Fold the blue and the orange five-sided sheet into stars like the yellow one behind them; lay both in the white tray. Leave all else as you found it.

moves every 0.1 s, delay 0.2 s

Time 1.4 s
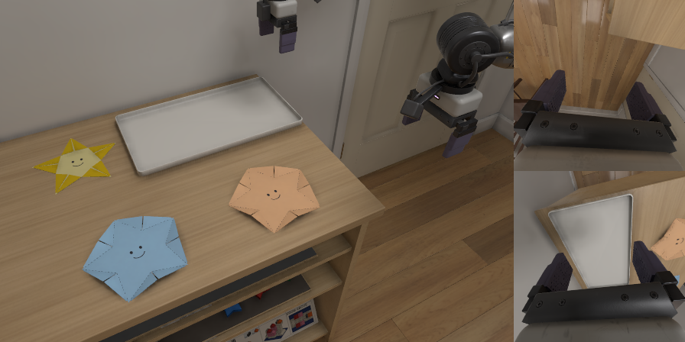C544 R513621487500600500544500410094e566572549 L581622394500600500456500590094e663575394

hold
R506506488500498500500
R516516468500494500500
R524523453500482500500
R526524449500467500500
R521520457500459500500
R517515466500459500500
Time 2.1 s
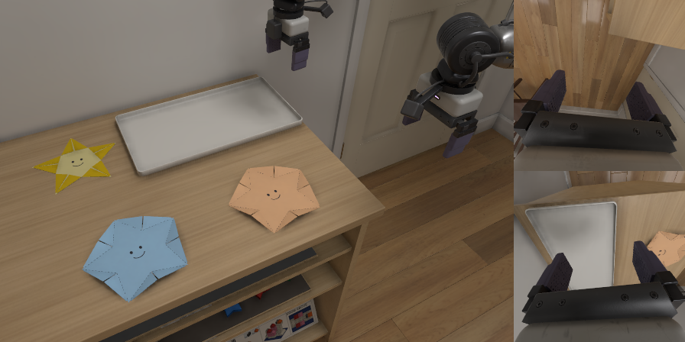C544 R521629471500600500565500424094e569571536 L581622394500600500456500590094e663575394

R510509479500470500500
R505504492499485500500
hold
hold
hold
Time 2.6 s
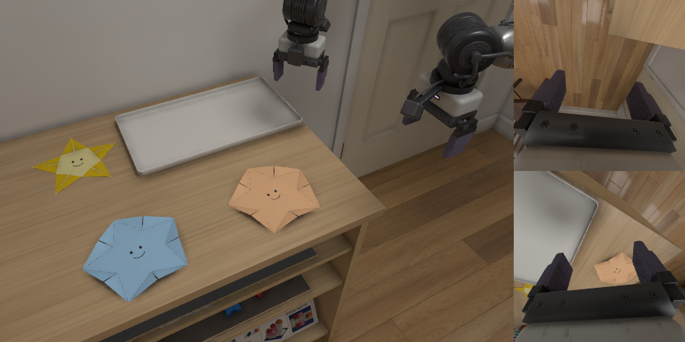C544 R526634461500600500591500459094e570569528 L581622394500600500456500590094e663575394

R499503499 L500503500
R499510500e499508499 L500510500e500509500
R500518500e499517500 L500518500e500518500
R501524501e500523500 L501524500e500523500
R501524500e501521498 L500524500e500522501
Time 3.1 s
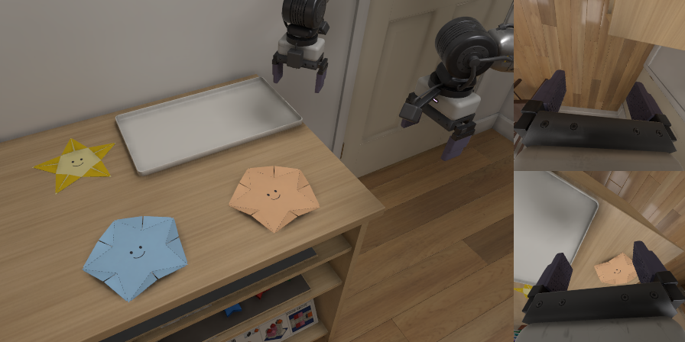C544 R526638461500600500591500458094e570572528 L581626394500600500456500590094e663578395

R500520500e500520499 L500521500e500521500
R499513500e498518502 L500513500e500517498
hold
hold
hold
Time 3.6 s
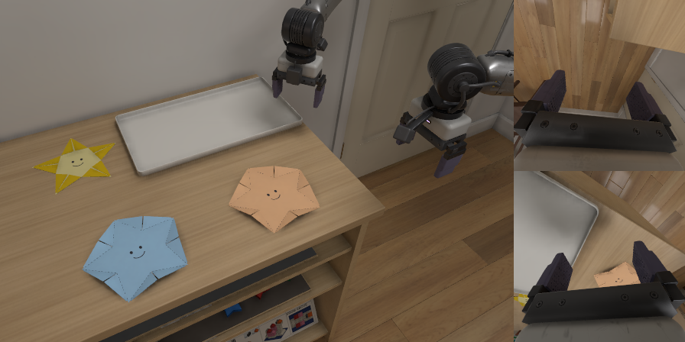C544 R526646461500600500591500458094e570581528 L581634394500600500456500590094e663587394

R501501500
hold
B502500500
B508500500
B518500500
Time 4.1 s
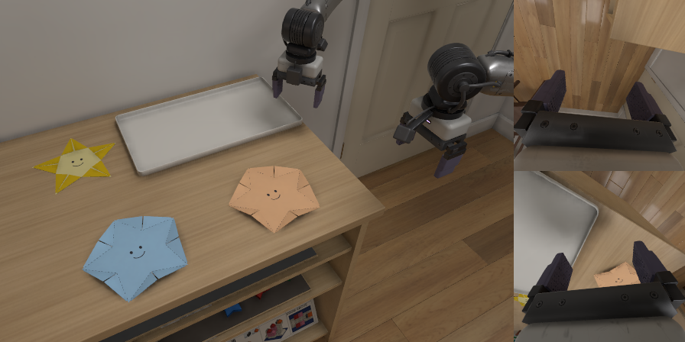C544 R526646461500600500591500458094e570581528 L581634394500600500456500590094e663587394

B530500500
B540500501
B549501501
B556501501
B563500501
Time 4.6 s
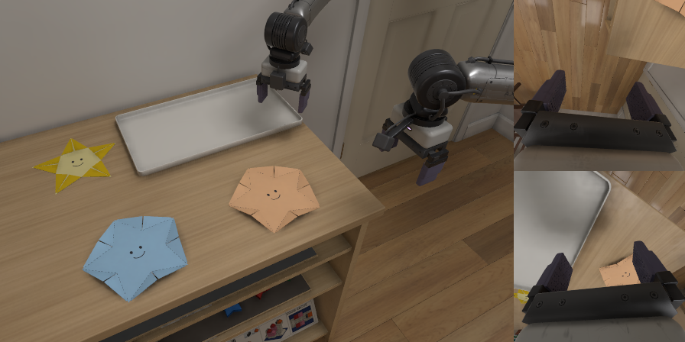C544 R512646454500600500591500458094e555581521 L567634387500600500456500590094e649587387

B567500501
B570500501
B571500501
B571500501
B570500500
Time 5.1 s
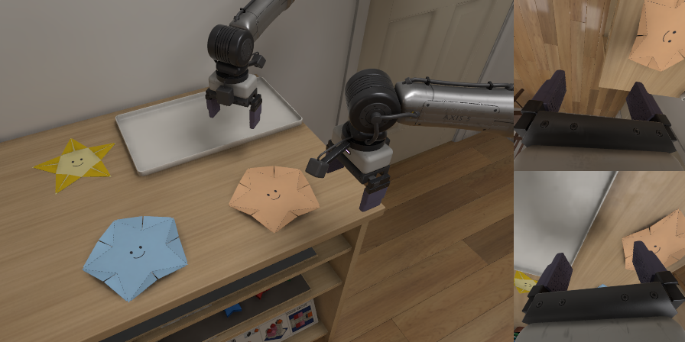C544 R481646438500600500591500459094e524581505 L536634371500600500455500589094e618587372

B566500500
B560500501
B553500501
B545500501
B537500500
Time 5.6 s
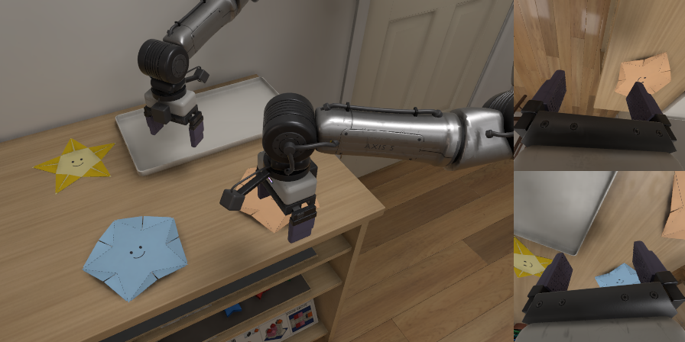C544 R452646423500600500591500459094e495581490 L507634356500600500455500589094e589587357

B527500500
B516500500
hold
hold
hold
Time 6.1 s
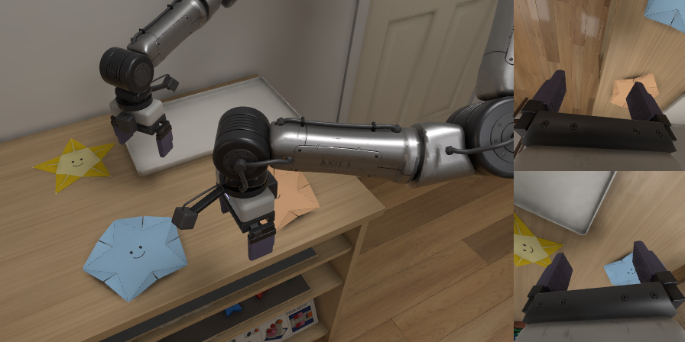C544 R441646417500600500591500459094e484581484 L496634350500600500455500589094e578587351

hold
hold
hold
R500500500
hold
hold
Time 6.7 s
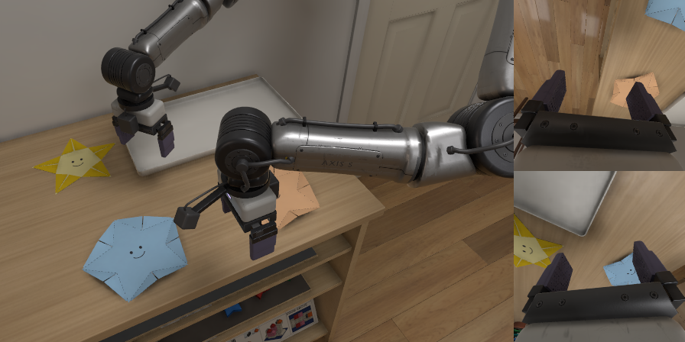C544 R441646417500600500591500459094e484581484 L497634350500600500455500589094e578587351

hold
R508502498500490500460 L505504511500498500480
R518505495500479500460 L510510524500496500500
R529509492501468500460 L516516539500494500500
R535510490501460500500 L519519547500492500500
R538510488500456500460 L520520551500491500500
R538511489500455500460 L521521552500491500500
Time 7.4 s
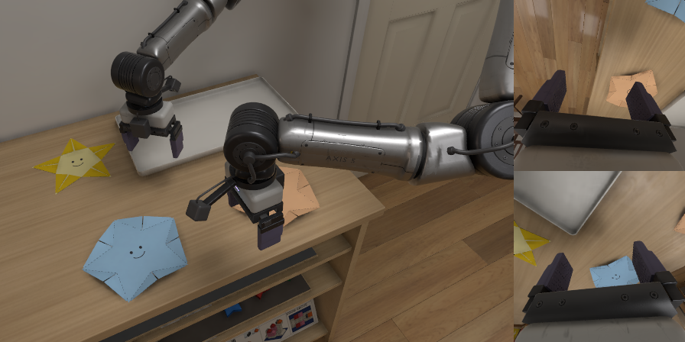C544 R449649415500600500600500492084e487584485 L501639362500600500449500586084e584593357

R538511489500455500460 L521521552500492500500
R538511489500456499460 L521520551500492500500
R538511489500456499460 L520520551501491500500
R538511489500455500460 L520521552501491500500
R538512489500455500465 L521521551500491500500
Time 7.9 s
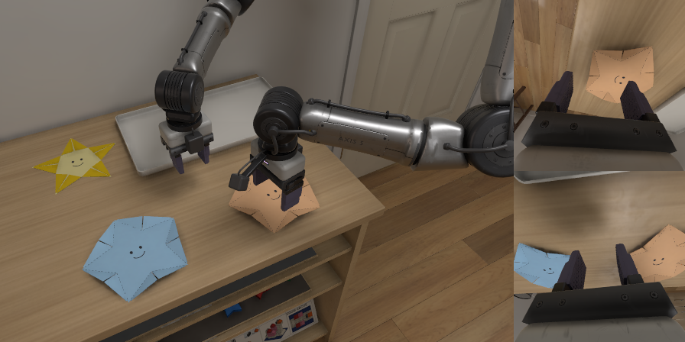C544 R469654409500600500575500566039e490587485 L512649388500600500436500577074e592602371

R538512488500455500500 L521520551500492500500
R538514488500456500500 L521520551500492500500
R536514489500457500500 L520520550500492500500e512509532
R531513491500463499500 L517517542500493500500
R523509493500472499500 L513512531500495500500
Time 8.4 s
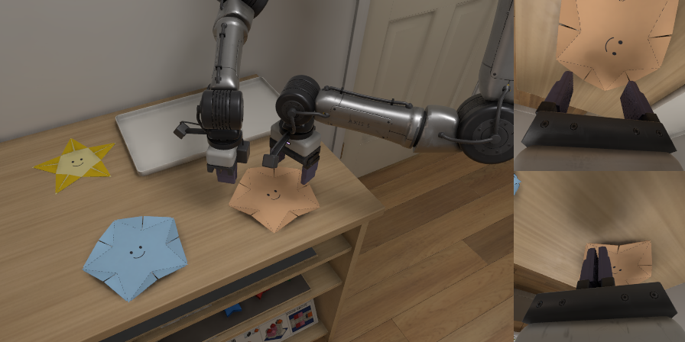C544 R489661403499600500506500600000e495588479 L523660414500600500425500566074e600609388

R512505496500485500500 L506506517500497500500
hold
R500500499
R499500499499500500500 L500500499
hold
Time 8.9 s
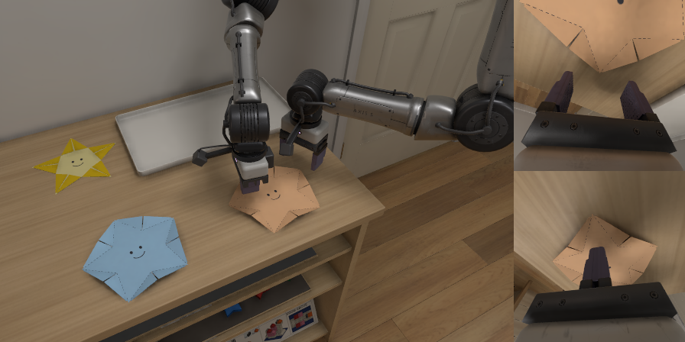C544 R497664401500600501472499596000e497588476 L527664426500600500421500561074e602610394

hold
R500510500 L500509501
R500520500 L500517501500499500500
R501522501 L500520501
R501516501 L499516499
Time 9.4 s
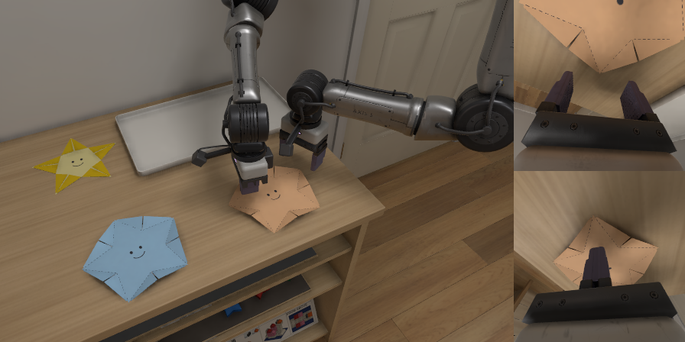C544 R496667400500600500472500596000e499588475 L527666426500600500421500561074e602610395

R500511500 L497511496
R499509500 L496507495
R500506500 L496501495
L496497495
L497494494
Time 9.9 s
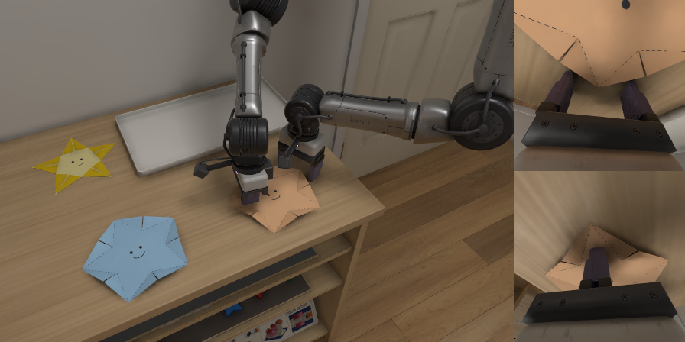C544 R497673401500600500472500596000e503589473 L526673425500600500421500561074e600610395

L497493494500500500460
L497494495500500500460
R500506501 L497496495500500500490
L498498496500500500460
L499499497499500500490
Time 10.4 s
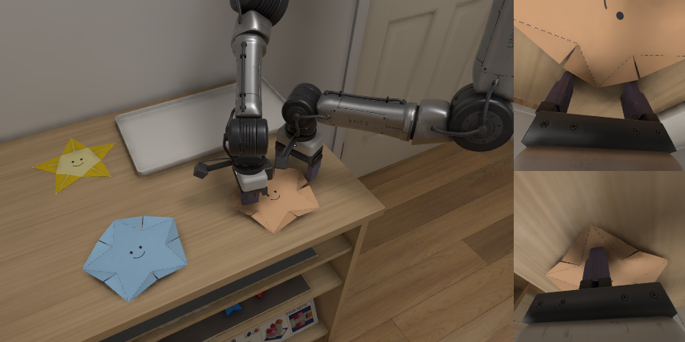C544 R497673400500600500472500596000e503589473 L525670423500600500421500561074e600610394

L500501498499500500490
L500501499500500500490
L500500499500500500490
L501500499500500500460
L501500500500500500490
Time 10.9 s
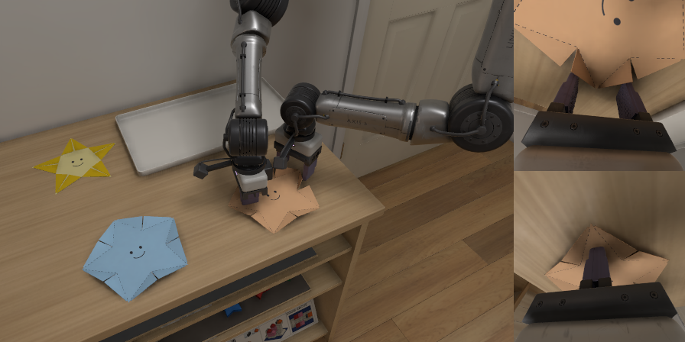C544 R497673400500600500472500596000e503589473 L524670422500600500421500561064e599610394

L501500500500500500490
L501500500500500500490
L501500500500500500470
hold
hold
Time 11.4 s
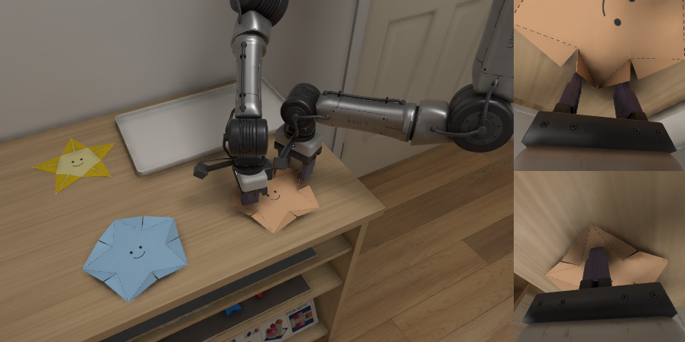C544 R497673400500600500472500596000e503589473 L524670422500600500421500561048e600610394

hold
hold
hold
hold
hold
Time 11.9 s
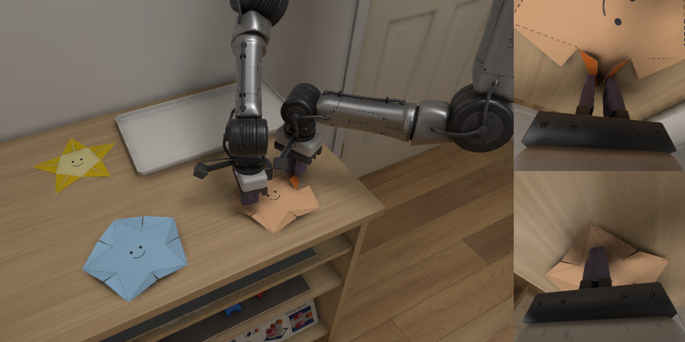C544 R497673400500600500472500596000e503589473 L524670422500600500421500561016e600610394

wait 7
L500500500
hold
hold
hold
hold
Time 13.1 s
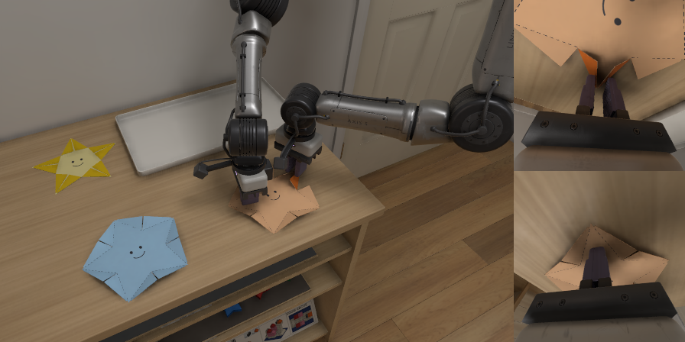C544 R497673400500600500472500596000e503589473 L524670422500600500421500561016e599610394

L500505499
R500504501500500500540 L500509498
R500495501500500500540 L500511498
R499485501500500500540 L500509499
R494481499500500500540e486494505 L500506500
R488485498500500500540
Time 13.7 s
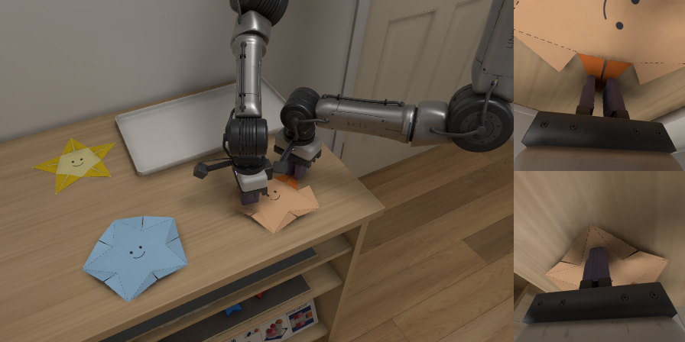C544 R497672400500600500472500596000e501589474 L524673422500600500421500561016e599610394

R486492496500500500540
R485496496500500500540
R484499495500500500540
R483501494500500500536
R484503495
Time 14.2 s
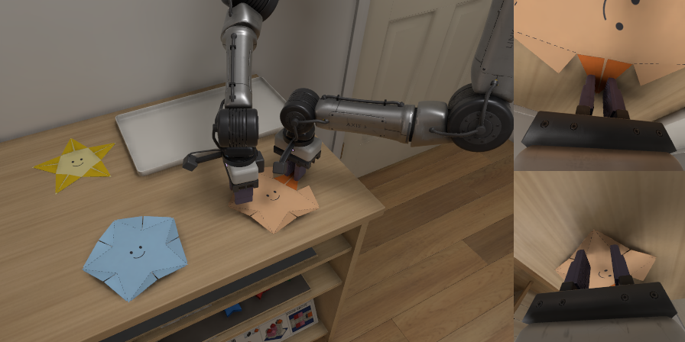C544 R491666399500600500472500596043e497585472 L524673422500600500421500561016e599610394

R487505496
R493506498
R498506499
R501510501
R502513501
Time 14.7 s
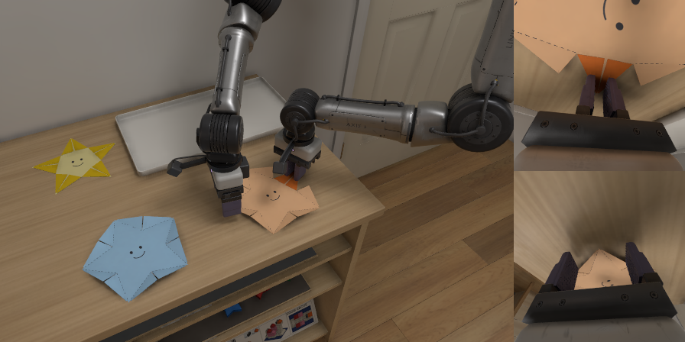C544 R484668397500600500472500596074e500583467 L524673422500600500421500561016e599610394

R503512502
R505507501
R505501502
R506497502
R506494502
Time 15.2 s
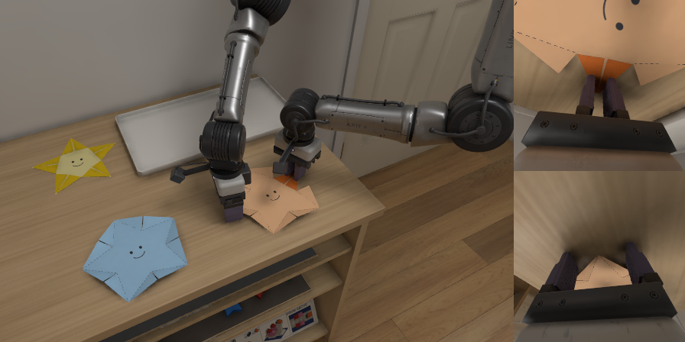C544 R486673397500600500472500596074e503584465 L524673422500600500421500561016e599610394

R507494502500500500460
R507496502500500500460
R506498503501500499490
R505499502501500499490
R503500501500500499460
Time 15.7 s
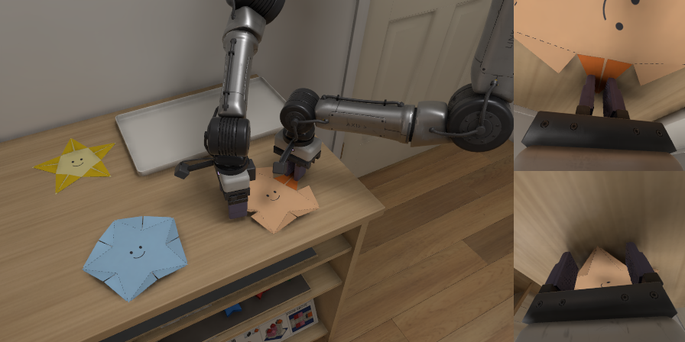C544 R488670398499600500472500596074e500585469 L524673422500600500420500561016e599610394

R501501500500500500500
R500501500500500500490
R500500500500500500461
hold
hold
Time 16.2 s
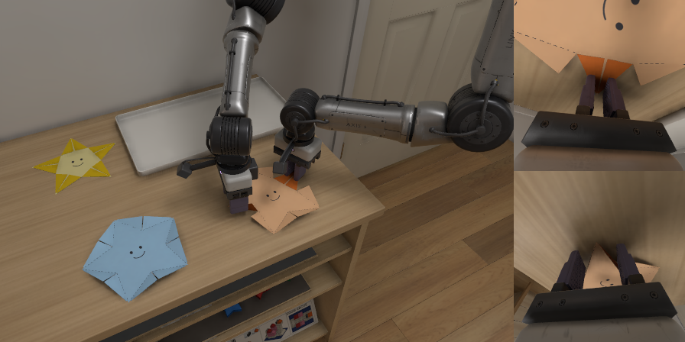C544 R489670398500600500472500596041e501585469 L524673422500600500420500561016e599610394

hold
hold
hold
hold
hold
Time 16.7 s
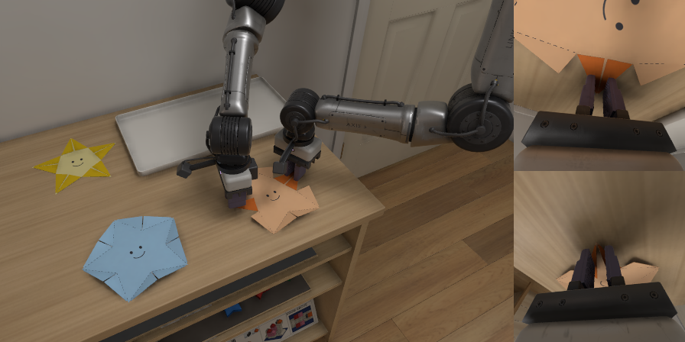C544 R489670398500600500472500596016e500585469 L524673422500600500420500561016e599610394

hold
R501505500
R501510500 L502504500500501499540
R502512500 L503495499500504500540
R501510500 L507485497500508500540e504497486
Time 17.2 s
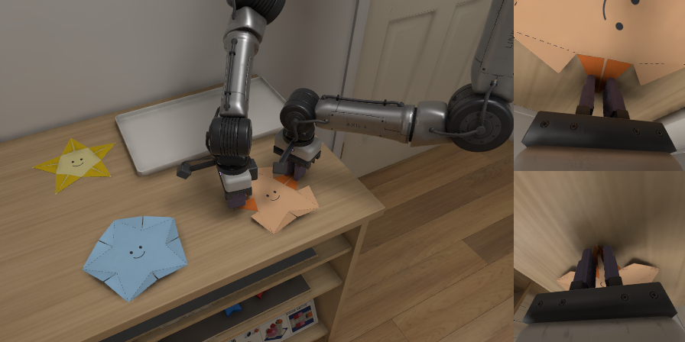C544 R489672398500600500472500596016e502585468 L524673422500600500421500561016e599610394

L513481491500519500540e508494473
L519485484500530499540e510490463
L524492475500540499535e511485454
L523496469501545500500e509480449
L518500463501547500500e504476448
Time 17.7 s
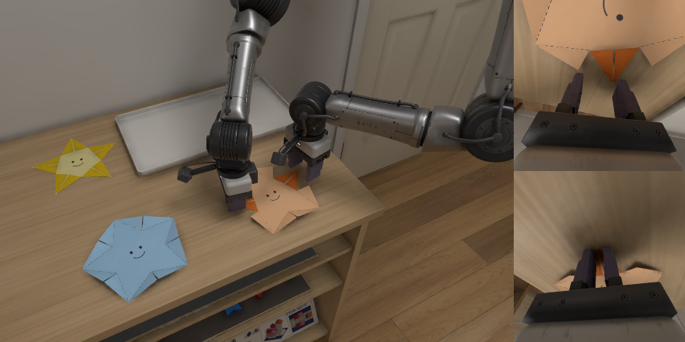C544 R489673398501600500472500596016e503585466 L531666416500600499451500587056e603606380

R501506501 L512501461500546500500
L506503464500540500500
L501505470500532499500
L499507481500521499500
L498507489500512500500
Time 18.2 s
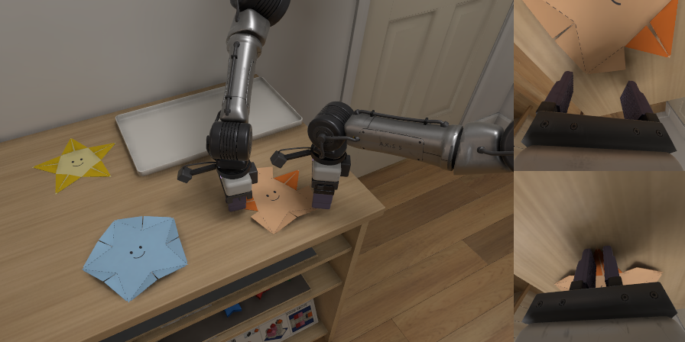C544 R489673398501600500472500596016e503585467 L536667398500600500523500597073e603595358

L499510497500505500500
R501506501 L499512499
L497511502500500500500
L496507502
L494502502
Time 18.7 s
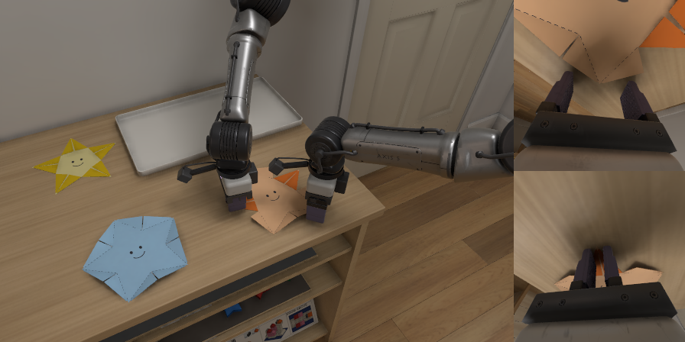C544 R489673398501600500472500596016e503585466 L535672395500600500533500594073e601595358

L495497502
L495494502
L495493502500500500460
L494494502500500500460
L495496502500500501460
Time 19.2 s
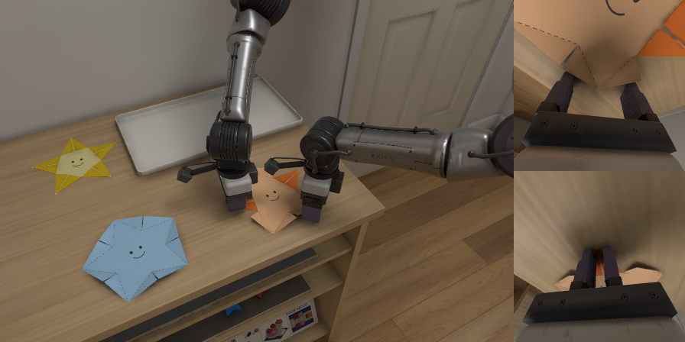C544 R489673398500600500471500596016e503585466 L533671396501600500533500594073e599595359

hold
L498499502
L500500501500500500490
L501500500500500500460
hold
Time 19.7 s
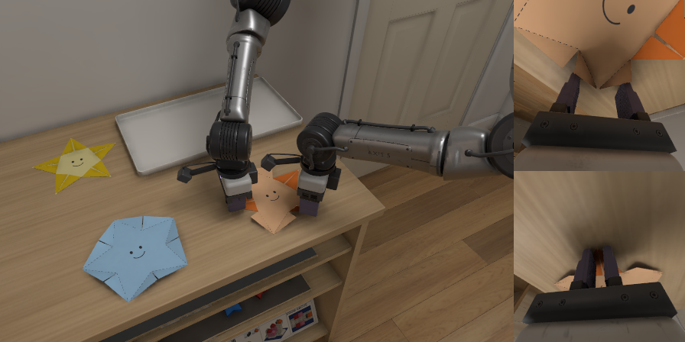C544 R489673398501600500471500596016e503585466 L531670397500600500533500594047e598595359

hold
hold
hold
hold
hold
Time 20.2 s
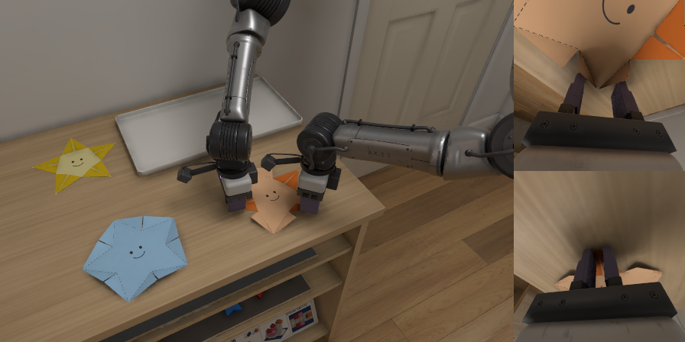C544 R489673398500600500471500596016e503585466 L531670396500600500533500594034e598595359

hold
hold
hold
hold
hold
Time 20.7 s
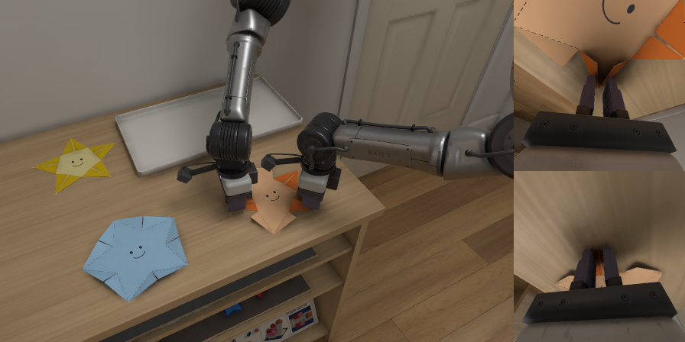C544 R489673398500600500471500596016e503585466 L531670396500600500533500594016e598595359

L500505500
R501504502500501501540 L499510501
R500496503500503501540 L500512501
R499486507500507500540 L501510501
R495481515500519500540 L501506500
R492484524500531500540
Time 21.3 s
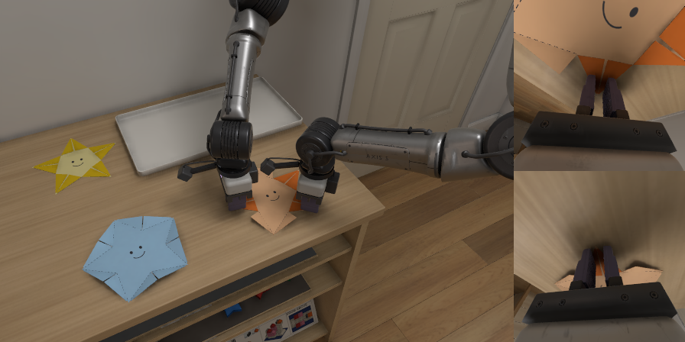C544 R489670399500600500476500597025e500586470 L531673397499600500533500594016e597596360

R495492533500540500540e484512542
R499496538500545500500
R506500541500548500500
R512502539500547500500
R516505533500540500500 L501506500
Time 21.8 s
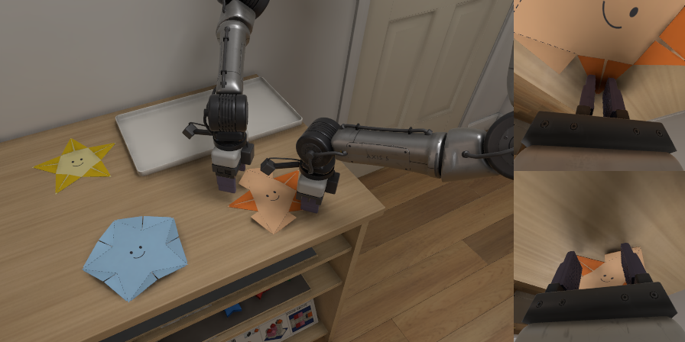C544 R488666415500600500543500590070e494592492 L531673397499600500533500594016e597596360

R516506525500532500500
R513507516500522500500
R508507508500512500500
R503510502500505499500
R501512499
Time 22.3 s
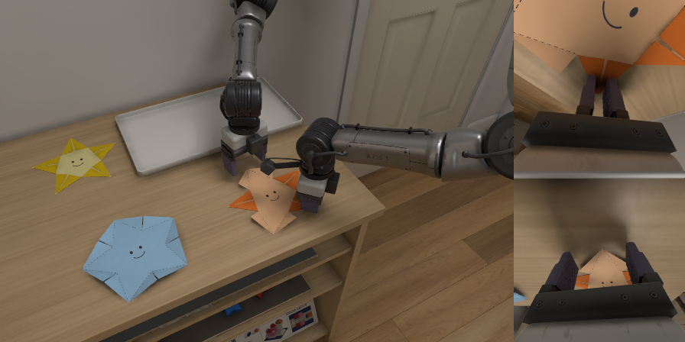C544 R495669426500600500581501558074e500599504 L531673397499600500533500594016e597596360

R502511498
R503507497
R504502496
R504497495
R503494495
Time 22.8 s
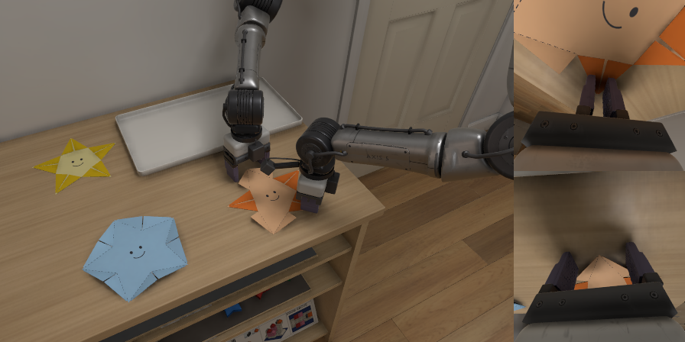C544 R496673424500600500582500557074e502600502 L531673397499600500534500594016e597596360

R503493495500500500460
R504494495500500500460
R504496496500500500460 L501506500500500499500
hold
hold
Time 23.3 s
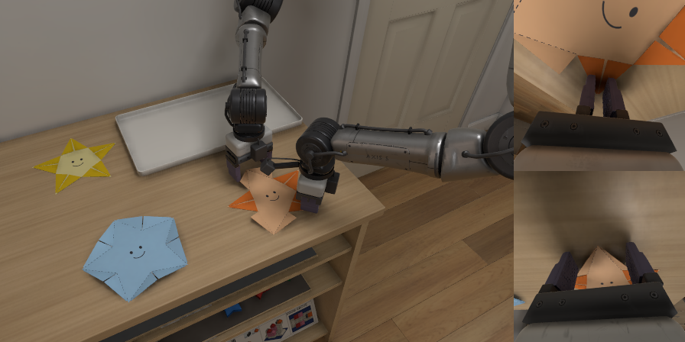C544 R497670423500600500582500557074e502600500 L531673396499600500533500594016e597596360

R501501500500500500460
R500501500500500500460
hold
R499500501
hold
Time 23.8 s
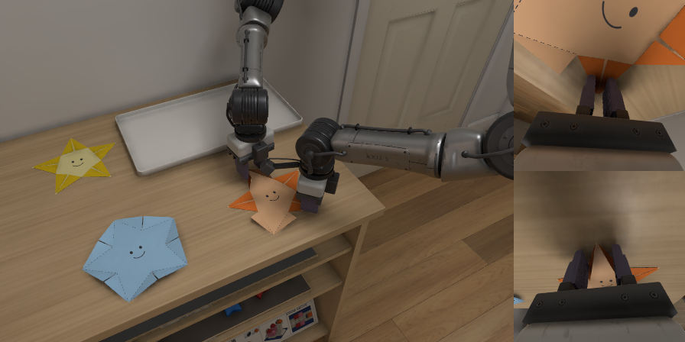C544 R497670422500600500582500557029e503600500 L531673396500600500533500594016e597596360

hold
hold
hold
hold
hold
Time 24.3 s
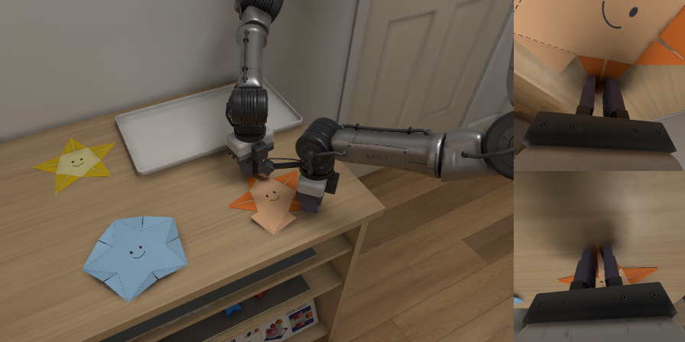C544 R497670422500600500582500557016e503600500 L530673396500600500533500594016e597596360

hold
R500500501
hold
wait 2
R501505501
R501510500 L501504500500500499540
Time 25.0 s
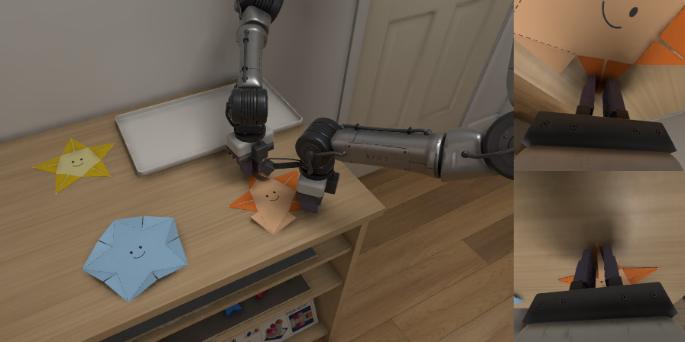C544 R497670422500600500582500557016e503600500 L530673396500600500533500594016e597596360

R501512500 L501495498500502499540
R500510500 L500485495500507500540
L496481485500519500540
L492485475500531500540
L485491469500540500540
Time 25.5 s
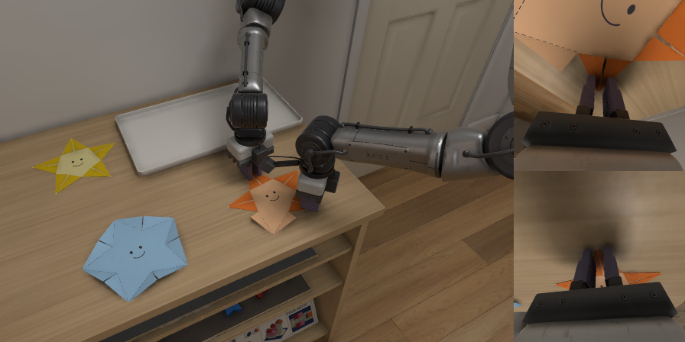C544 R497673422500600500582500557016e504600499 L530669395500600500540500592017e597593356

L479496469500544500540
L471499471500547500534
L468501475500546500500
L468503483500541500500
L472505490500533500500
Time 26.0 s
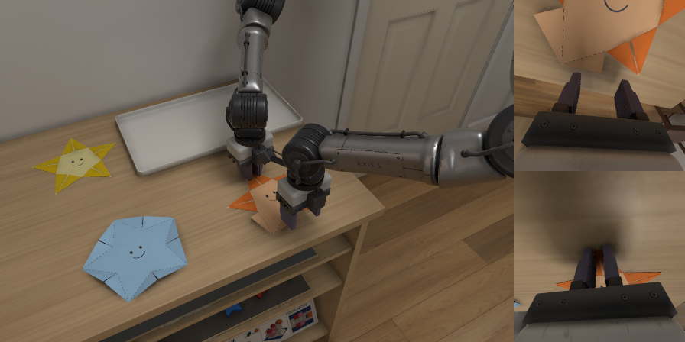C544 R497673422500600500582500557016e504600499 L520666380500600500591500540058e584584347

L481506495500522500500
L490506498500512500500
L497510501499505500500
L499513503
L501512504
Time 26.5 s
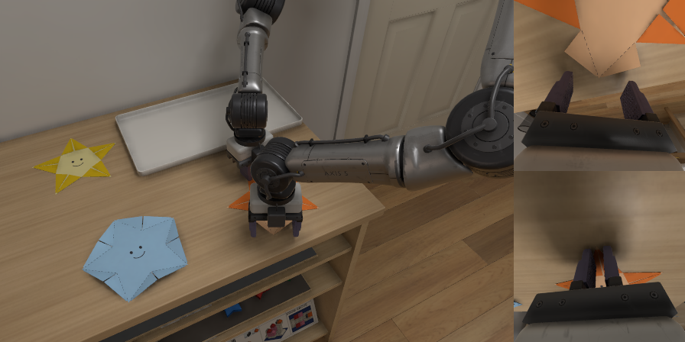C544 R497673422500600500582500557016e503600499 L509669376500600500600500498074e575583349

L502507504
L501501506
L500497506
L500494506
L501494507501500500460
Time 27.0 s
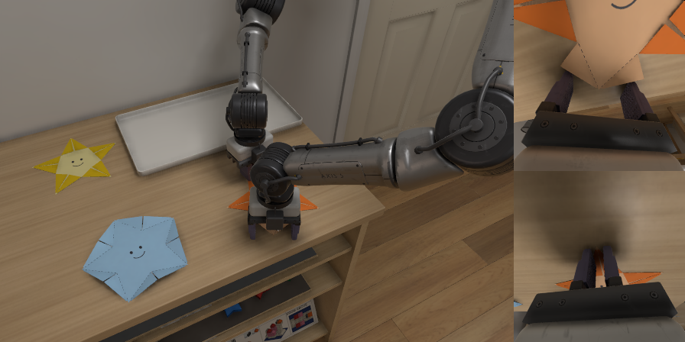C544 R497673422500600499582500557016e503600499 L509672379500600500600500498074e574585351

L501495507501500500460
L500497506501500500460
L500498505
L500500503500500500460
L501501501500500500490
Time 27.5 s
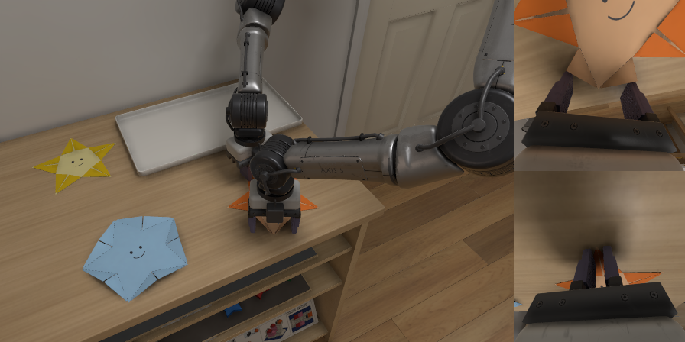C544 R497673422500600500582500557016e503600499 L509670381500600500600500498066e574585350

L501500500500500500463
hold
hold
hold
hold
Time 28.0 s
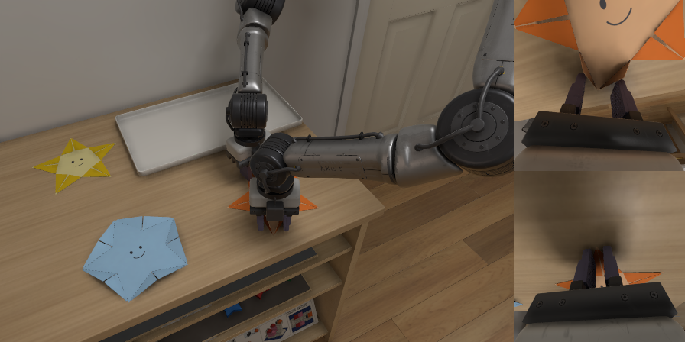C544 R497673422500600499582500557016e503600499 L509670381500600500600500498050e574585350

hold
hold
hold
hold
hold
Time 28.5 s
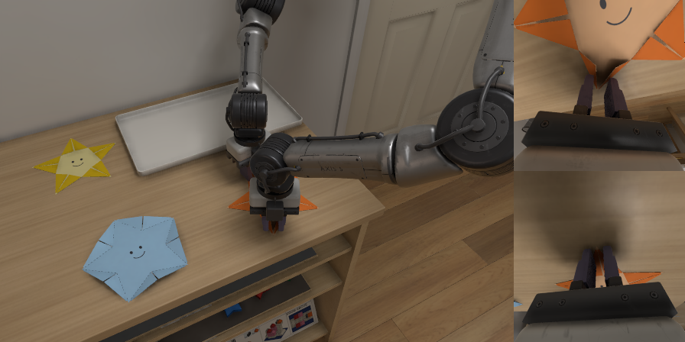C544 R497673422500600499582500557016e503600499 L509670381500600500600500498016e574585350

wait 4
L501501500
hold
hold
hold
L501505501
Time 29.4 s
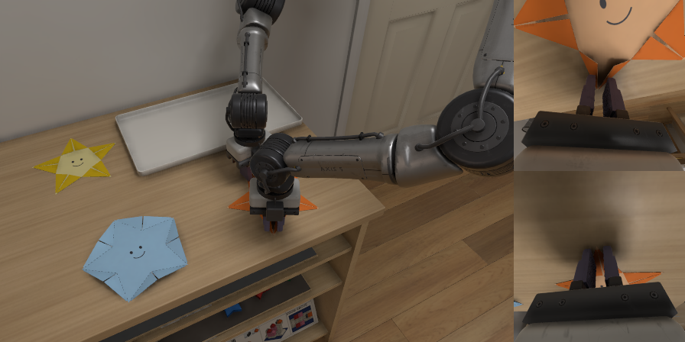C544 R497673421500600499582500557016e503600499 L509670381500600500600500498015e574585350

L501510501
L501512501
L501508500500499500539
L502497500
R502507501501499500500 L502488499
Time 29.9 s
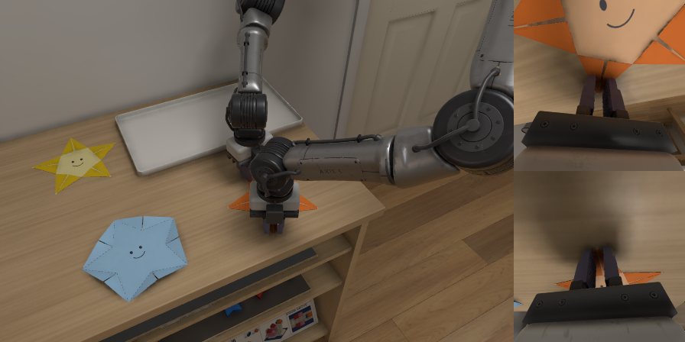C544 R497673421500600499582500557016e503600499 L509673382500600500600500498015e574586352

R503507496501498500500 L505488494500498500500
R504507489501496500500 L509494489500496500500
R507506480500493500500 L516499483500493500500
R509506473500491500500 L519500478500491500500e516493487
R509506471500490500500 L520500477500491500500
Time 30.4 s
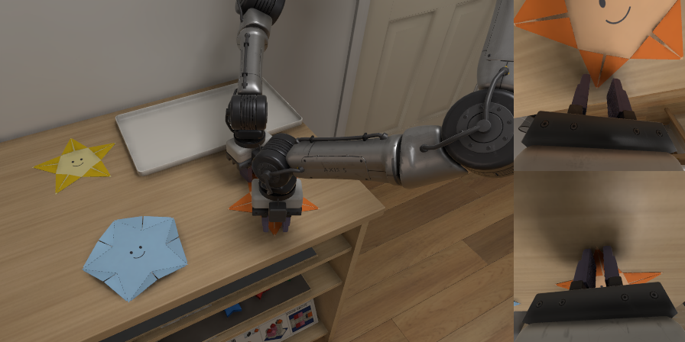C544 R497673419500600500580500560016e504599494 L512669379500600500600500502038e578584348

R509506470500490500500 L520500477500491500500
R509506471500490501500 L520500477500490500500
R510506472500491500500 L520500478500490500500
R509506476500492500500 L517500481500492500500
R507506482500494500500 L513500486500494499500
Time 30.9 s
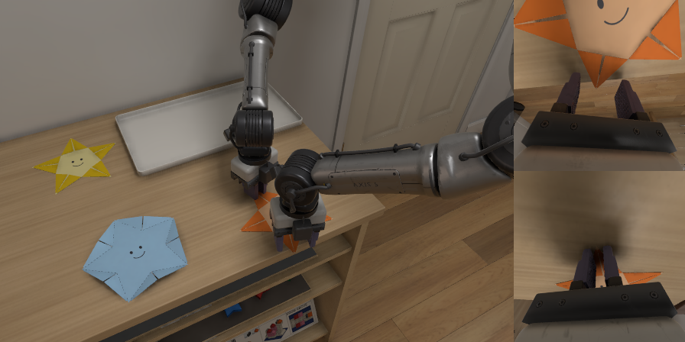C544 R501673404500600500568500573016e508595478 L521669367500600500598500519054e588580342

R505506490 L507500493
R503506497500499500500
hold
hold
R501492501500499500500 L500504499
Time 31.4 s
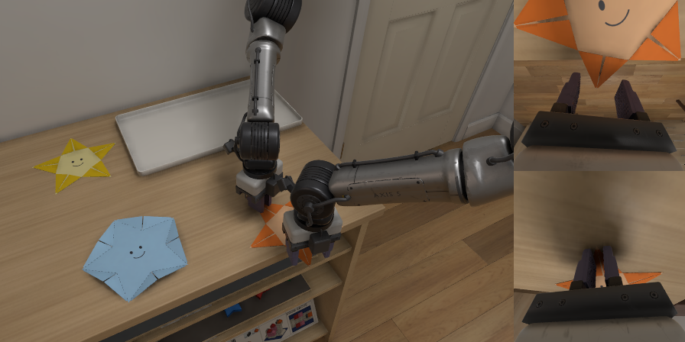C544 R502673397500600500563500578016e510592471 L525669363500600500596500526054e591579341

R498476501501496500500 L500508498
R483463500500484501500 L500511499
R468460500500471501500 L499511500
R459467501500463500500 L499511500
R459474501500461499500 L499509501500500501497
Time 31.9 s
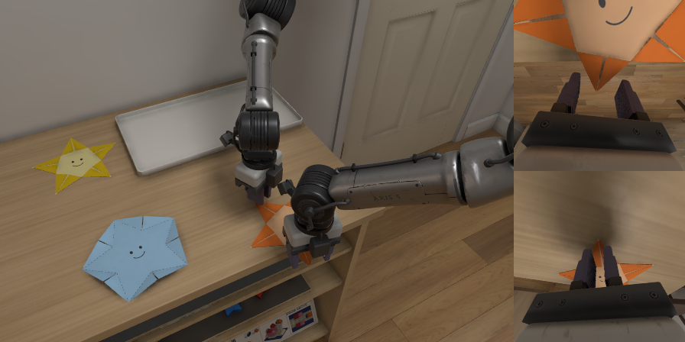C544 R499662398500600500551500586016e501590476 L526672362501600500597499526054e590580342

R459479501500461500500
R460480500500461500500
R465483500500467500500 L500500499
R474487500500475500500 L500500499500500500497
R487494501500486500500
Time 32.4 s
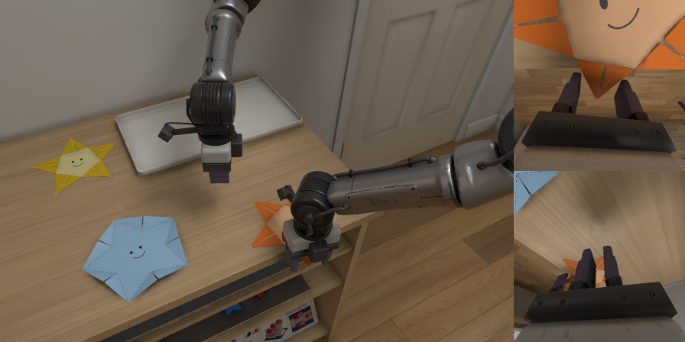C544 R477650398500600500485500599016e488579476 L525675362500600500597500526051e589581343

L500500500500500500497
hold
L500500500500500500497
L500497500
R500500500 L500492500500500500497
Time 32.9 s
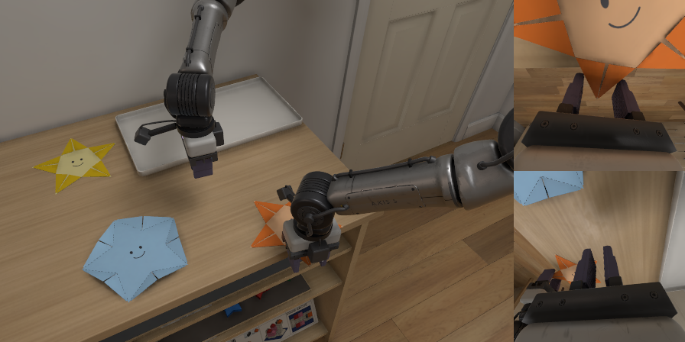C544 R473647398500600500468500595016e486577476 L525675362500600500597500526042e589581343

L500484500
L500481500500500499497
L500486500
L500495500500500500497
hold
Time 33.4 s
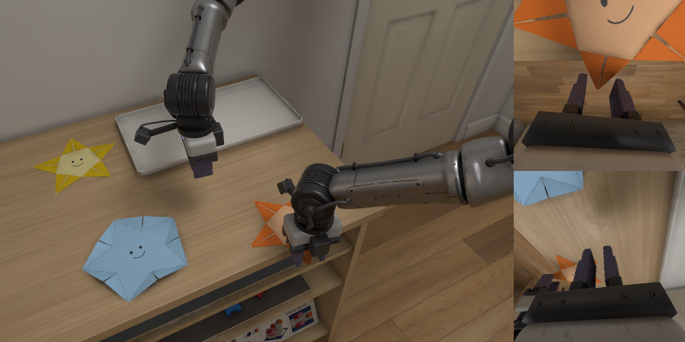C544 R473647398500600500468500595016e486578476 L525669362500600500597500526037e591578340

L500500500500500500497
L500500500
L500500500500500500497
R500500499
L499500500500500500497
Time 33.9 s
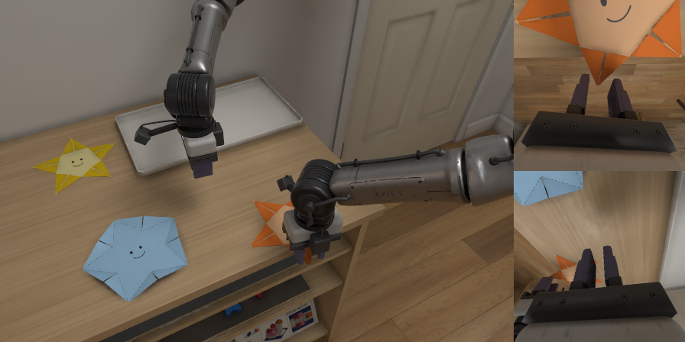C544 R473647398500600500468500595016e486578476 L525668362500600500596500526028e591578340

L499500500
L499500500500500500497
hold
L500500500500500500497
L500500500
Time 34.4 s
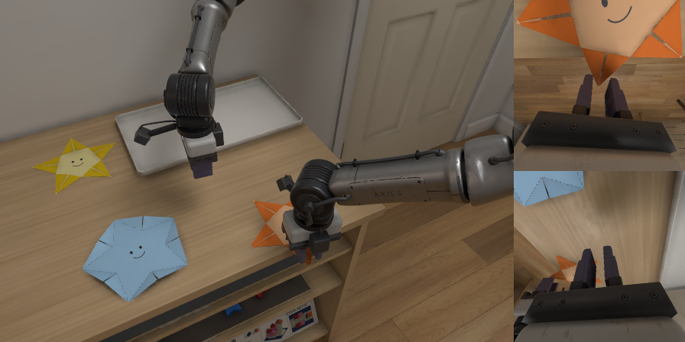C544 R473647398500600500468500595016e486577475 L525668362500600500596500526022e591578340

L500500500500500500497
hold
L500500500500500500497
hold
L500500500500500500497
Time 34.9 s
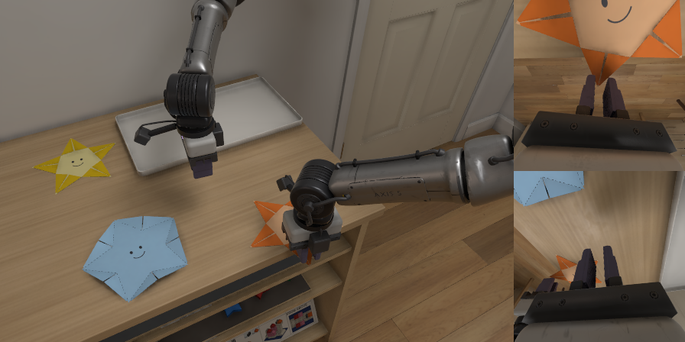C544 R473647398500600500468500595016e486577475 L525668362500600500596500526013e591578340

hold
L500500500500500500497
hold
L500500500500500500540
L500500500500500500540
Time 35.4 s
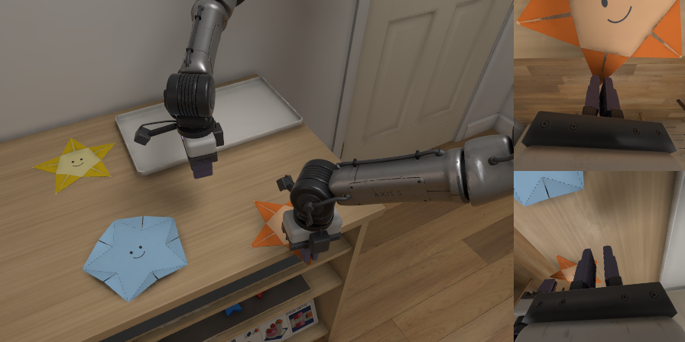C544 R473647398500600500468500595016e486577475 L525668362500600500596500526004e591578340

L500500500500500500540
L500500500500500500540
L500500500500500500540
L500500500500500500540
hold
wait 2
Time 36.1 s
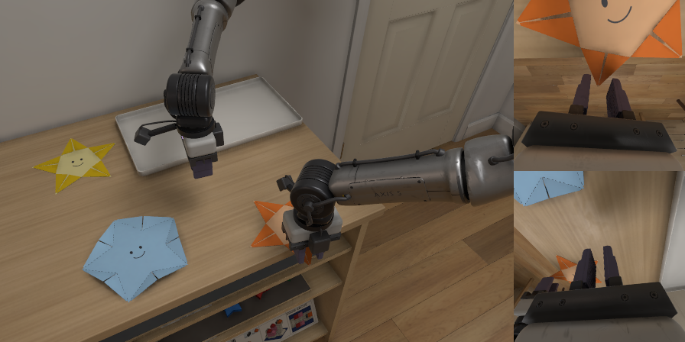C544 R473647398500600500468500595016e486577475 L525668362500600500596500526036e591578340

hold
hold
L500504501
L500510501
L500513502
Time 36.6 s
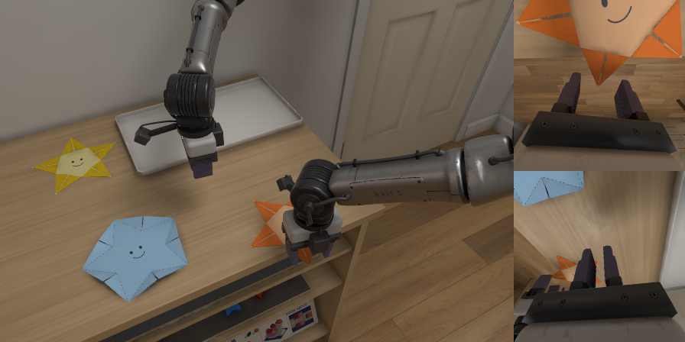C544 R473647398500600500468500595016e486577475 L525669362500600500596500526054e591579340

L500513501
L500511500
L500509500
L501506500
hold
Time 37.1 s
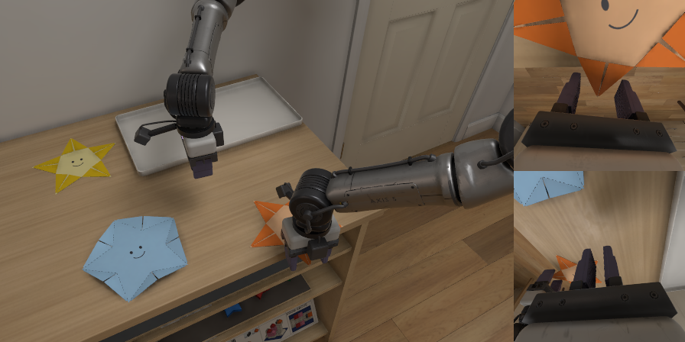C544 R473647398500600500468500595016e486577475 L525675362500600500596500526054e589581343

L500500500
L499499500500500500497
hold
L500500500
hold
L500500500500500500497
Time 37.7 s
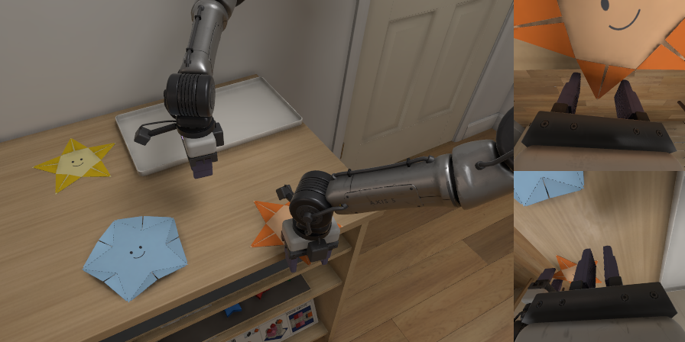C544 R473647398500600500468500595016e486577475 L525675362500600500596500526051e589582343

hold
L500500500500500500497
hold
L500500500500500500497
hold
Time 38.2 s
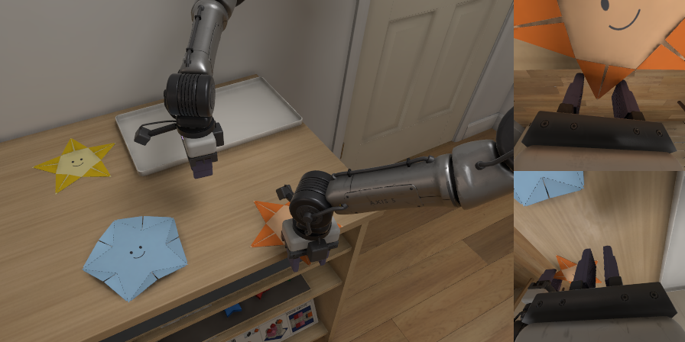C544 R473647398500600500468500595016e486577475 L525675362500600500596500526045e589582343

L500500500500500500497
hold
L500500500500500500497
hold
hold
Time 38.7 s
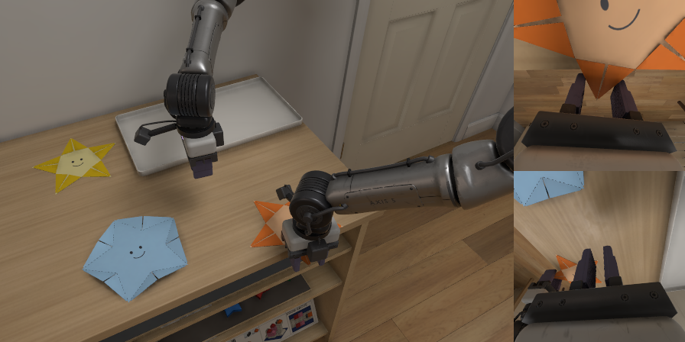C544 R473647398500600500468500595016e486577475 L525675362500600500596500526041e589582343

L500497500
L500493500
L500486499
L500480499
L500484499
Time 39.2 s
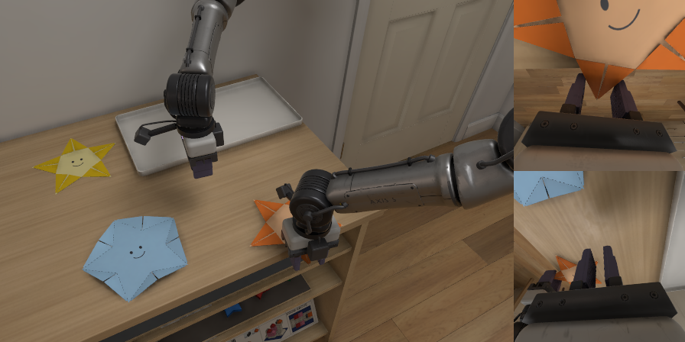C544 R473647398500600500468500595016e486577475 L525673363500600500597500526041e590580342

L500493500
hold
L500500501
L500500501
L498496510
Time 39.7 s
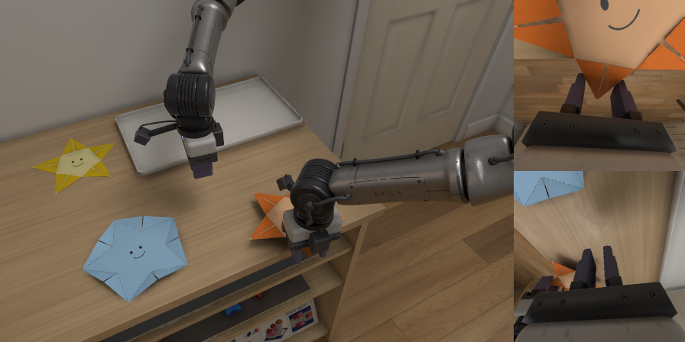C544 R473647398500600500468500595016e486577475 L525668362500600500596500526040e591579340

L495492521500499500500
L491489537500498500500
L488488548500497500500
L486490556500497500500
L486493557500497500500
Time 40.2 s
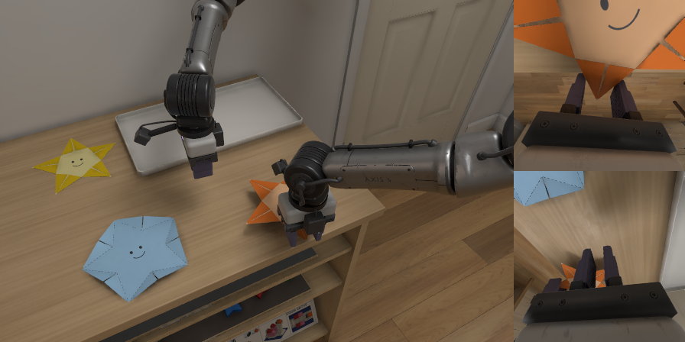C544 R473647398500600500468500595016e486577475 L522664376500600500596500529040e588582344

L487496557500497500500e477517524
L487498556500497500500
L486499556500497500497
L486499557500497500500
L486499557500497500500
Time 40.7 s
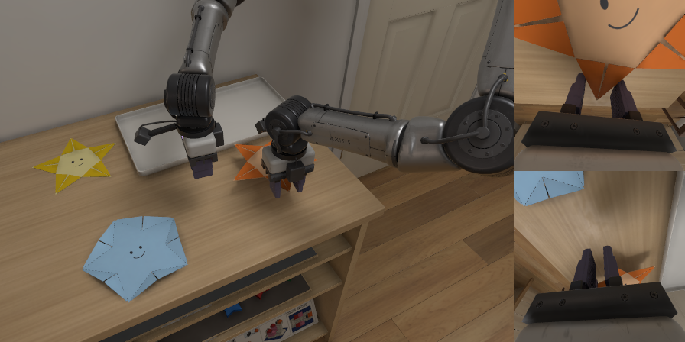C544 R473647398500600500468500595016e486577475 L515662405500600500594500534040e576591357

L486500556500497500500
L487501556500497500500
L487501557500497500500
L487501557500497500500
L486501557501496500497
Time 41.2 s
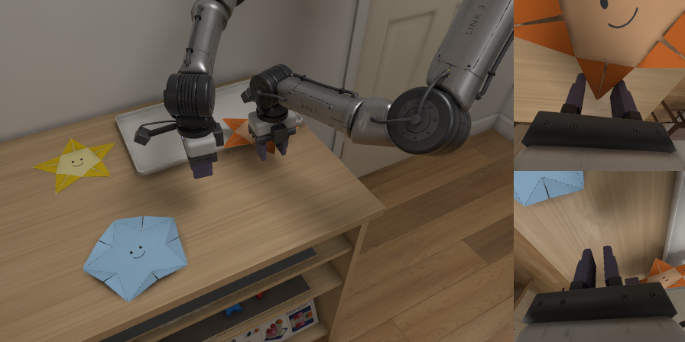C544 R473647398500600500468500595016e486577475 L508662434500600499592500539040e564599378

L486502556
L487504555500497500500
L489506548500497501500
L491506538
L495504521500499500500
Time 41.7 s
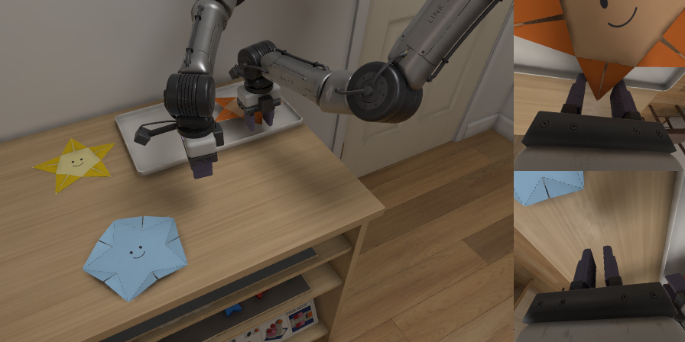C544 R472647398500600500468500595016e486577475 L501664462500600500590500544039e555601403

hold
L500500500500499500497
hold
hold
hold
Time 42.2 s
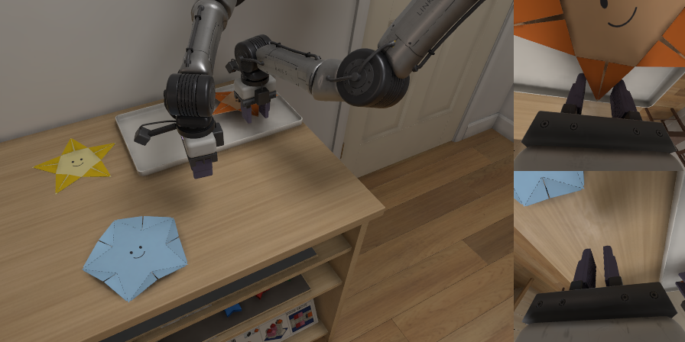C544 R473647398500600500468500595016e486577475 L500665468500600500589500546039e553600409

hold
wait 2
L500511499497501499500
L501521497495500498500
L501520499496500498500
L500511500
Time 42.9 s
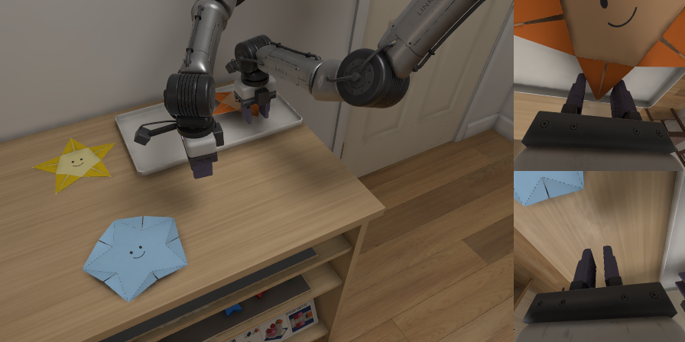C544 R473647398500600500468500595016e486577475 L500668467501600497589500545039e553600411

hold
L500501500500500500497
L500501500500500500497
hold
hold
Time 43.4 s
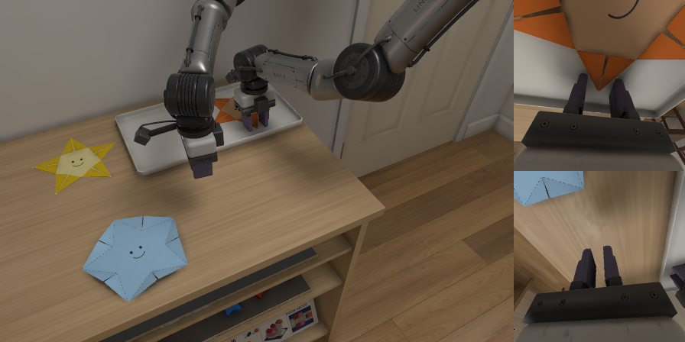C544 R473647398500600500468500595016e486577475 L500672467502600495589500545036e552600413

hold
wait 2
L500500500500500500497
hold
L500500500500500500497
hold
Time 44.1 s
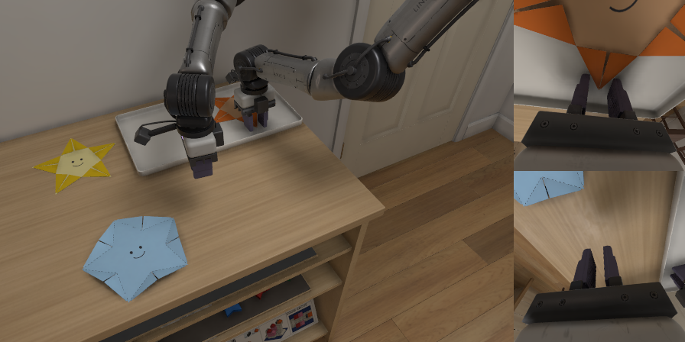C544 R473647398500600500468500595016e486577475 L500672467502600495589500545030e552600413

L500500500500500500497
hold
L500500500500500500497
hold
L500500500500500500497
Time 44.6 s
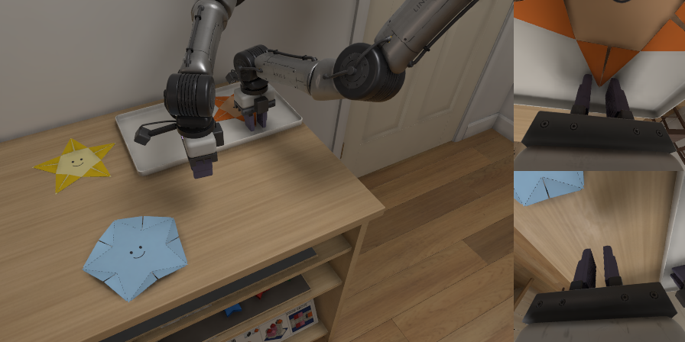C544 R473647398500600500468500595016e486577475 L500672467502600495589500545021e552600413

hold
L500500500500500500497
hold
L500500500500500500497
L500500500500500500519
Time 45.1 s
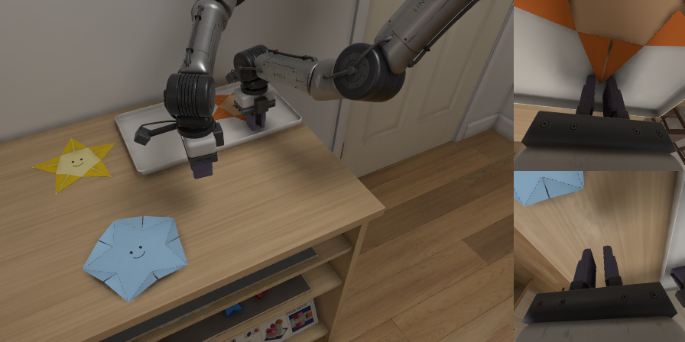C544 R473647398500600500468500595016e486577475 L500672467502600495589500545016e552600413

hold
hold
hold
hold
hold
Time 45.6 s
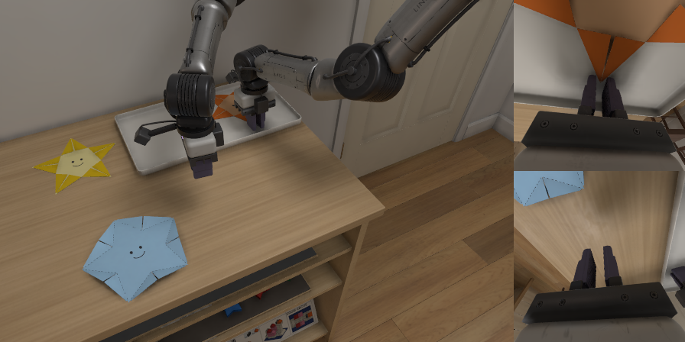C544 R473647398500600500468500595016e486577475 L500672467503600495589500545019e552600413

hold
hold
L500496500
L500489500
L500482500501500500500
L500478500502500501500
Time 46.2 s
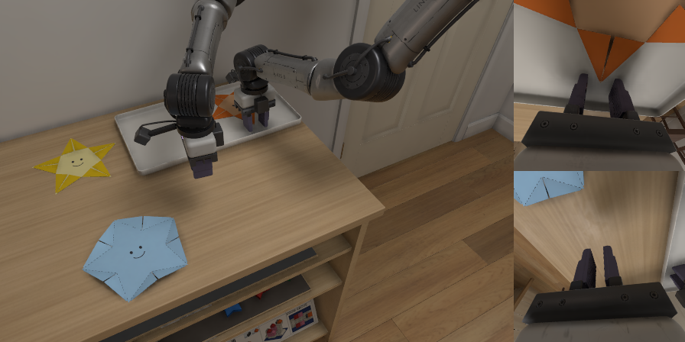C544 R473647398500600500468500595016e486577475 L500671467502600495589500545035e552600412

L503475493503500502500
L508472483503500502500
L513473472502500501500
L517477466
L517482467
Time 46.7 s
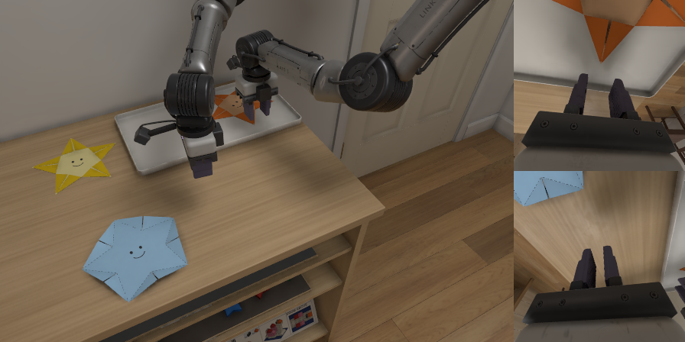C544 R473647398500600500468500595016e486577475 L502658463500600499589500545035e556601400

L514487472
L509492482
L504497492
hold
hold
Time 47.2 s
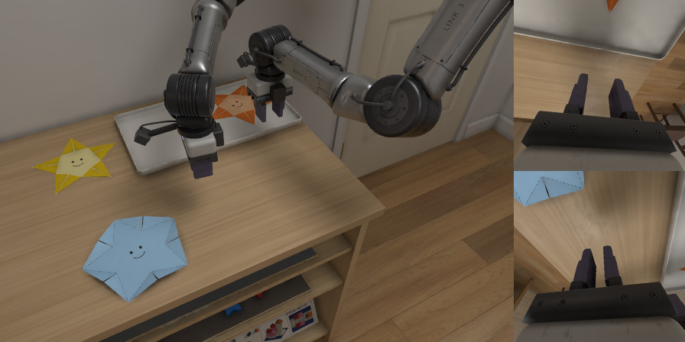C544 R473647398500600500468500595016e486577475 L509651450500600500589500545035e562601388

L500500500
B503500500
B510500500
B522500500
B534500501
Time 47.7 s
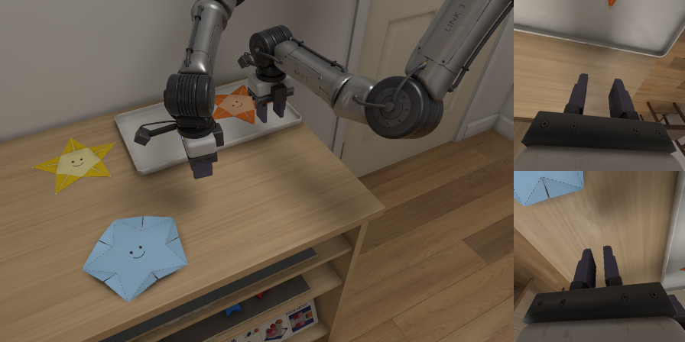C544 R472647398500600500468500595016e485577475 L508651449500600500589500545035e561601387

B545500501
B554500501
B561500501
B566500502
B569500502
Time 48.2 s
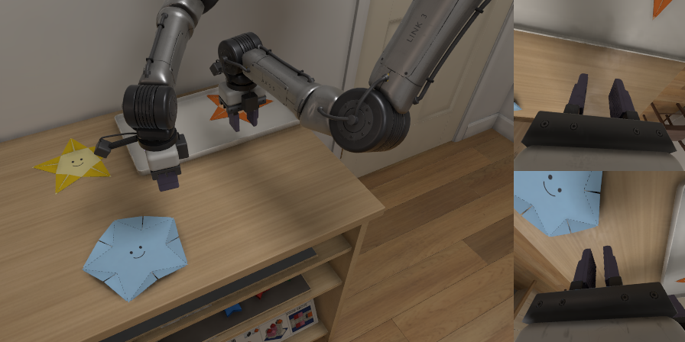C544 R451647386500600500468500595016e464577464 L487651438500600500589500545035e540601376

B569499501
B568499501
B564500501
B558500501
B550499501
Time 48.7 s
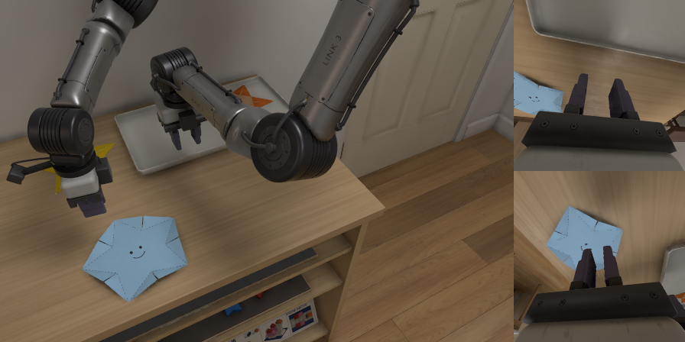C544 R419647370500600500468500595016e432577447 L455650422500600500589500546035e509601360

B541499501
B531500501
B519500500
hold
hold
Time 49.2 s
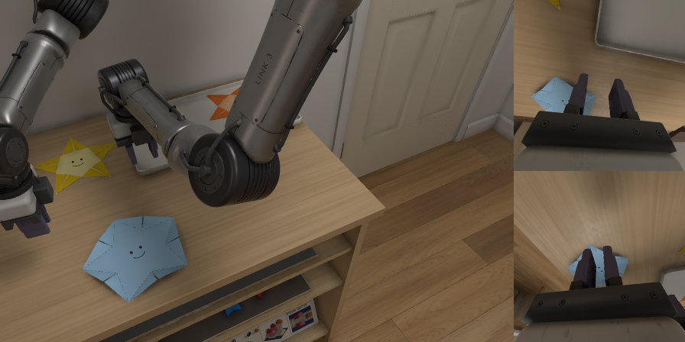C544 R402647360500600500467500595016e415577438 L437650412500600499589500546035e491601351

hold
hold
hold
hold
hold
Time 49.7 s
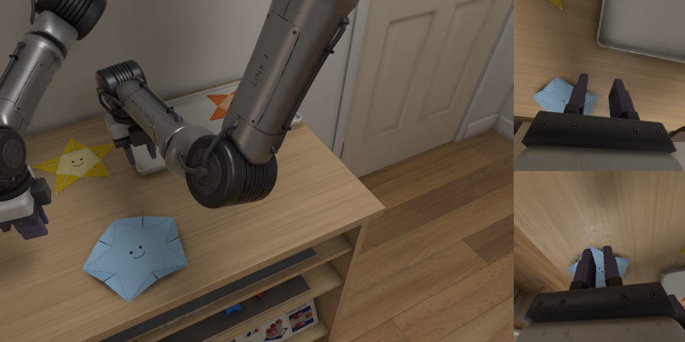C544 R402647361500600500467500595016e415577438 L438651413500600500589500546035e492601352

R504502500500500500484 L503502496500491500539
R509505500 L506503492500481500500
R515508500 L510505488501470500500
R518510500500499500500 L512507485500463500500
R518511500 L512507484500460500500
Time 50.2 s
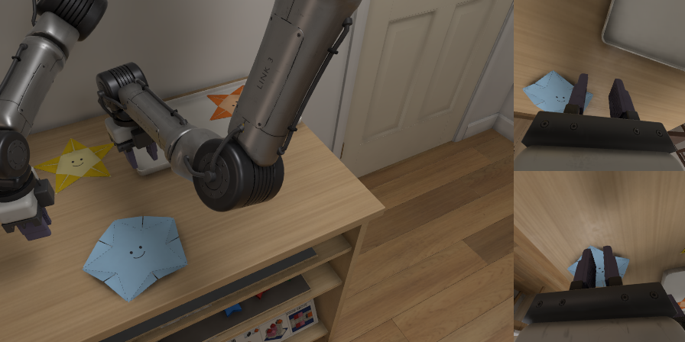C544 R405649361500600500468500595010e416579439 L440652410500600500575500566042e497603352

R518511500500499500500 L513507483500459500500
R519511499 L513507483500459500500
R519511499 L513508483500459500500
R518511500500499500500 L512508484500460500500
R517511501 L512508483500460500500
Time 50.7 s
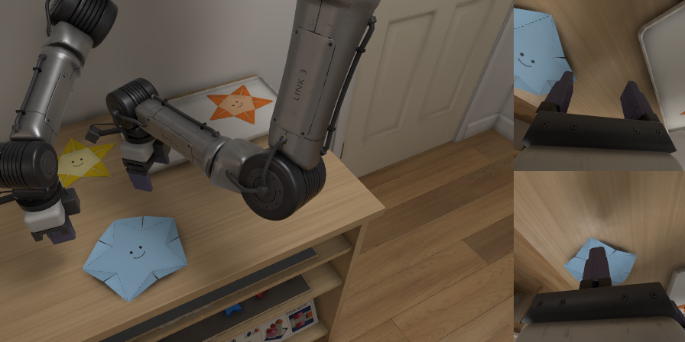C544 R415654361500600500466500594000e420582438 L446655402500600500512500599074e513608355

R518512500 L512509483499459500500
R518512500 L513510483499459500500
R517513500500499500500 L512512484500459500500e526503514
R515513500 L512513485500461500500
R512511500 L510512486500467500500
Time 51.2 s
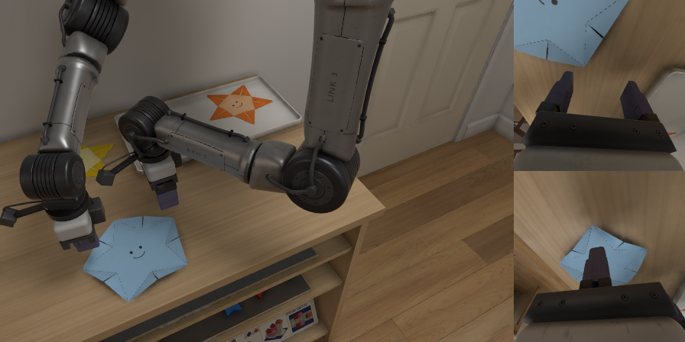C544 R424661361500600500465500594000e425586438 L453660393500600500442500582074e528611362

R510509500 L508510490500475500500
R506505500 L503506495499486500500
L501502498499495500500
hold
hold
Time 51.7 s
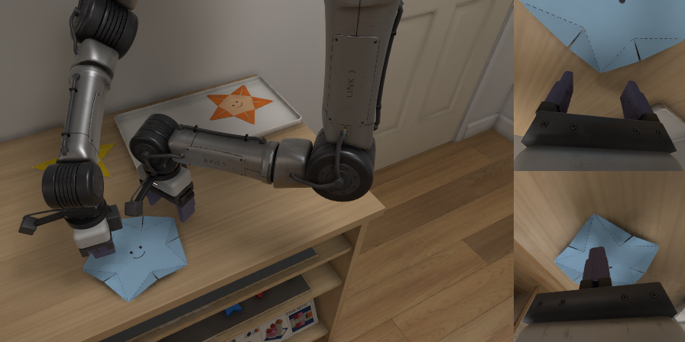C544 R428664361500600500465500593000e428587437 L456665388500600500416500554074e534611367

hold
hold
R499510501 L499508501
R498519501 L499516502
R500521501 L499518501
R500516500 L499516499
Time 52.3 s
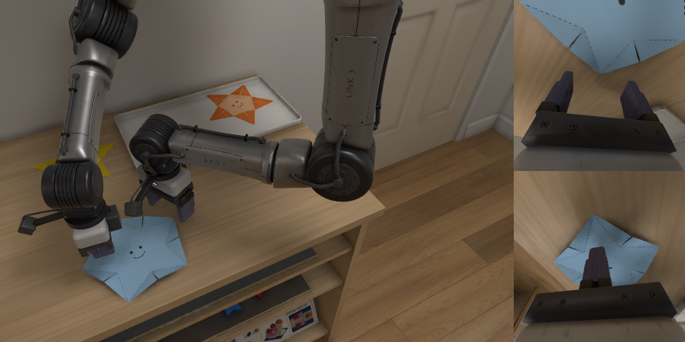C544 R427667361500600500465500594000e430588435 L456667388500600500416500555074e534611368

R500512500 L497511496
R500509500 L496507496
L496501495
R500506500 L497497494
L498494494
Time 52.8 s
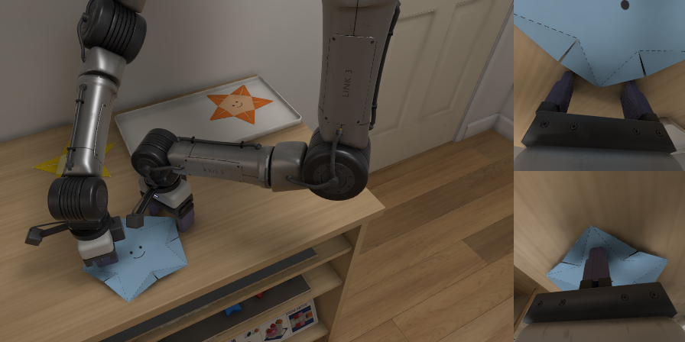C544 R427673361500600500465500594000e433588433 L454673388500600500416500555074e532611367

L497493494500500500460
L497494495500500500460
L498496495500500501490
L499499496500500500490
L501500497499499500490
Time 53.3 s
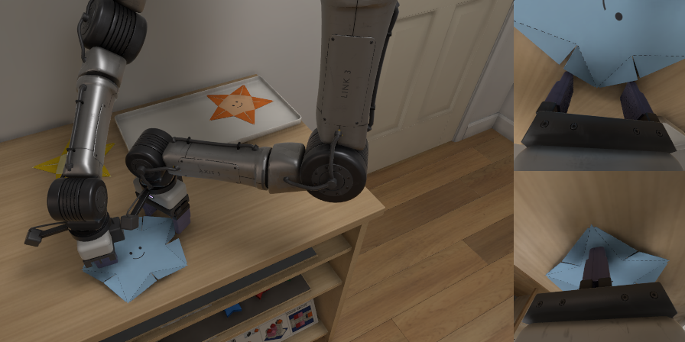C544 R427673361500600500465500594000e433588432 L453670386500600500416500555064e532611366

L501500499499499500472
L501500500500500500460
L501500500500500500460
L501500500500500500490
L501500500500500500475
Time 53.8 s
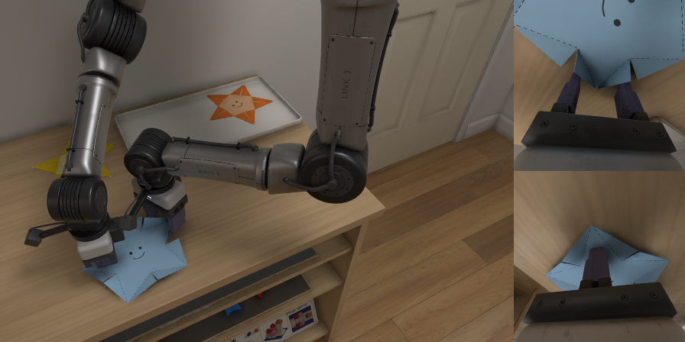C544 R427673361500600500465500594000e433588432 L453670385500600500416500554045e532611366

hold
hold
hold
hold
hold
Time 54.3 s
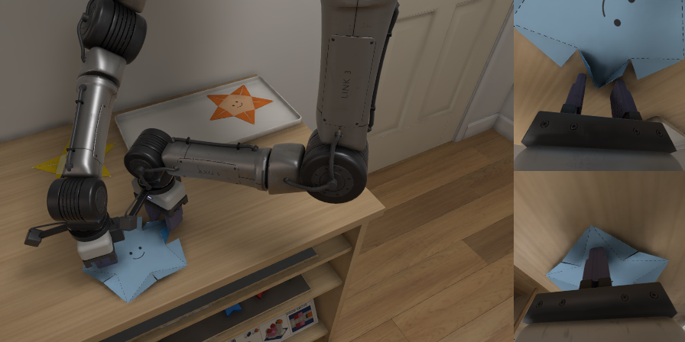C544 R427673361500600500465500594000e433588432 L453670385500600500416500554032e532611366

hold
hold
hold
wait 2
L502500500
hold
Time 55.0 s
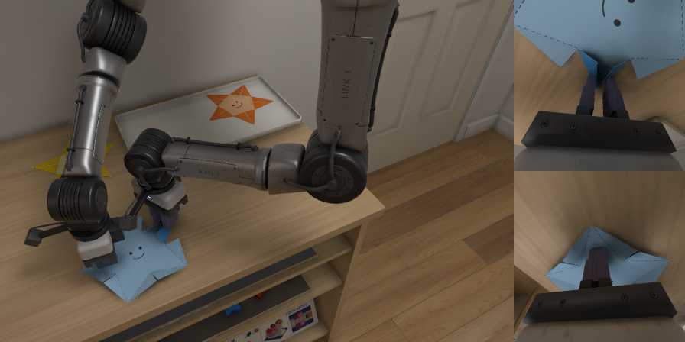C544 R427673361500600500465500594000e433588432 L453670385500600500416500554016e532611366

hold
hold
L500505499
R501504502500499500540 L500510498
R500494501500499500540 L500511499
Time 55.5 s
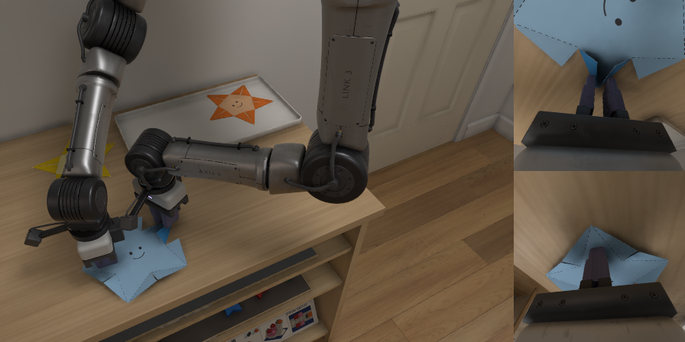C544 R427673361500600500465500594000e433588432 L453670385500600500416500554016e532611366

R499485501500500500540 L501509500
R495481498500500500540 L500506501500501500500
R490486497500500500540
R487492495500500500540
R484496495500500500540
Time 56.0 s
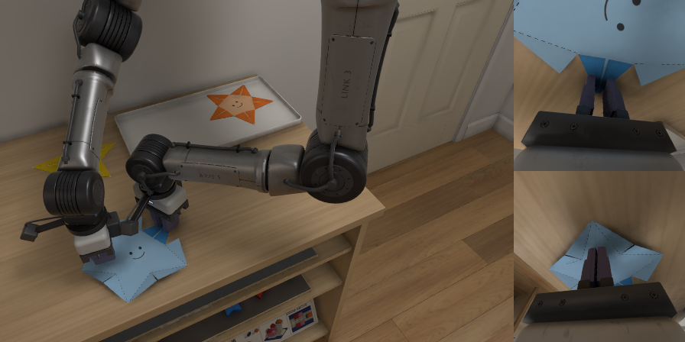C544 R426668360500600500464500593010e429587435 L453673384500600500416500555016e531611366

R484499494500500500540
R484501494500500500540
R485503494500500500532
R487504495
R492506498
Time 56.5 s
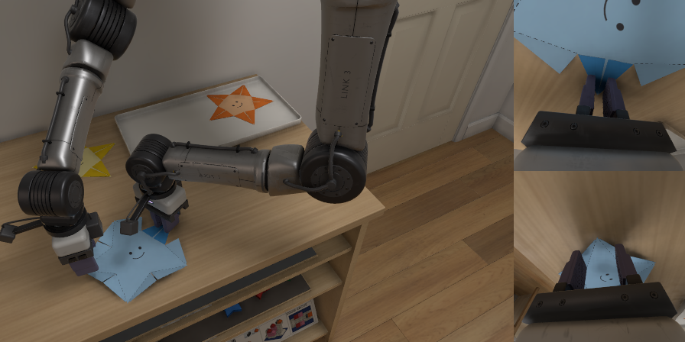C544 R418666357500600500464500593055e430583429 L453673384499600499416500555016e531611366

R498506500
R501510501
R502513501
R503512502
R505507502
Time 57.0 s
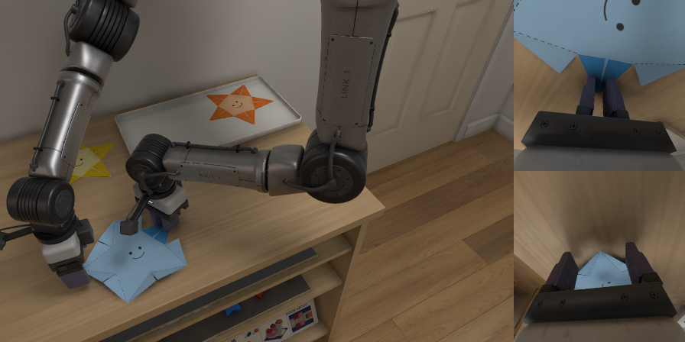C544 R416670356500600500464500593074e435582423 L453673384499600499416500555016e531611366

R505501502
R506497502
R506494503
R506494504500501500460
R506496503500501500460
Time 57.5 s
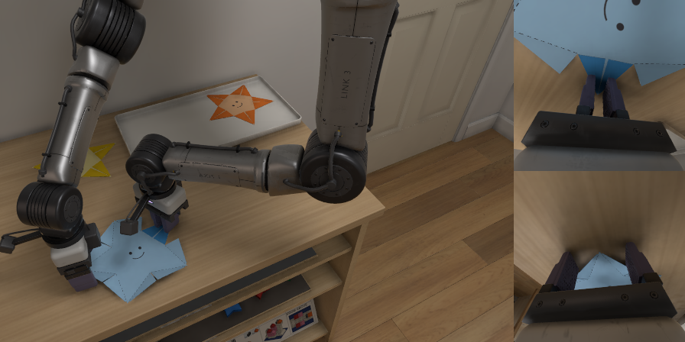C544 R418672357500600500464500593074e434583426 L453673384499600499416500555016e531611366

R506498503501500499460
hold
R502501502500500500490
R501501501500500500490
R500500501500500500466
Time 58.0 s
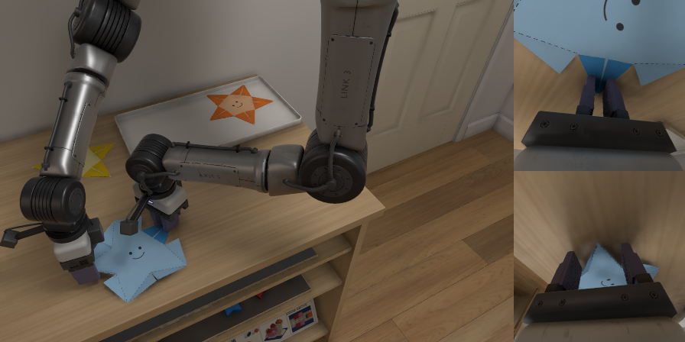C544 R420670358500600500465500594053e432585429 L453673384499600499416500555016e531611366

hold
hold
hold
hold
hold
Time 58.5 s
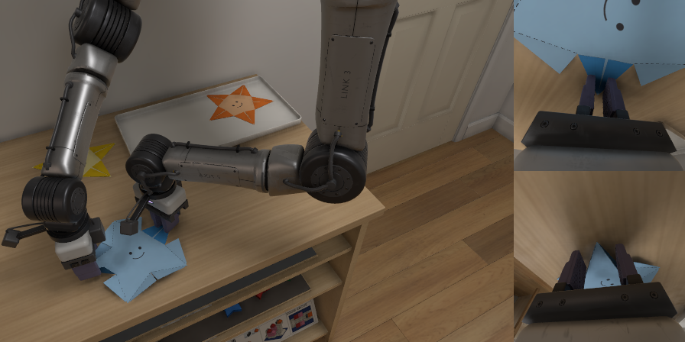C544 R420670358500600500465500594038e432585429 L453673384499600499416500555016e531611366

hold
hold
hold
hold
hold
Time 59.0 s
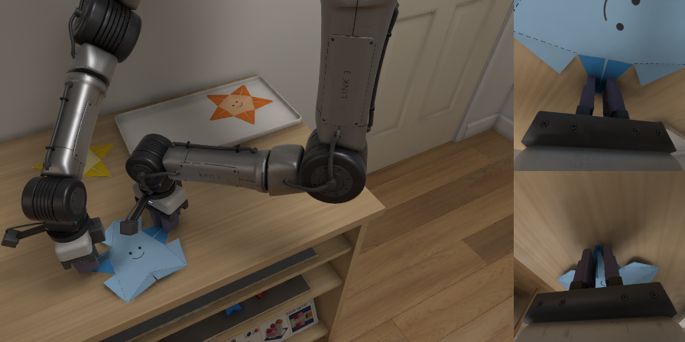C544 R420670358500600500465500594016e432585429 L453673384499600499416500555016e531611366

hold
R501501501
hold
hold
hold
R500505501
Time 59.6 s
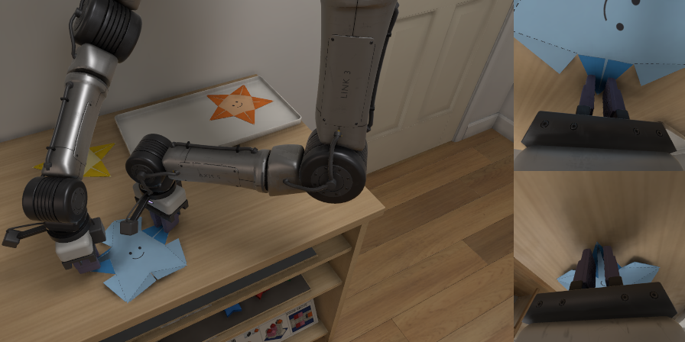C544 R420670358500600500465500594016e432585429 L453673384499600499416500555016e531611366

R500510501 L502504500501501499540
R501511501 L504495500501503499540e502499493
R501509500 L507485498500507500540e506498487
R501506500 L513481492500519500540
L520485485500531500540
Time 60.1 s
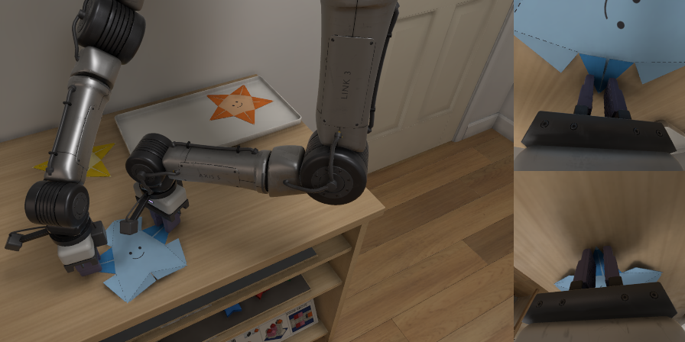C544 R420673358500600500465500594016e435584426 L454670384500600500419500559028e532611364

L525491476500540500537
L525496471500545500500
L521500464500547499500
L516502462500546499500
L509503465500540500500
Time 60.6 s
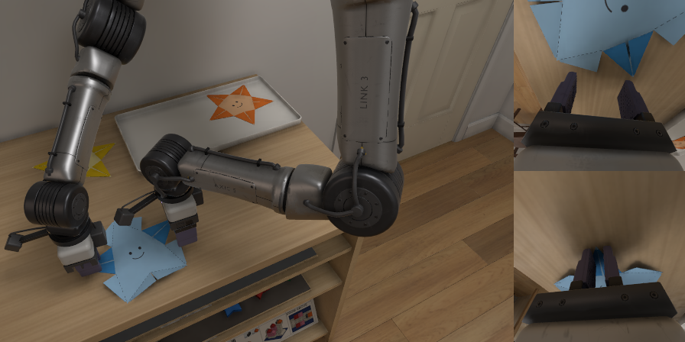C544 R420673358500600500465500594016e435584426 L465666372500600500475500597073e539604341

L504505471500532500500
L500506481501521500500
L499507489500512500500
L499510496500505500500
L499512499
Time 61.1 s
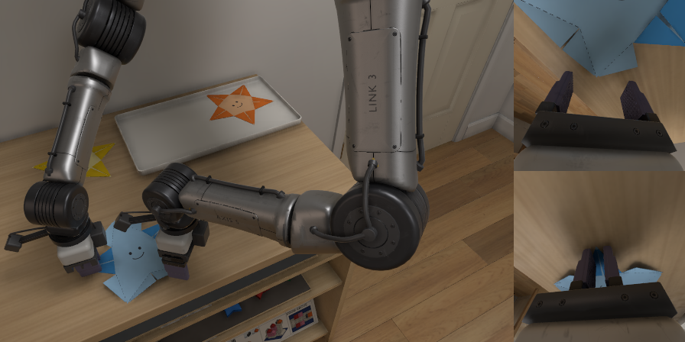C544 R420673358500600500464500593016e435584426 L467668359500600500525500597074e538597326

L498511500
L496507502
L494501502
L494497502
L495495501
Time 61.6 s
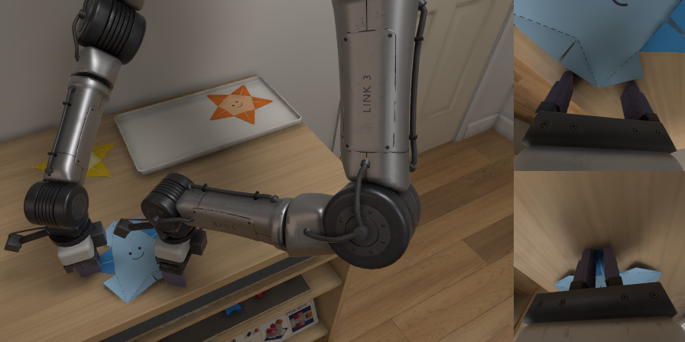C544 R420673358500600500464500593016e435584426 L465672359499600500526500597074e535598328

L495494501500500500460
L494494502500500500490
L494495502500500500460
L496497501500500501460
L498499501500500501460
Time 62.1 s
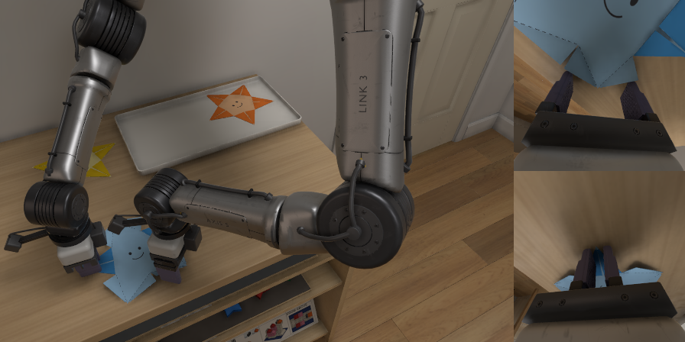C544 R420673358500600500464500593016e435584426 L463670360501600500526500597074e534599328

L500501500500500500490
L501501500500500500460
L501500500
hold
hold
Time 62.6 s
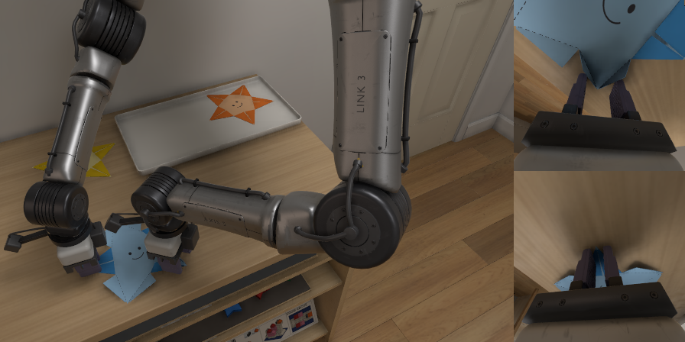C544 R420673358500600500464500593016e435584426 L462670360500600500526500597043e534599328

hold
hold
hold
hold
hold
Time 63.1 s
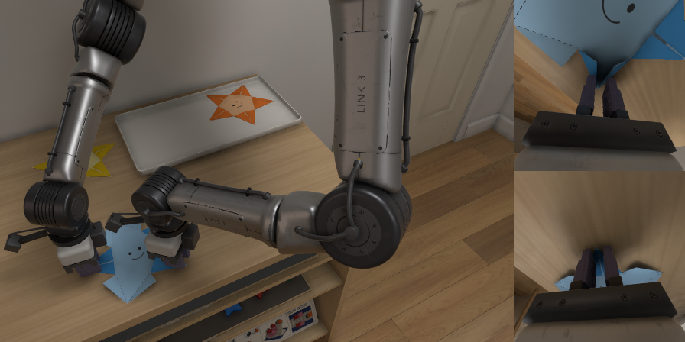C544 R420673358500600500464500593016e435584426 L462670360500600500526500597015e534599328

hold
L500505500
R502504502500501500540 L500510500
R501495503500503500540 L500512500
R499486506500508500540 L501510500
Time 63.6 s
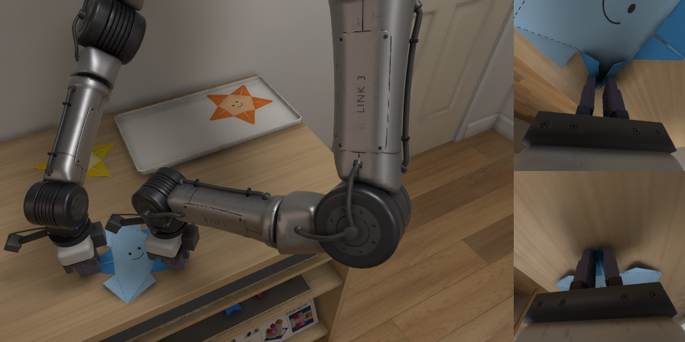C544 R420673358500600500464500593016e435584426 L462672360500600500526500597015e533599329

R494482514500519501540 L500506501
R490485523500530501540e475508537
R492491534500540500539e480513544
R495495539500545500500e488516547
R503500541500548499500
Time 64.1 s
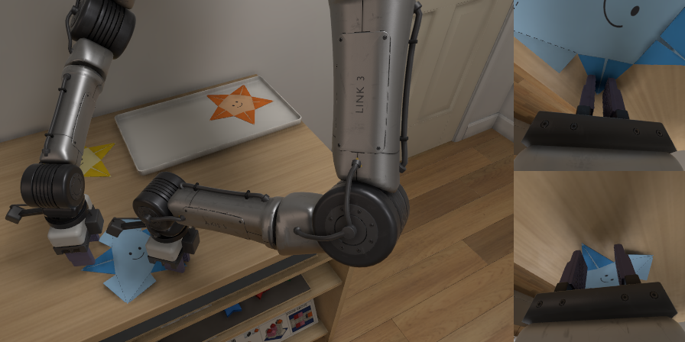C544 R417666366500600500503500600053e425588442 L462673360499600500526500597015e533599329

R509503540500547500500
R513505535500541500500
R514506527500533500500
R511506516500522500500
R507507509500512500500
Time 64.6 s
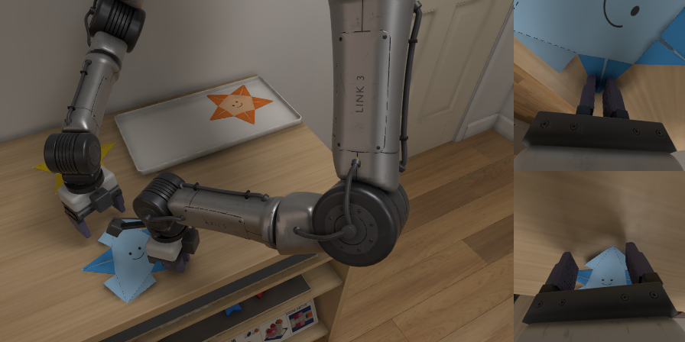C544 R422667384500600500571500571074e428598463 L462673360499600500526500597015e533599329

R503510503
R501513501
R502511498
R503507497
R504502496
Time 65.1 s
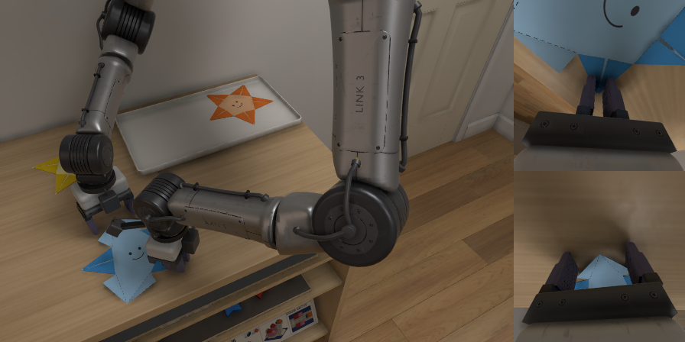C544 R424672386500600500578500563074e431600464 L462673360499600500526500597015e533599330

R504497495
R504494496
R504493496500500500460
R504494496500500500490
R504496496500500499460
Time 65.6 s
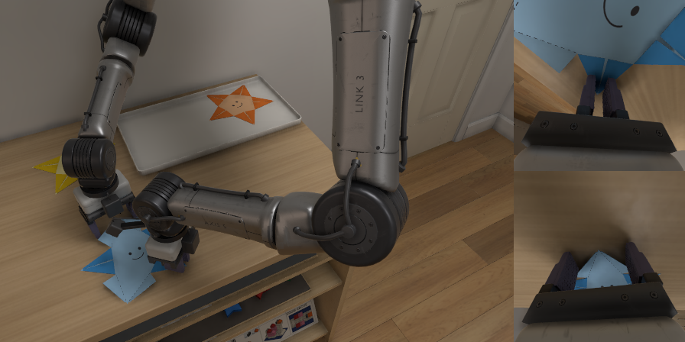C544 R425671384499600500578500563074e432600462 L462673360499600500526500597015e533599329

R503499497500500499490
R502500499500500500490
R500501501500500500490
R499500501500500500460
R499500501500500500467
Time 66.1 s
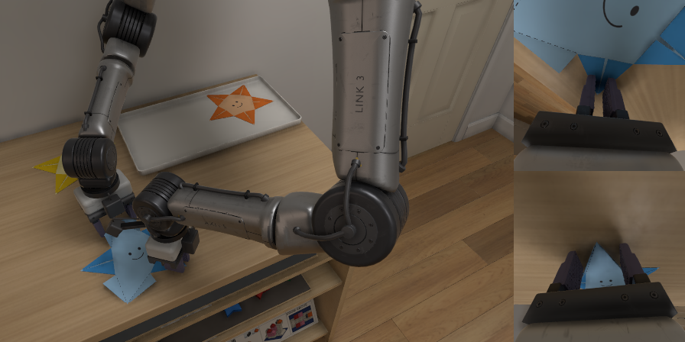C544 R427670383500600500578500563049e432600461 L462673360499600500526500597015e533599330

hold
hold
hold
hold
hold
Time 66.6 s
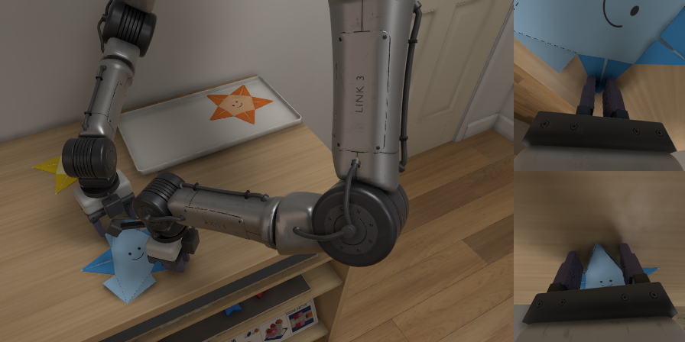C544 R427670383500600500578500563049e432600461 L462673360499600500526500597015e533599330

hold
hold
hold
hold
hold
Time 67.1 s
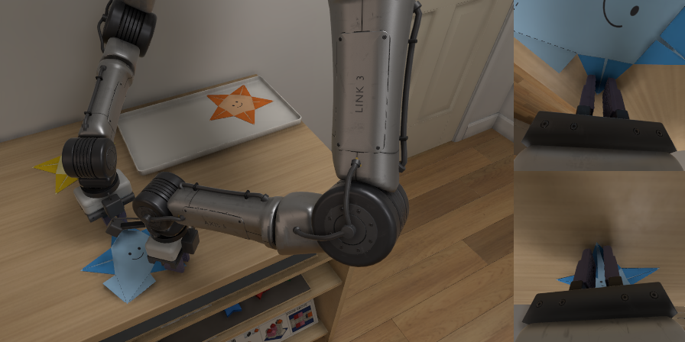C544 R427670383500600500578500563016e432600461 L462673360499600500526500597015e533599330

R500505500
R500510500 L501504501500501499540
R501511500 L501495499500503499540
R501509501 L501485495500507499540
R501506501 L497481485500519500540
L493485475500531500540
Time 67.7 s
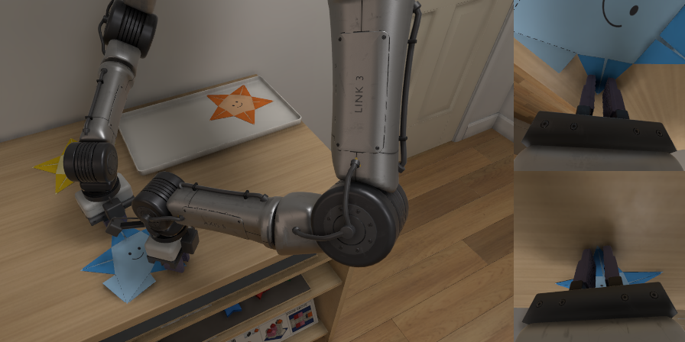C544 R426673383500600500578500563016e433600460 L462671360500600500529500596016e533598328

L487491468500540500540
R501506501 L482496467500544500536
L474499469500547500500
L469501474500546500500
L469503481500540500500
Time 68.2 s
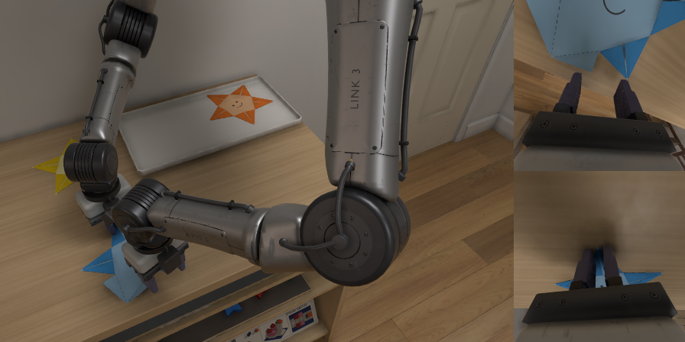C544 R426673383500600500578500563016e433600460 L456666346500600500579500561060e524589315

L474505488500533500500
L482506494500522500500
L490506498500512500500
L497510501500505500500
L500513502
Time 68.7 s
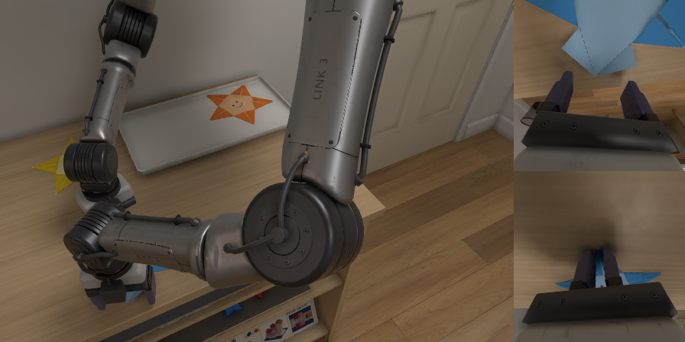C544 R426673383500600500578500563016e433600460 L442668338500600500600500508074e511586314

R501506501 L501512503
L500507505
L501501506
L501497506
L500494506
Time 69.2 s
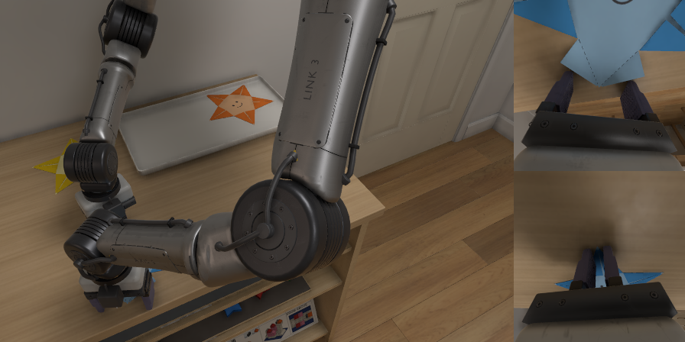C544 R426673383500600500578500563016e433600460 L442673340500600500600500505074e510588316

L500494506500500500460
L500495506500500500460
L500497506501500500490
L500499504501500500490
L500500502500500500460
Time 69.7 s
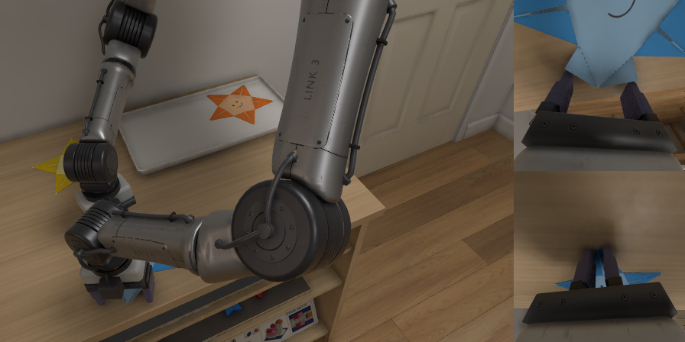C544 R426673383500600500578500563016e433600460 L442670342500600500600500505074e510588316

L501501501500500500490
L501500500500500500490
L501500499500500500460
L500500499500500500460
L500500500500500500490
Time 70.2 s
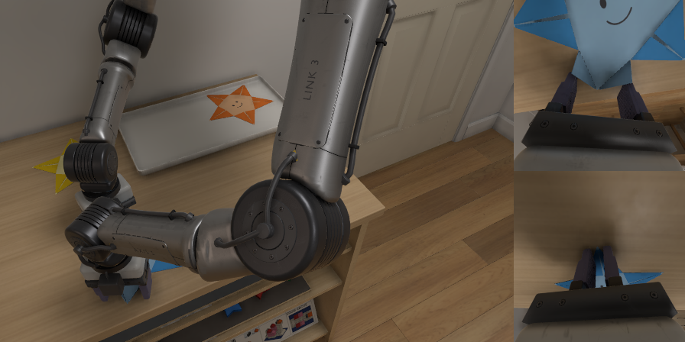C544 R426673383500600500578500563016e433600460 L442670343500600500600500505055e510588316

L500500500500500500490
L501500500500500500490
L501500499500500500480
hold
hold
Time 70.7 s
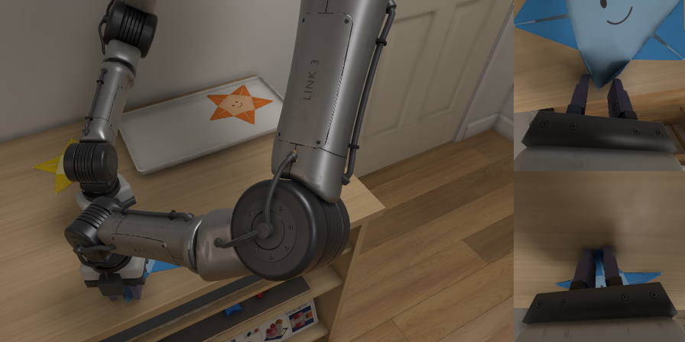C544 R426673383500600500578500563016e433600460 L442670343500600500600500505036e510588316

hold
hold
hold
hold
L501505501
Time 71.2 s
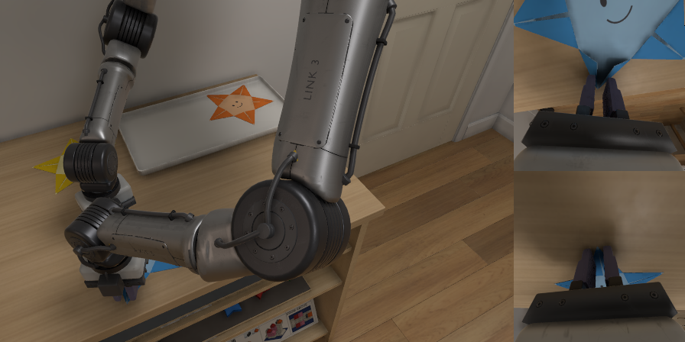C544 R426673383500600500578500563016e433600460 L442670343500600500600500505016e510588316

L500510501
L501512501
L501508501500500500539
L501496501
R501506500 L502488500
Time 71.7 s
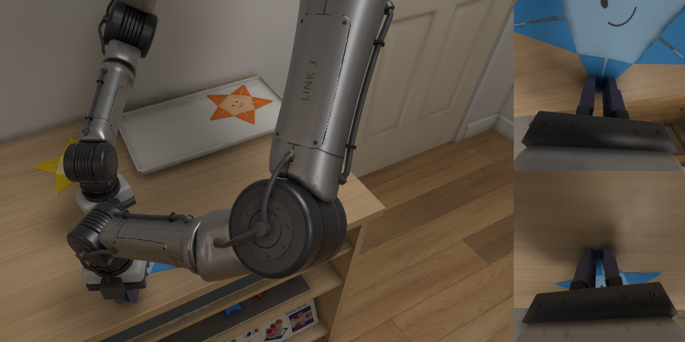C544 R426673383500600500578500563016e433600460 L441673343500600500600500505015e509589317

R503506494501498500500 L505488494500498500500
R505506486500496500500 L509494488500495500500
R508506476500493500500 L516499480500493500500
R510506470500491500500 L520500476500492500500
R511506467500491500500 L523500473500491499500
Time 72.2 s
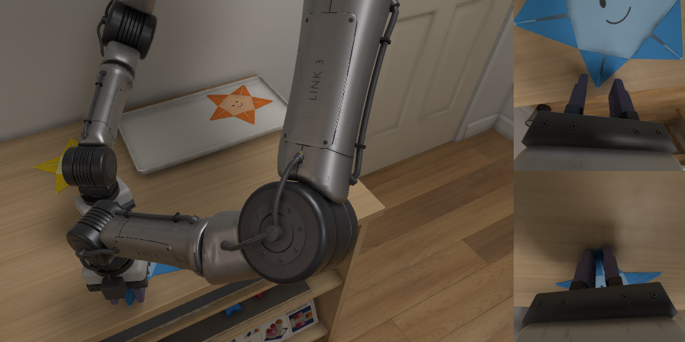C544 R427673378500600500574500567016e434599454 L444669340500600500599500511043e514587314

R512506468500491500500 L521500474500490500500e518490487
R510506473500492501500 L518500479500492500500
R509506480500494501500 L515500484500494500500
R506506489500496500500 L508500492
hold
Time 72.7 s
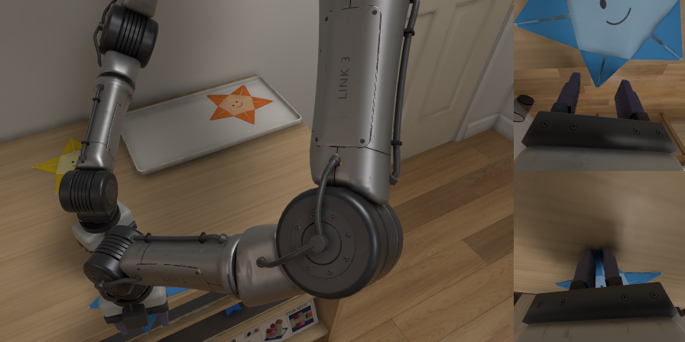C544 R431673363500600500564500577016e438594438 L454669328500600500597500525055e522582308

R502506500500500500500
R502506501
R502504501
R501491501500499500500 L501501500
R499476501500496500540 L501502500
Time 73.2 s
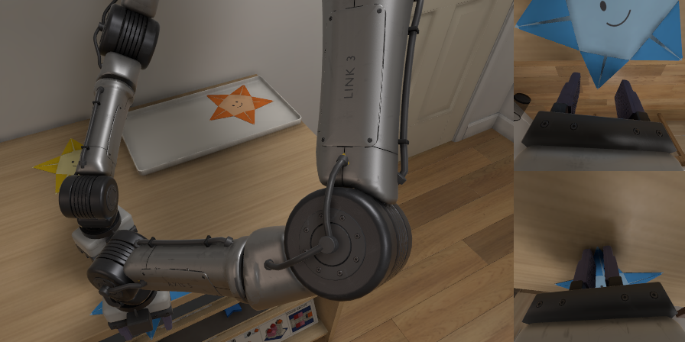C544 R432673362500600500563500578016e439593436 L454669327500600500597500526055e523582308

R490467501500484500540 L501504500
R481468501500470500540 L500505499
R477476501500462500540 L500504499
R477483501500460500540 L499504500
R477488501500460500540 L500507500
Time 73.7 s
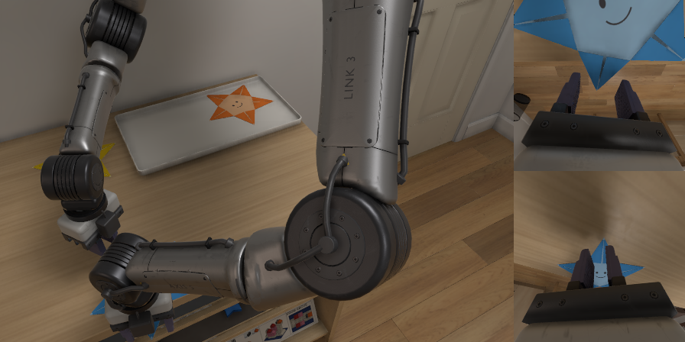C544 R426659362500600500531500595030e429590441 L455671327500600500597500526055e523583308

R478489500500461500540 L500510500
R481492501500467500540 L500510500
R486494501500475500533 L500508500500500500497
R493497501500486500500
hold
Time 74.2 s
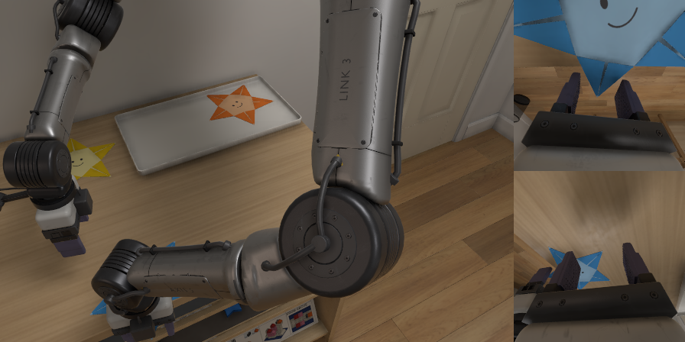C544 R416654363500600500470500595075e420584441 L455675327500600500597500526055e522584310

L500500500
L500500500500500500497
L500500500500500500497
L500500500
L500500500500500500497
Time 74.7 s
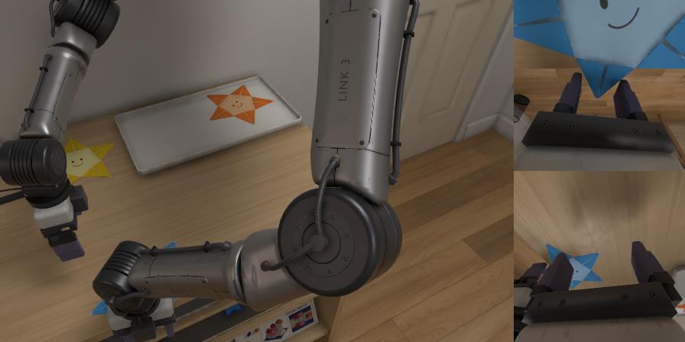C544 R415654363500600500466500594090e419583441 L455675327500600500597500526049e522584310

hold
L500500500500500500497
hold
L500501500500500500497
hold
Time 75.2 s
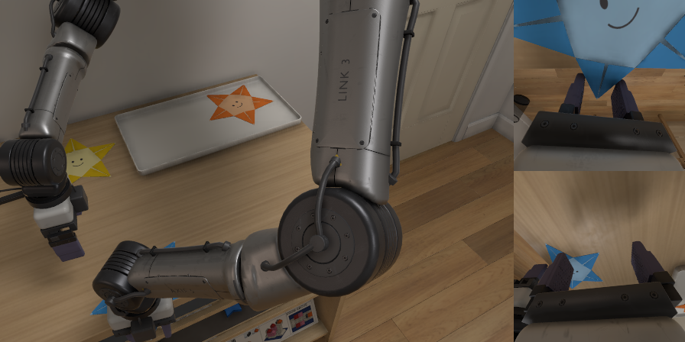C544 R415654363500600500466500594090e419583441 L455675327500600500597500526043e522584310

L500500500500500500497
hold
L500500500500500500497
hold
hold
L500499500
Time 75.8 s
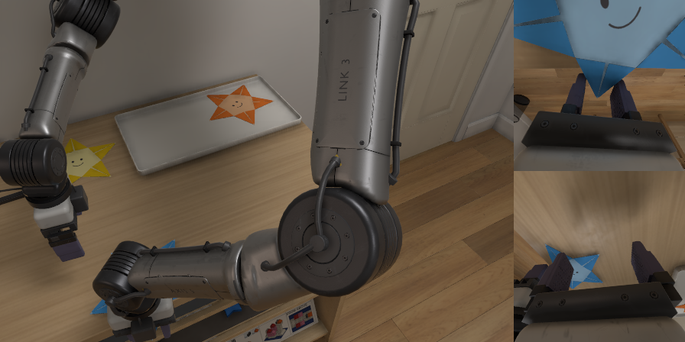C544 R415654363500600500466500594090e419583441 L455675327500600500597500526039e522585310

L500496500
L500492500
L500485500
L500481500
L500485500
hold
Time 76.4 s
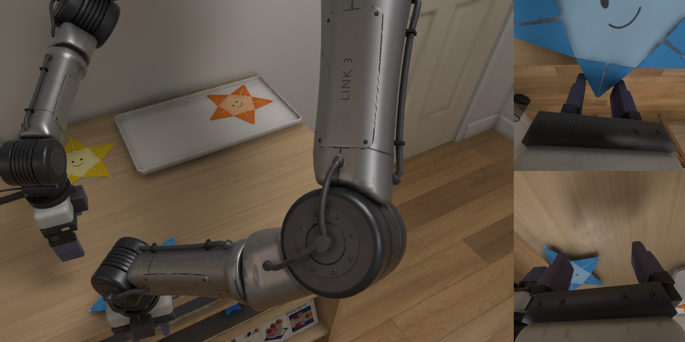C544 R415654363500600500466500594090e419583441 L455671327500600500597500526039e523582308

hold
hold
hold
hold
hold
L499500500
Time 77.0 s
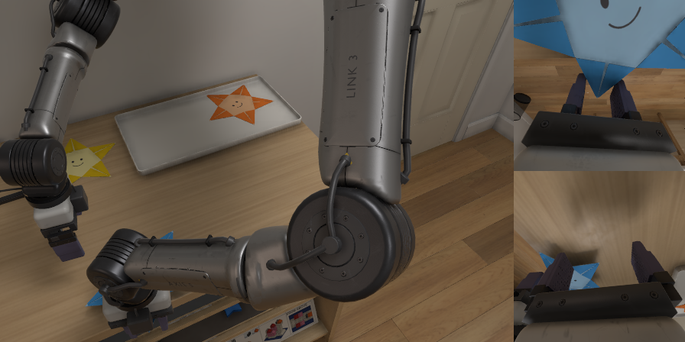C544 R415654363500600500466500594090e419583441 L455668327500600500597500526039e523582307

hold
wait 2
L500496512500499500500
L500492525500498500500
L499489540500498500500
L499488549500498500500
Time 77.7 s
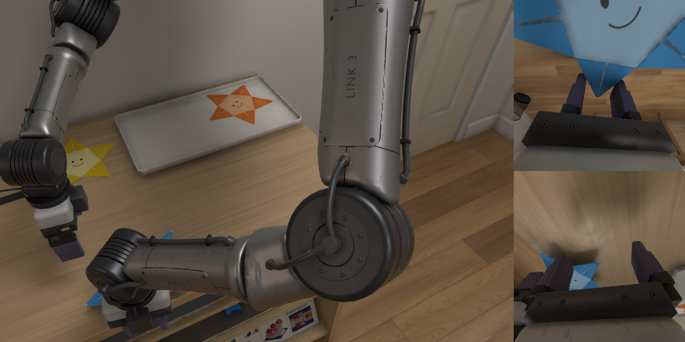C544 R415654363500600500466500594090e419583441 L455667330500600500596500527039e523582308

L499490554500497500500
L500494556500497500500
L500497556500497500500
L499498556500497500500
L499499556500497499497
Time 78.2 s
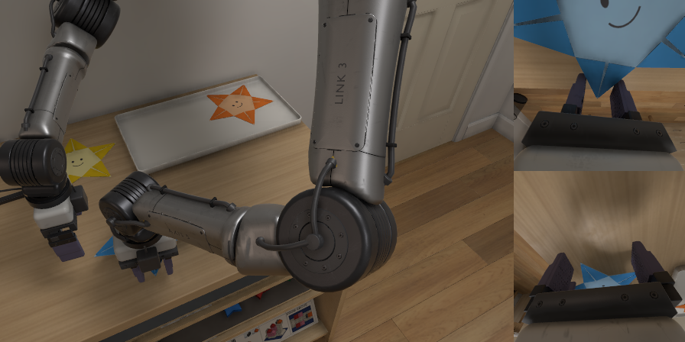C544 R415654363500600500466500594090e419583441 L454662356500600500595500531039e520590317

L499499557500498500500
L500499557500497500500
L500500556500497500500
L499500556500497500500
L499500556500497500500
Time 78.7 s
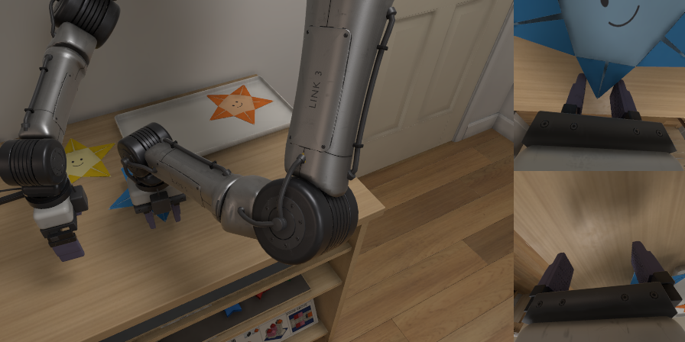C544 R415654363500600500466500594090e419583441 L454662385500600500593500536039e513600334

L500501556500497500497
L500501556
L499501556500498500500
L499502556501497500500
L499504556501497500500
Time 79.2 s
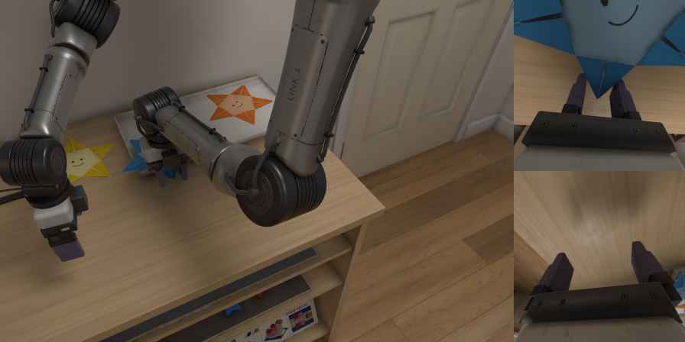C544 R415654363500600500466500594090e419583441 L454662414500600500591500540038e507607355

L500505554500497500500
L500505545500498500497
L500504534500498500500
L500503517
L500501506
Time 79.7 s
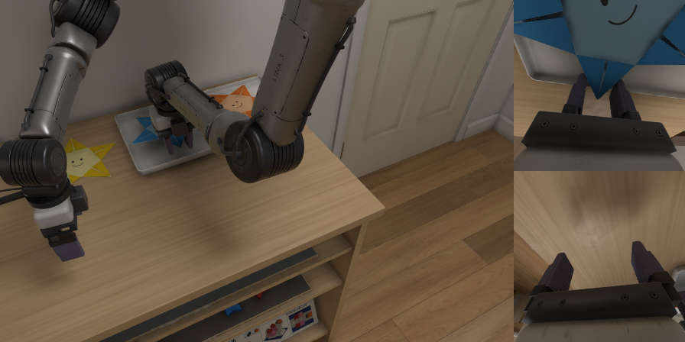C544 R415654363500600500466500594090e419583441 L454664440500600500589500545038e503608377

hold
hold
hold
hold
hold
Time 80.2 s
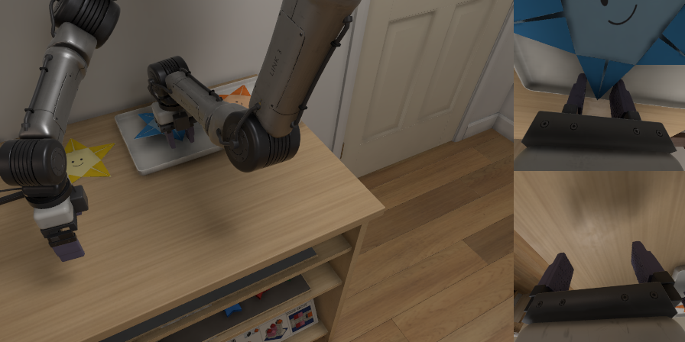C544 R415654363500600500466500594090e419583441 L454665443500600500589500546037e502608378

L500511499498500499500
L501521498495500498500
L501520499496500498500
L500511500498500499509
L500504500500500500500
L500501500
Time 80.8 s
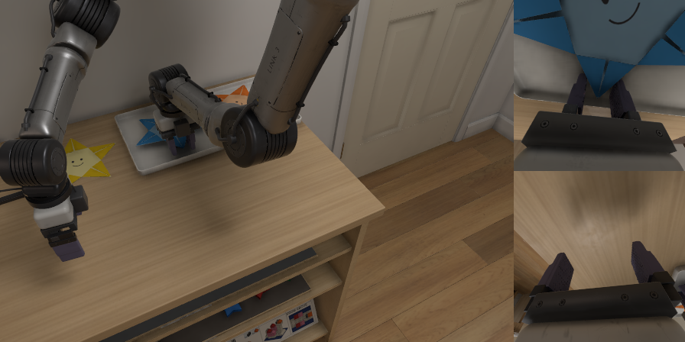C544 R415654363500600500466500594090e419583441 L454671442502600495589500546037e501608381

hold
hold
hold
hold
hold
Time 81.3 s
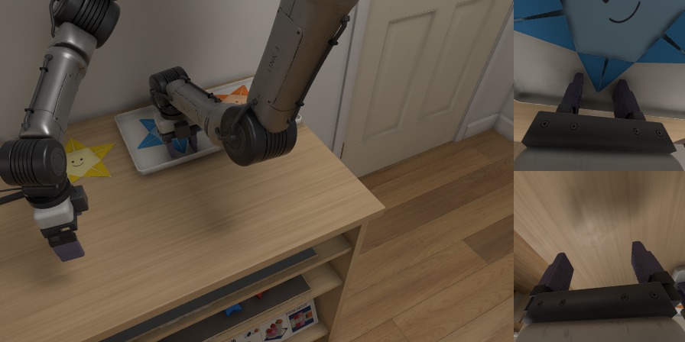C544 R415654363500600500466500594090e419583441 L454672442502600496589500546046e501608381

L500493500
L500485500500500500540
L500477498502500501540e499501489
L503473494503500502540
L510473480503500501540
L518474466502500501500
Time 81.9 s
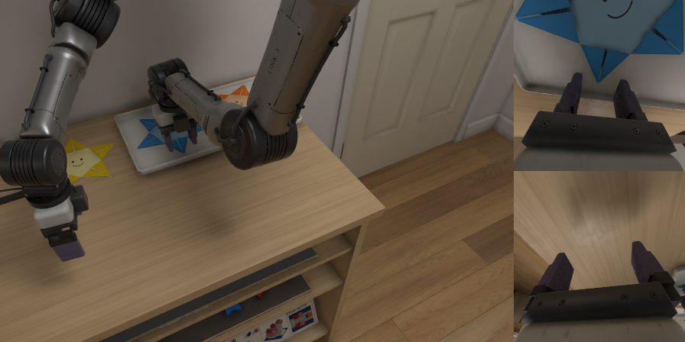C544 R415654363500600500466500594090e419584441 L454663441501600498589500546059e502608377

L522478455
R500500499 L524481453501500500500
L524483453
L525484452
L524484451
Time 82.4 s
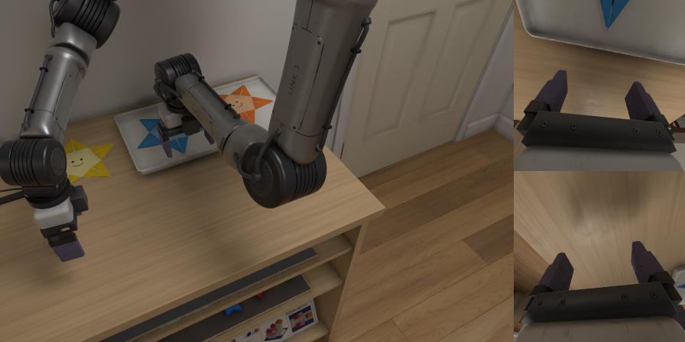C544 R415654363500600500466500594090e419583441 L465652421500600501589500546090e514608355

L524485453
L520488461
L515491470
L508495484
hold
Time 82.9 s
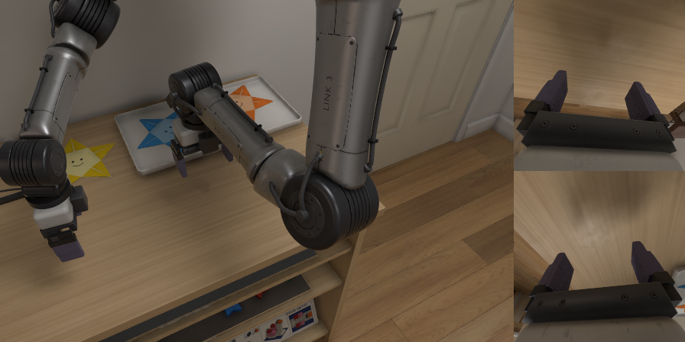C544 R415654363500600500466500594090e419583441 L475645399500600501589500546090e526603335

hold
hold
L500500499
hold
hold
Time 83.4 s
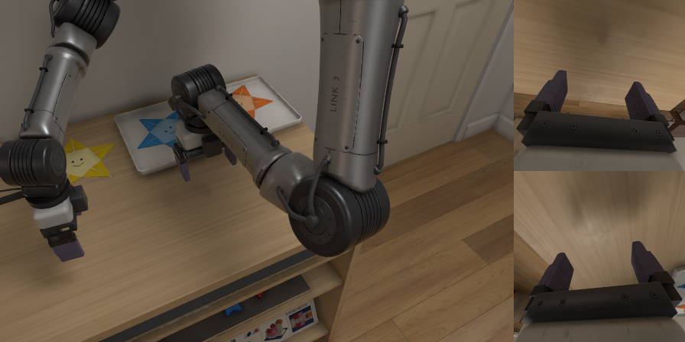C544 R415654363500600500466500594090e419583441 L476644398500600500589500546090e527602334

hold
hold
hold
hold
hold
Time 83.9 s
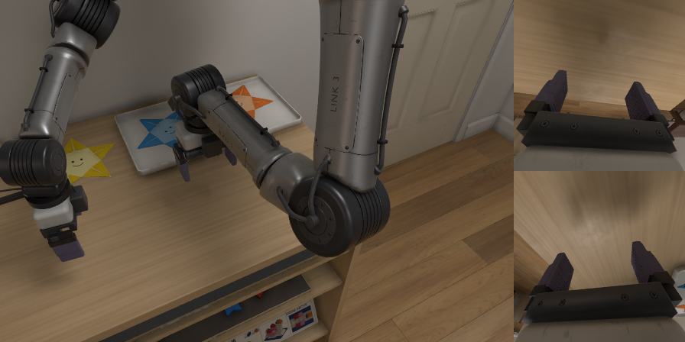C544 R415654363500600500466500594090e419583441 L476644398500600500589500546090e527602334

hold
hold
hold
hold
hold
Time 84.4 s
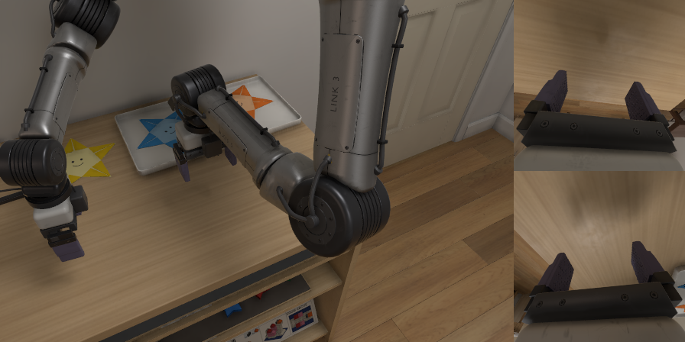C544 R415654363500600500466500594090e419583441 L476644398500600500589500546090e527602334

done
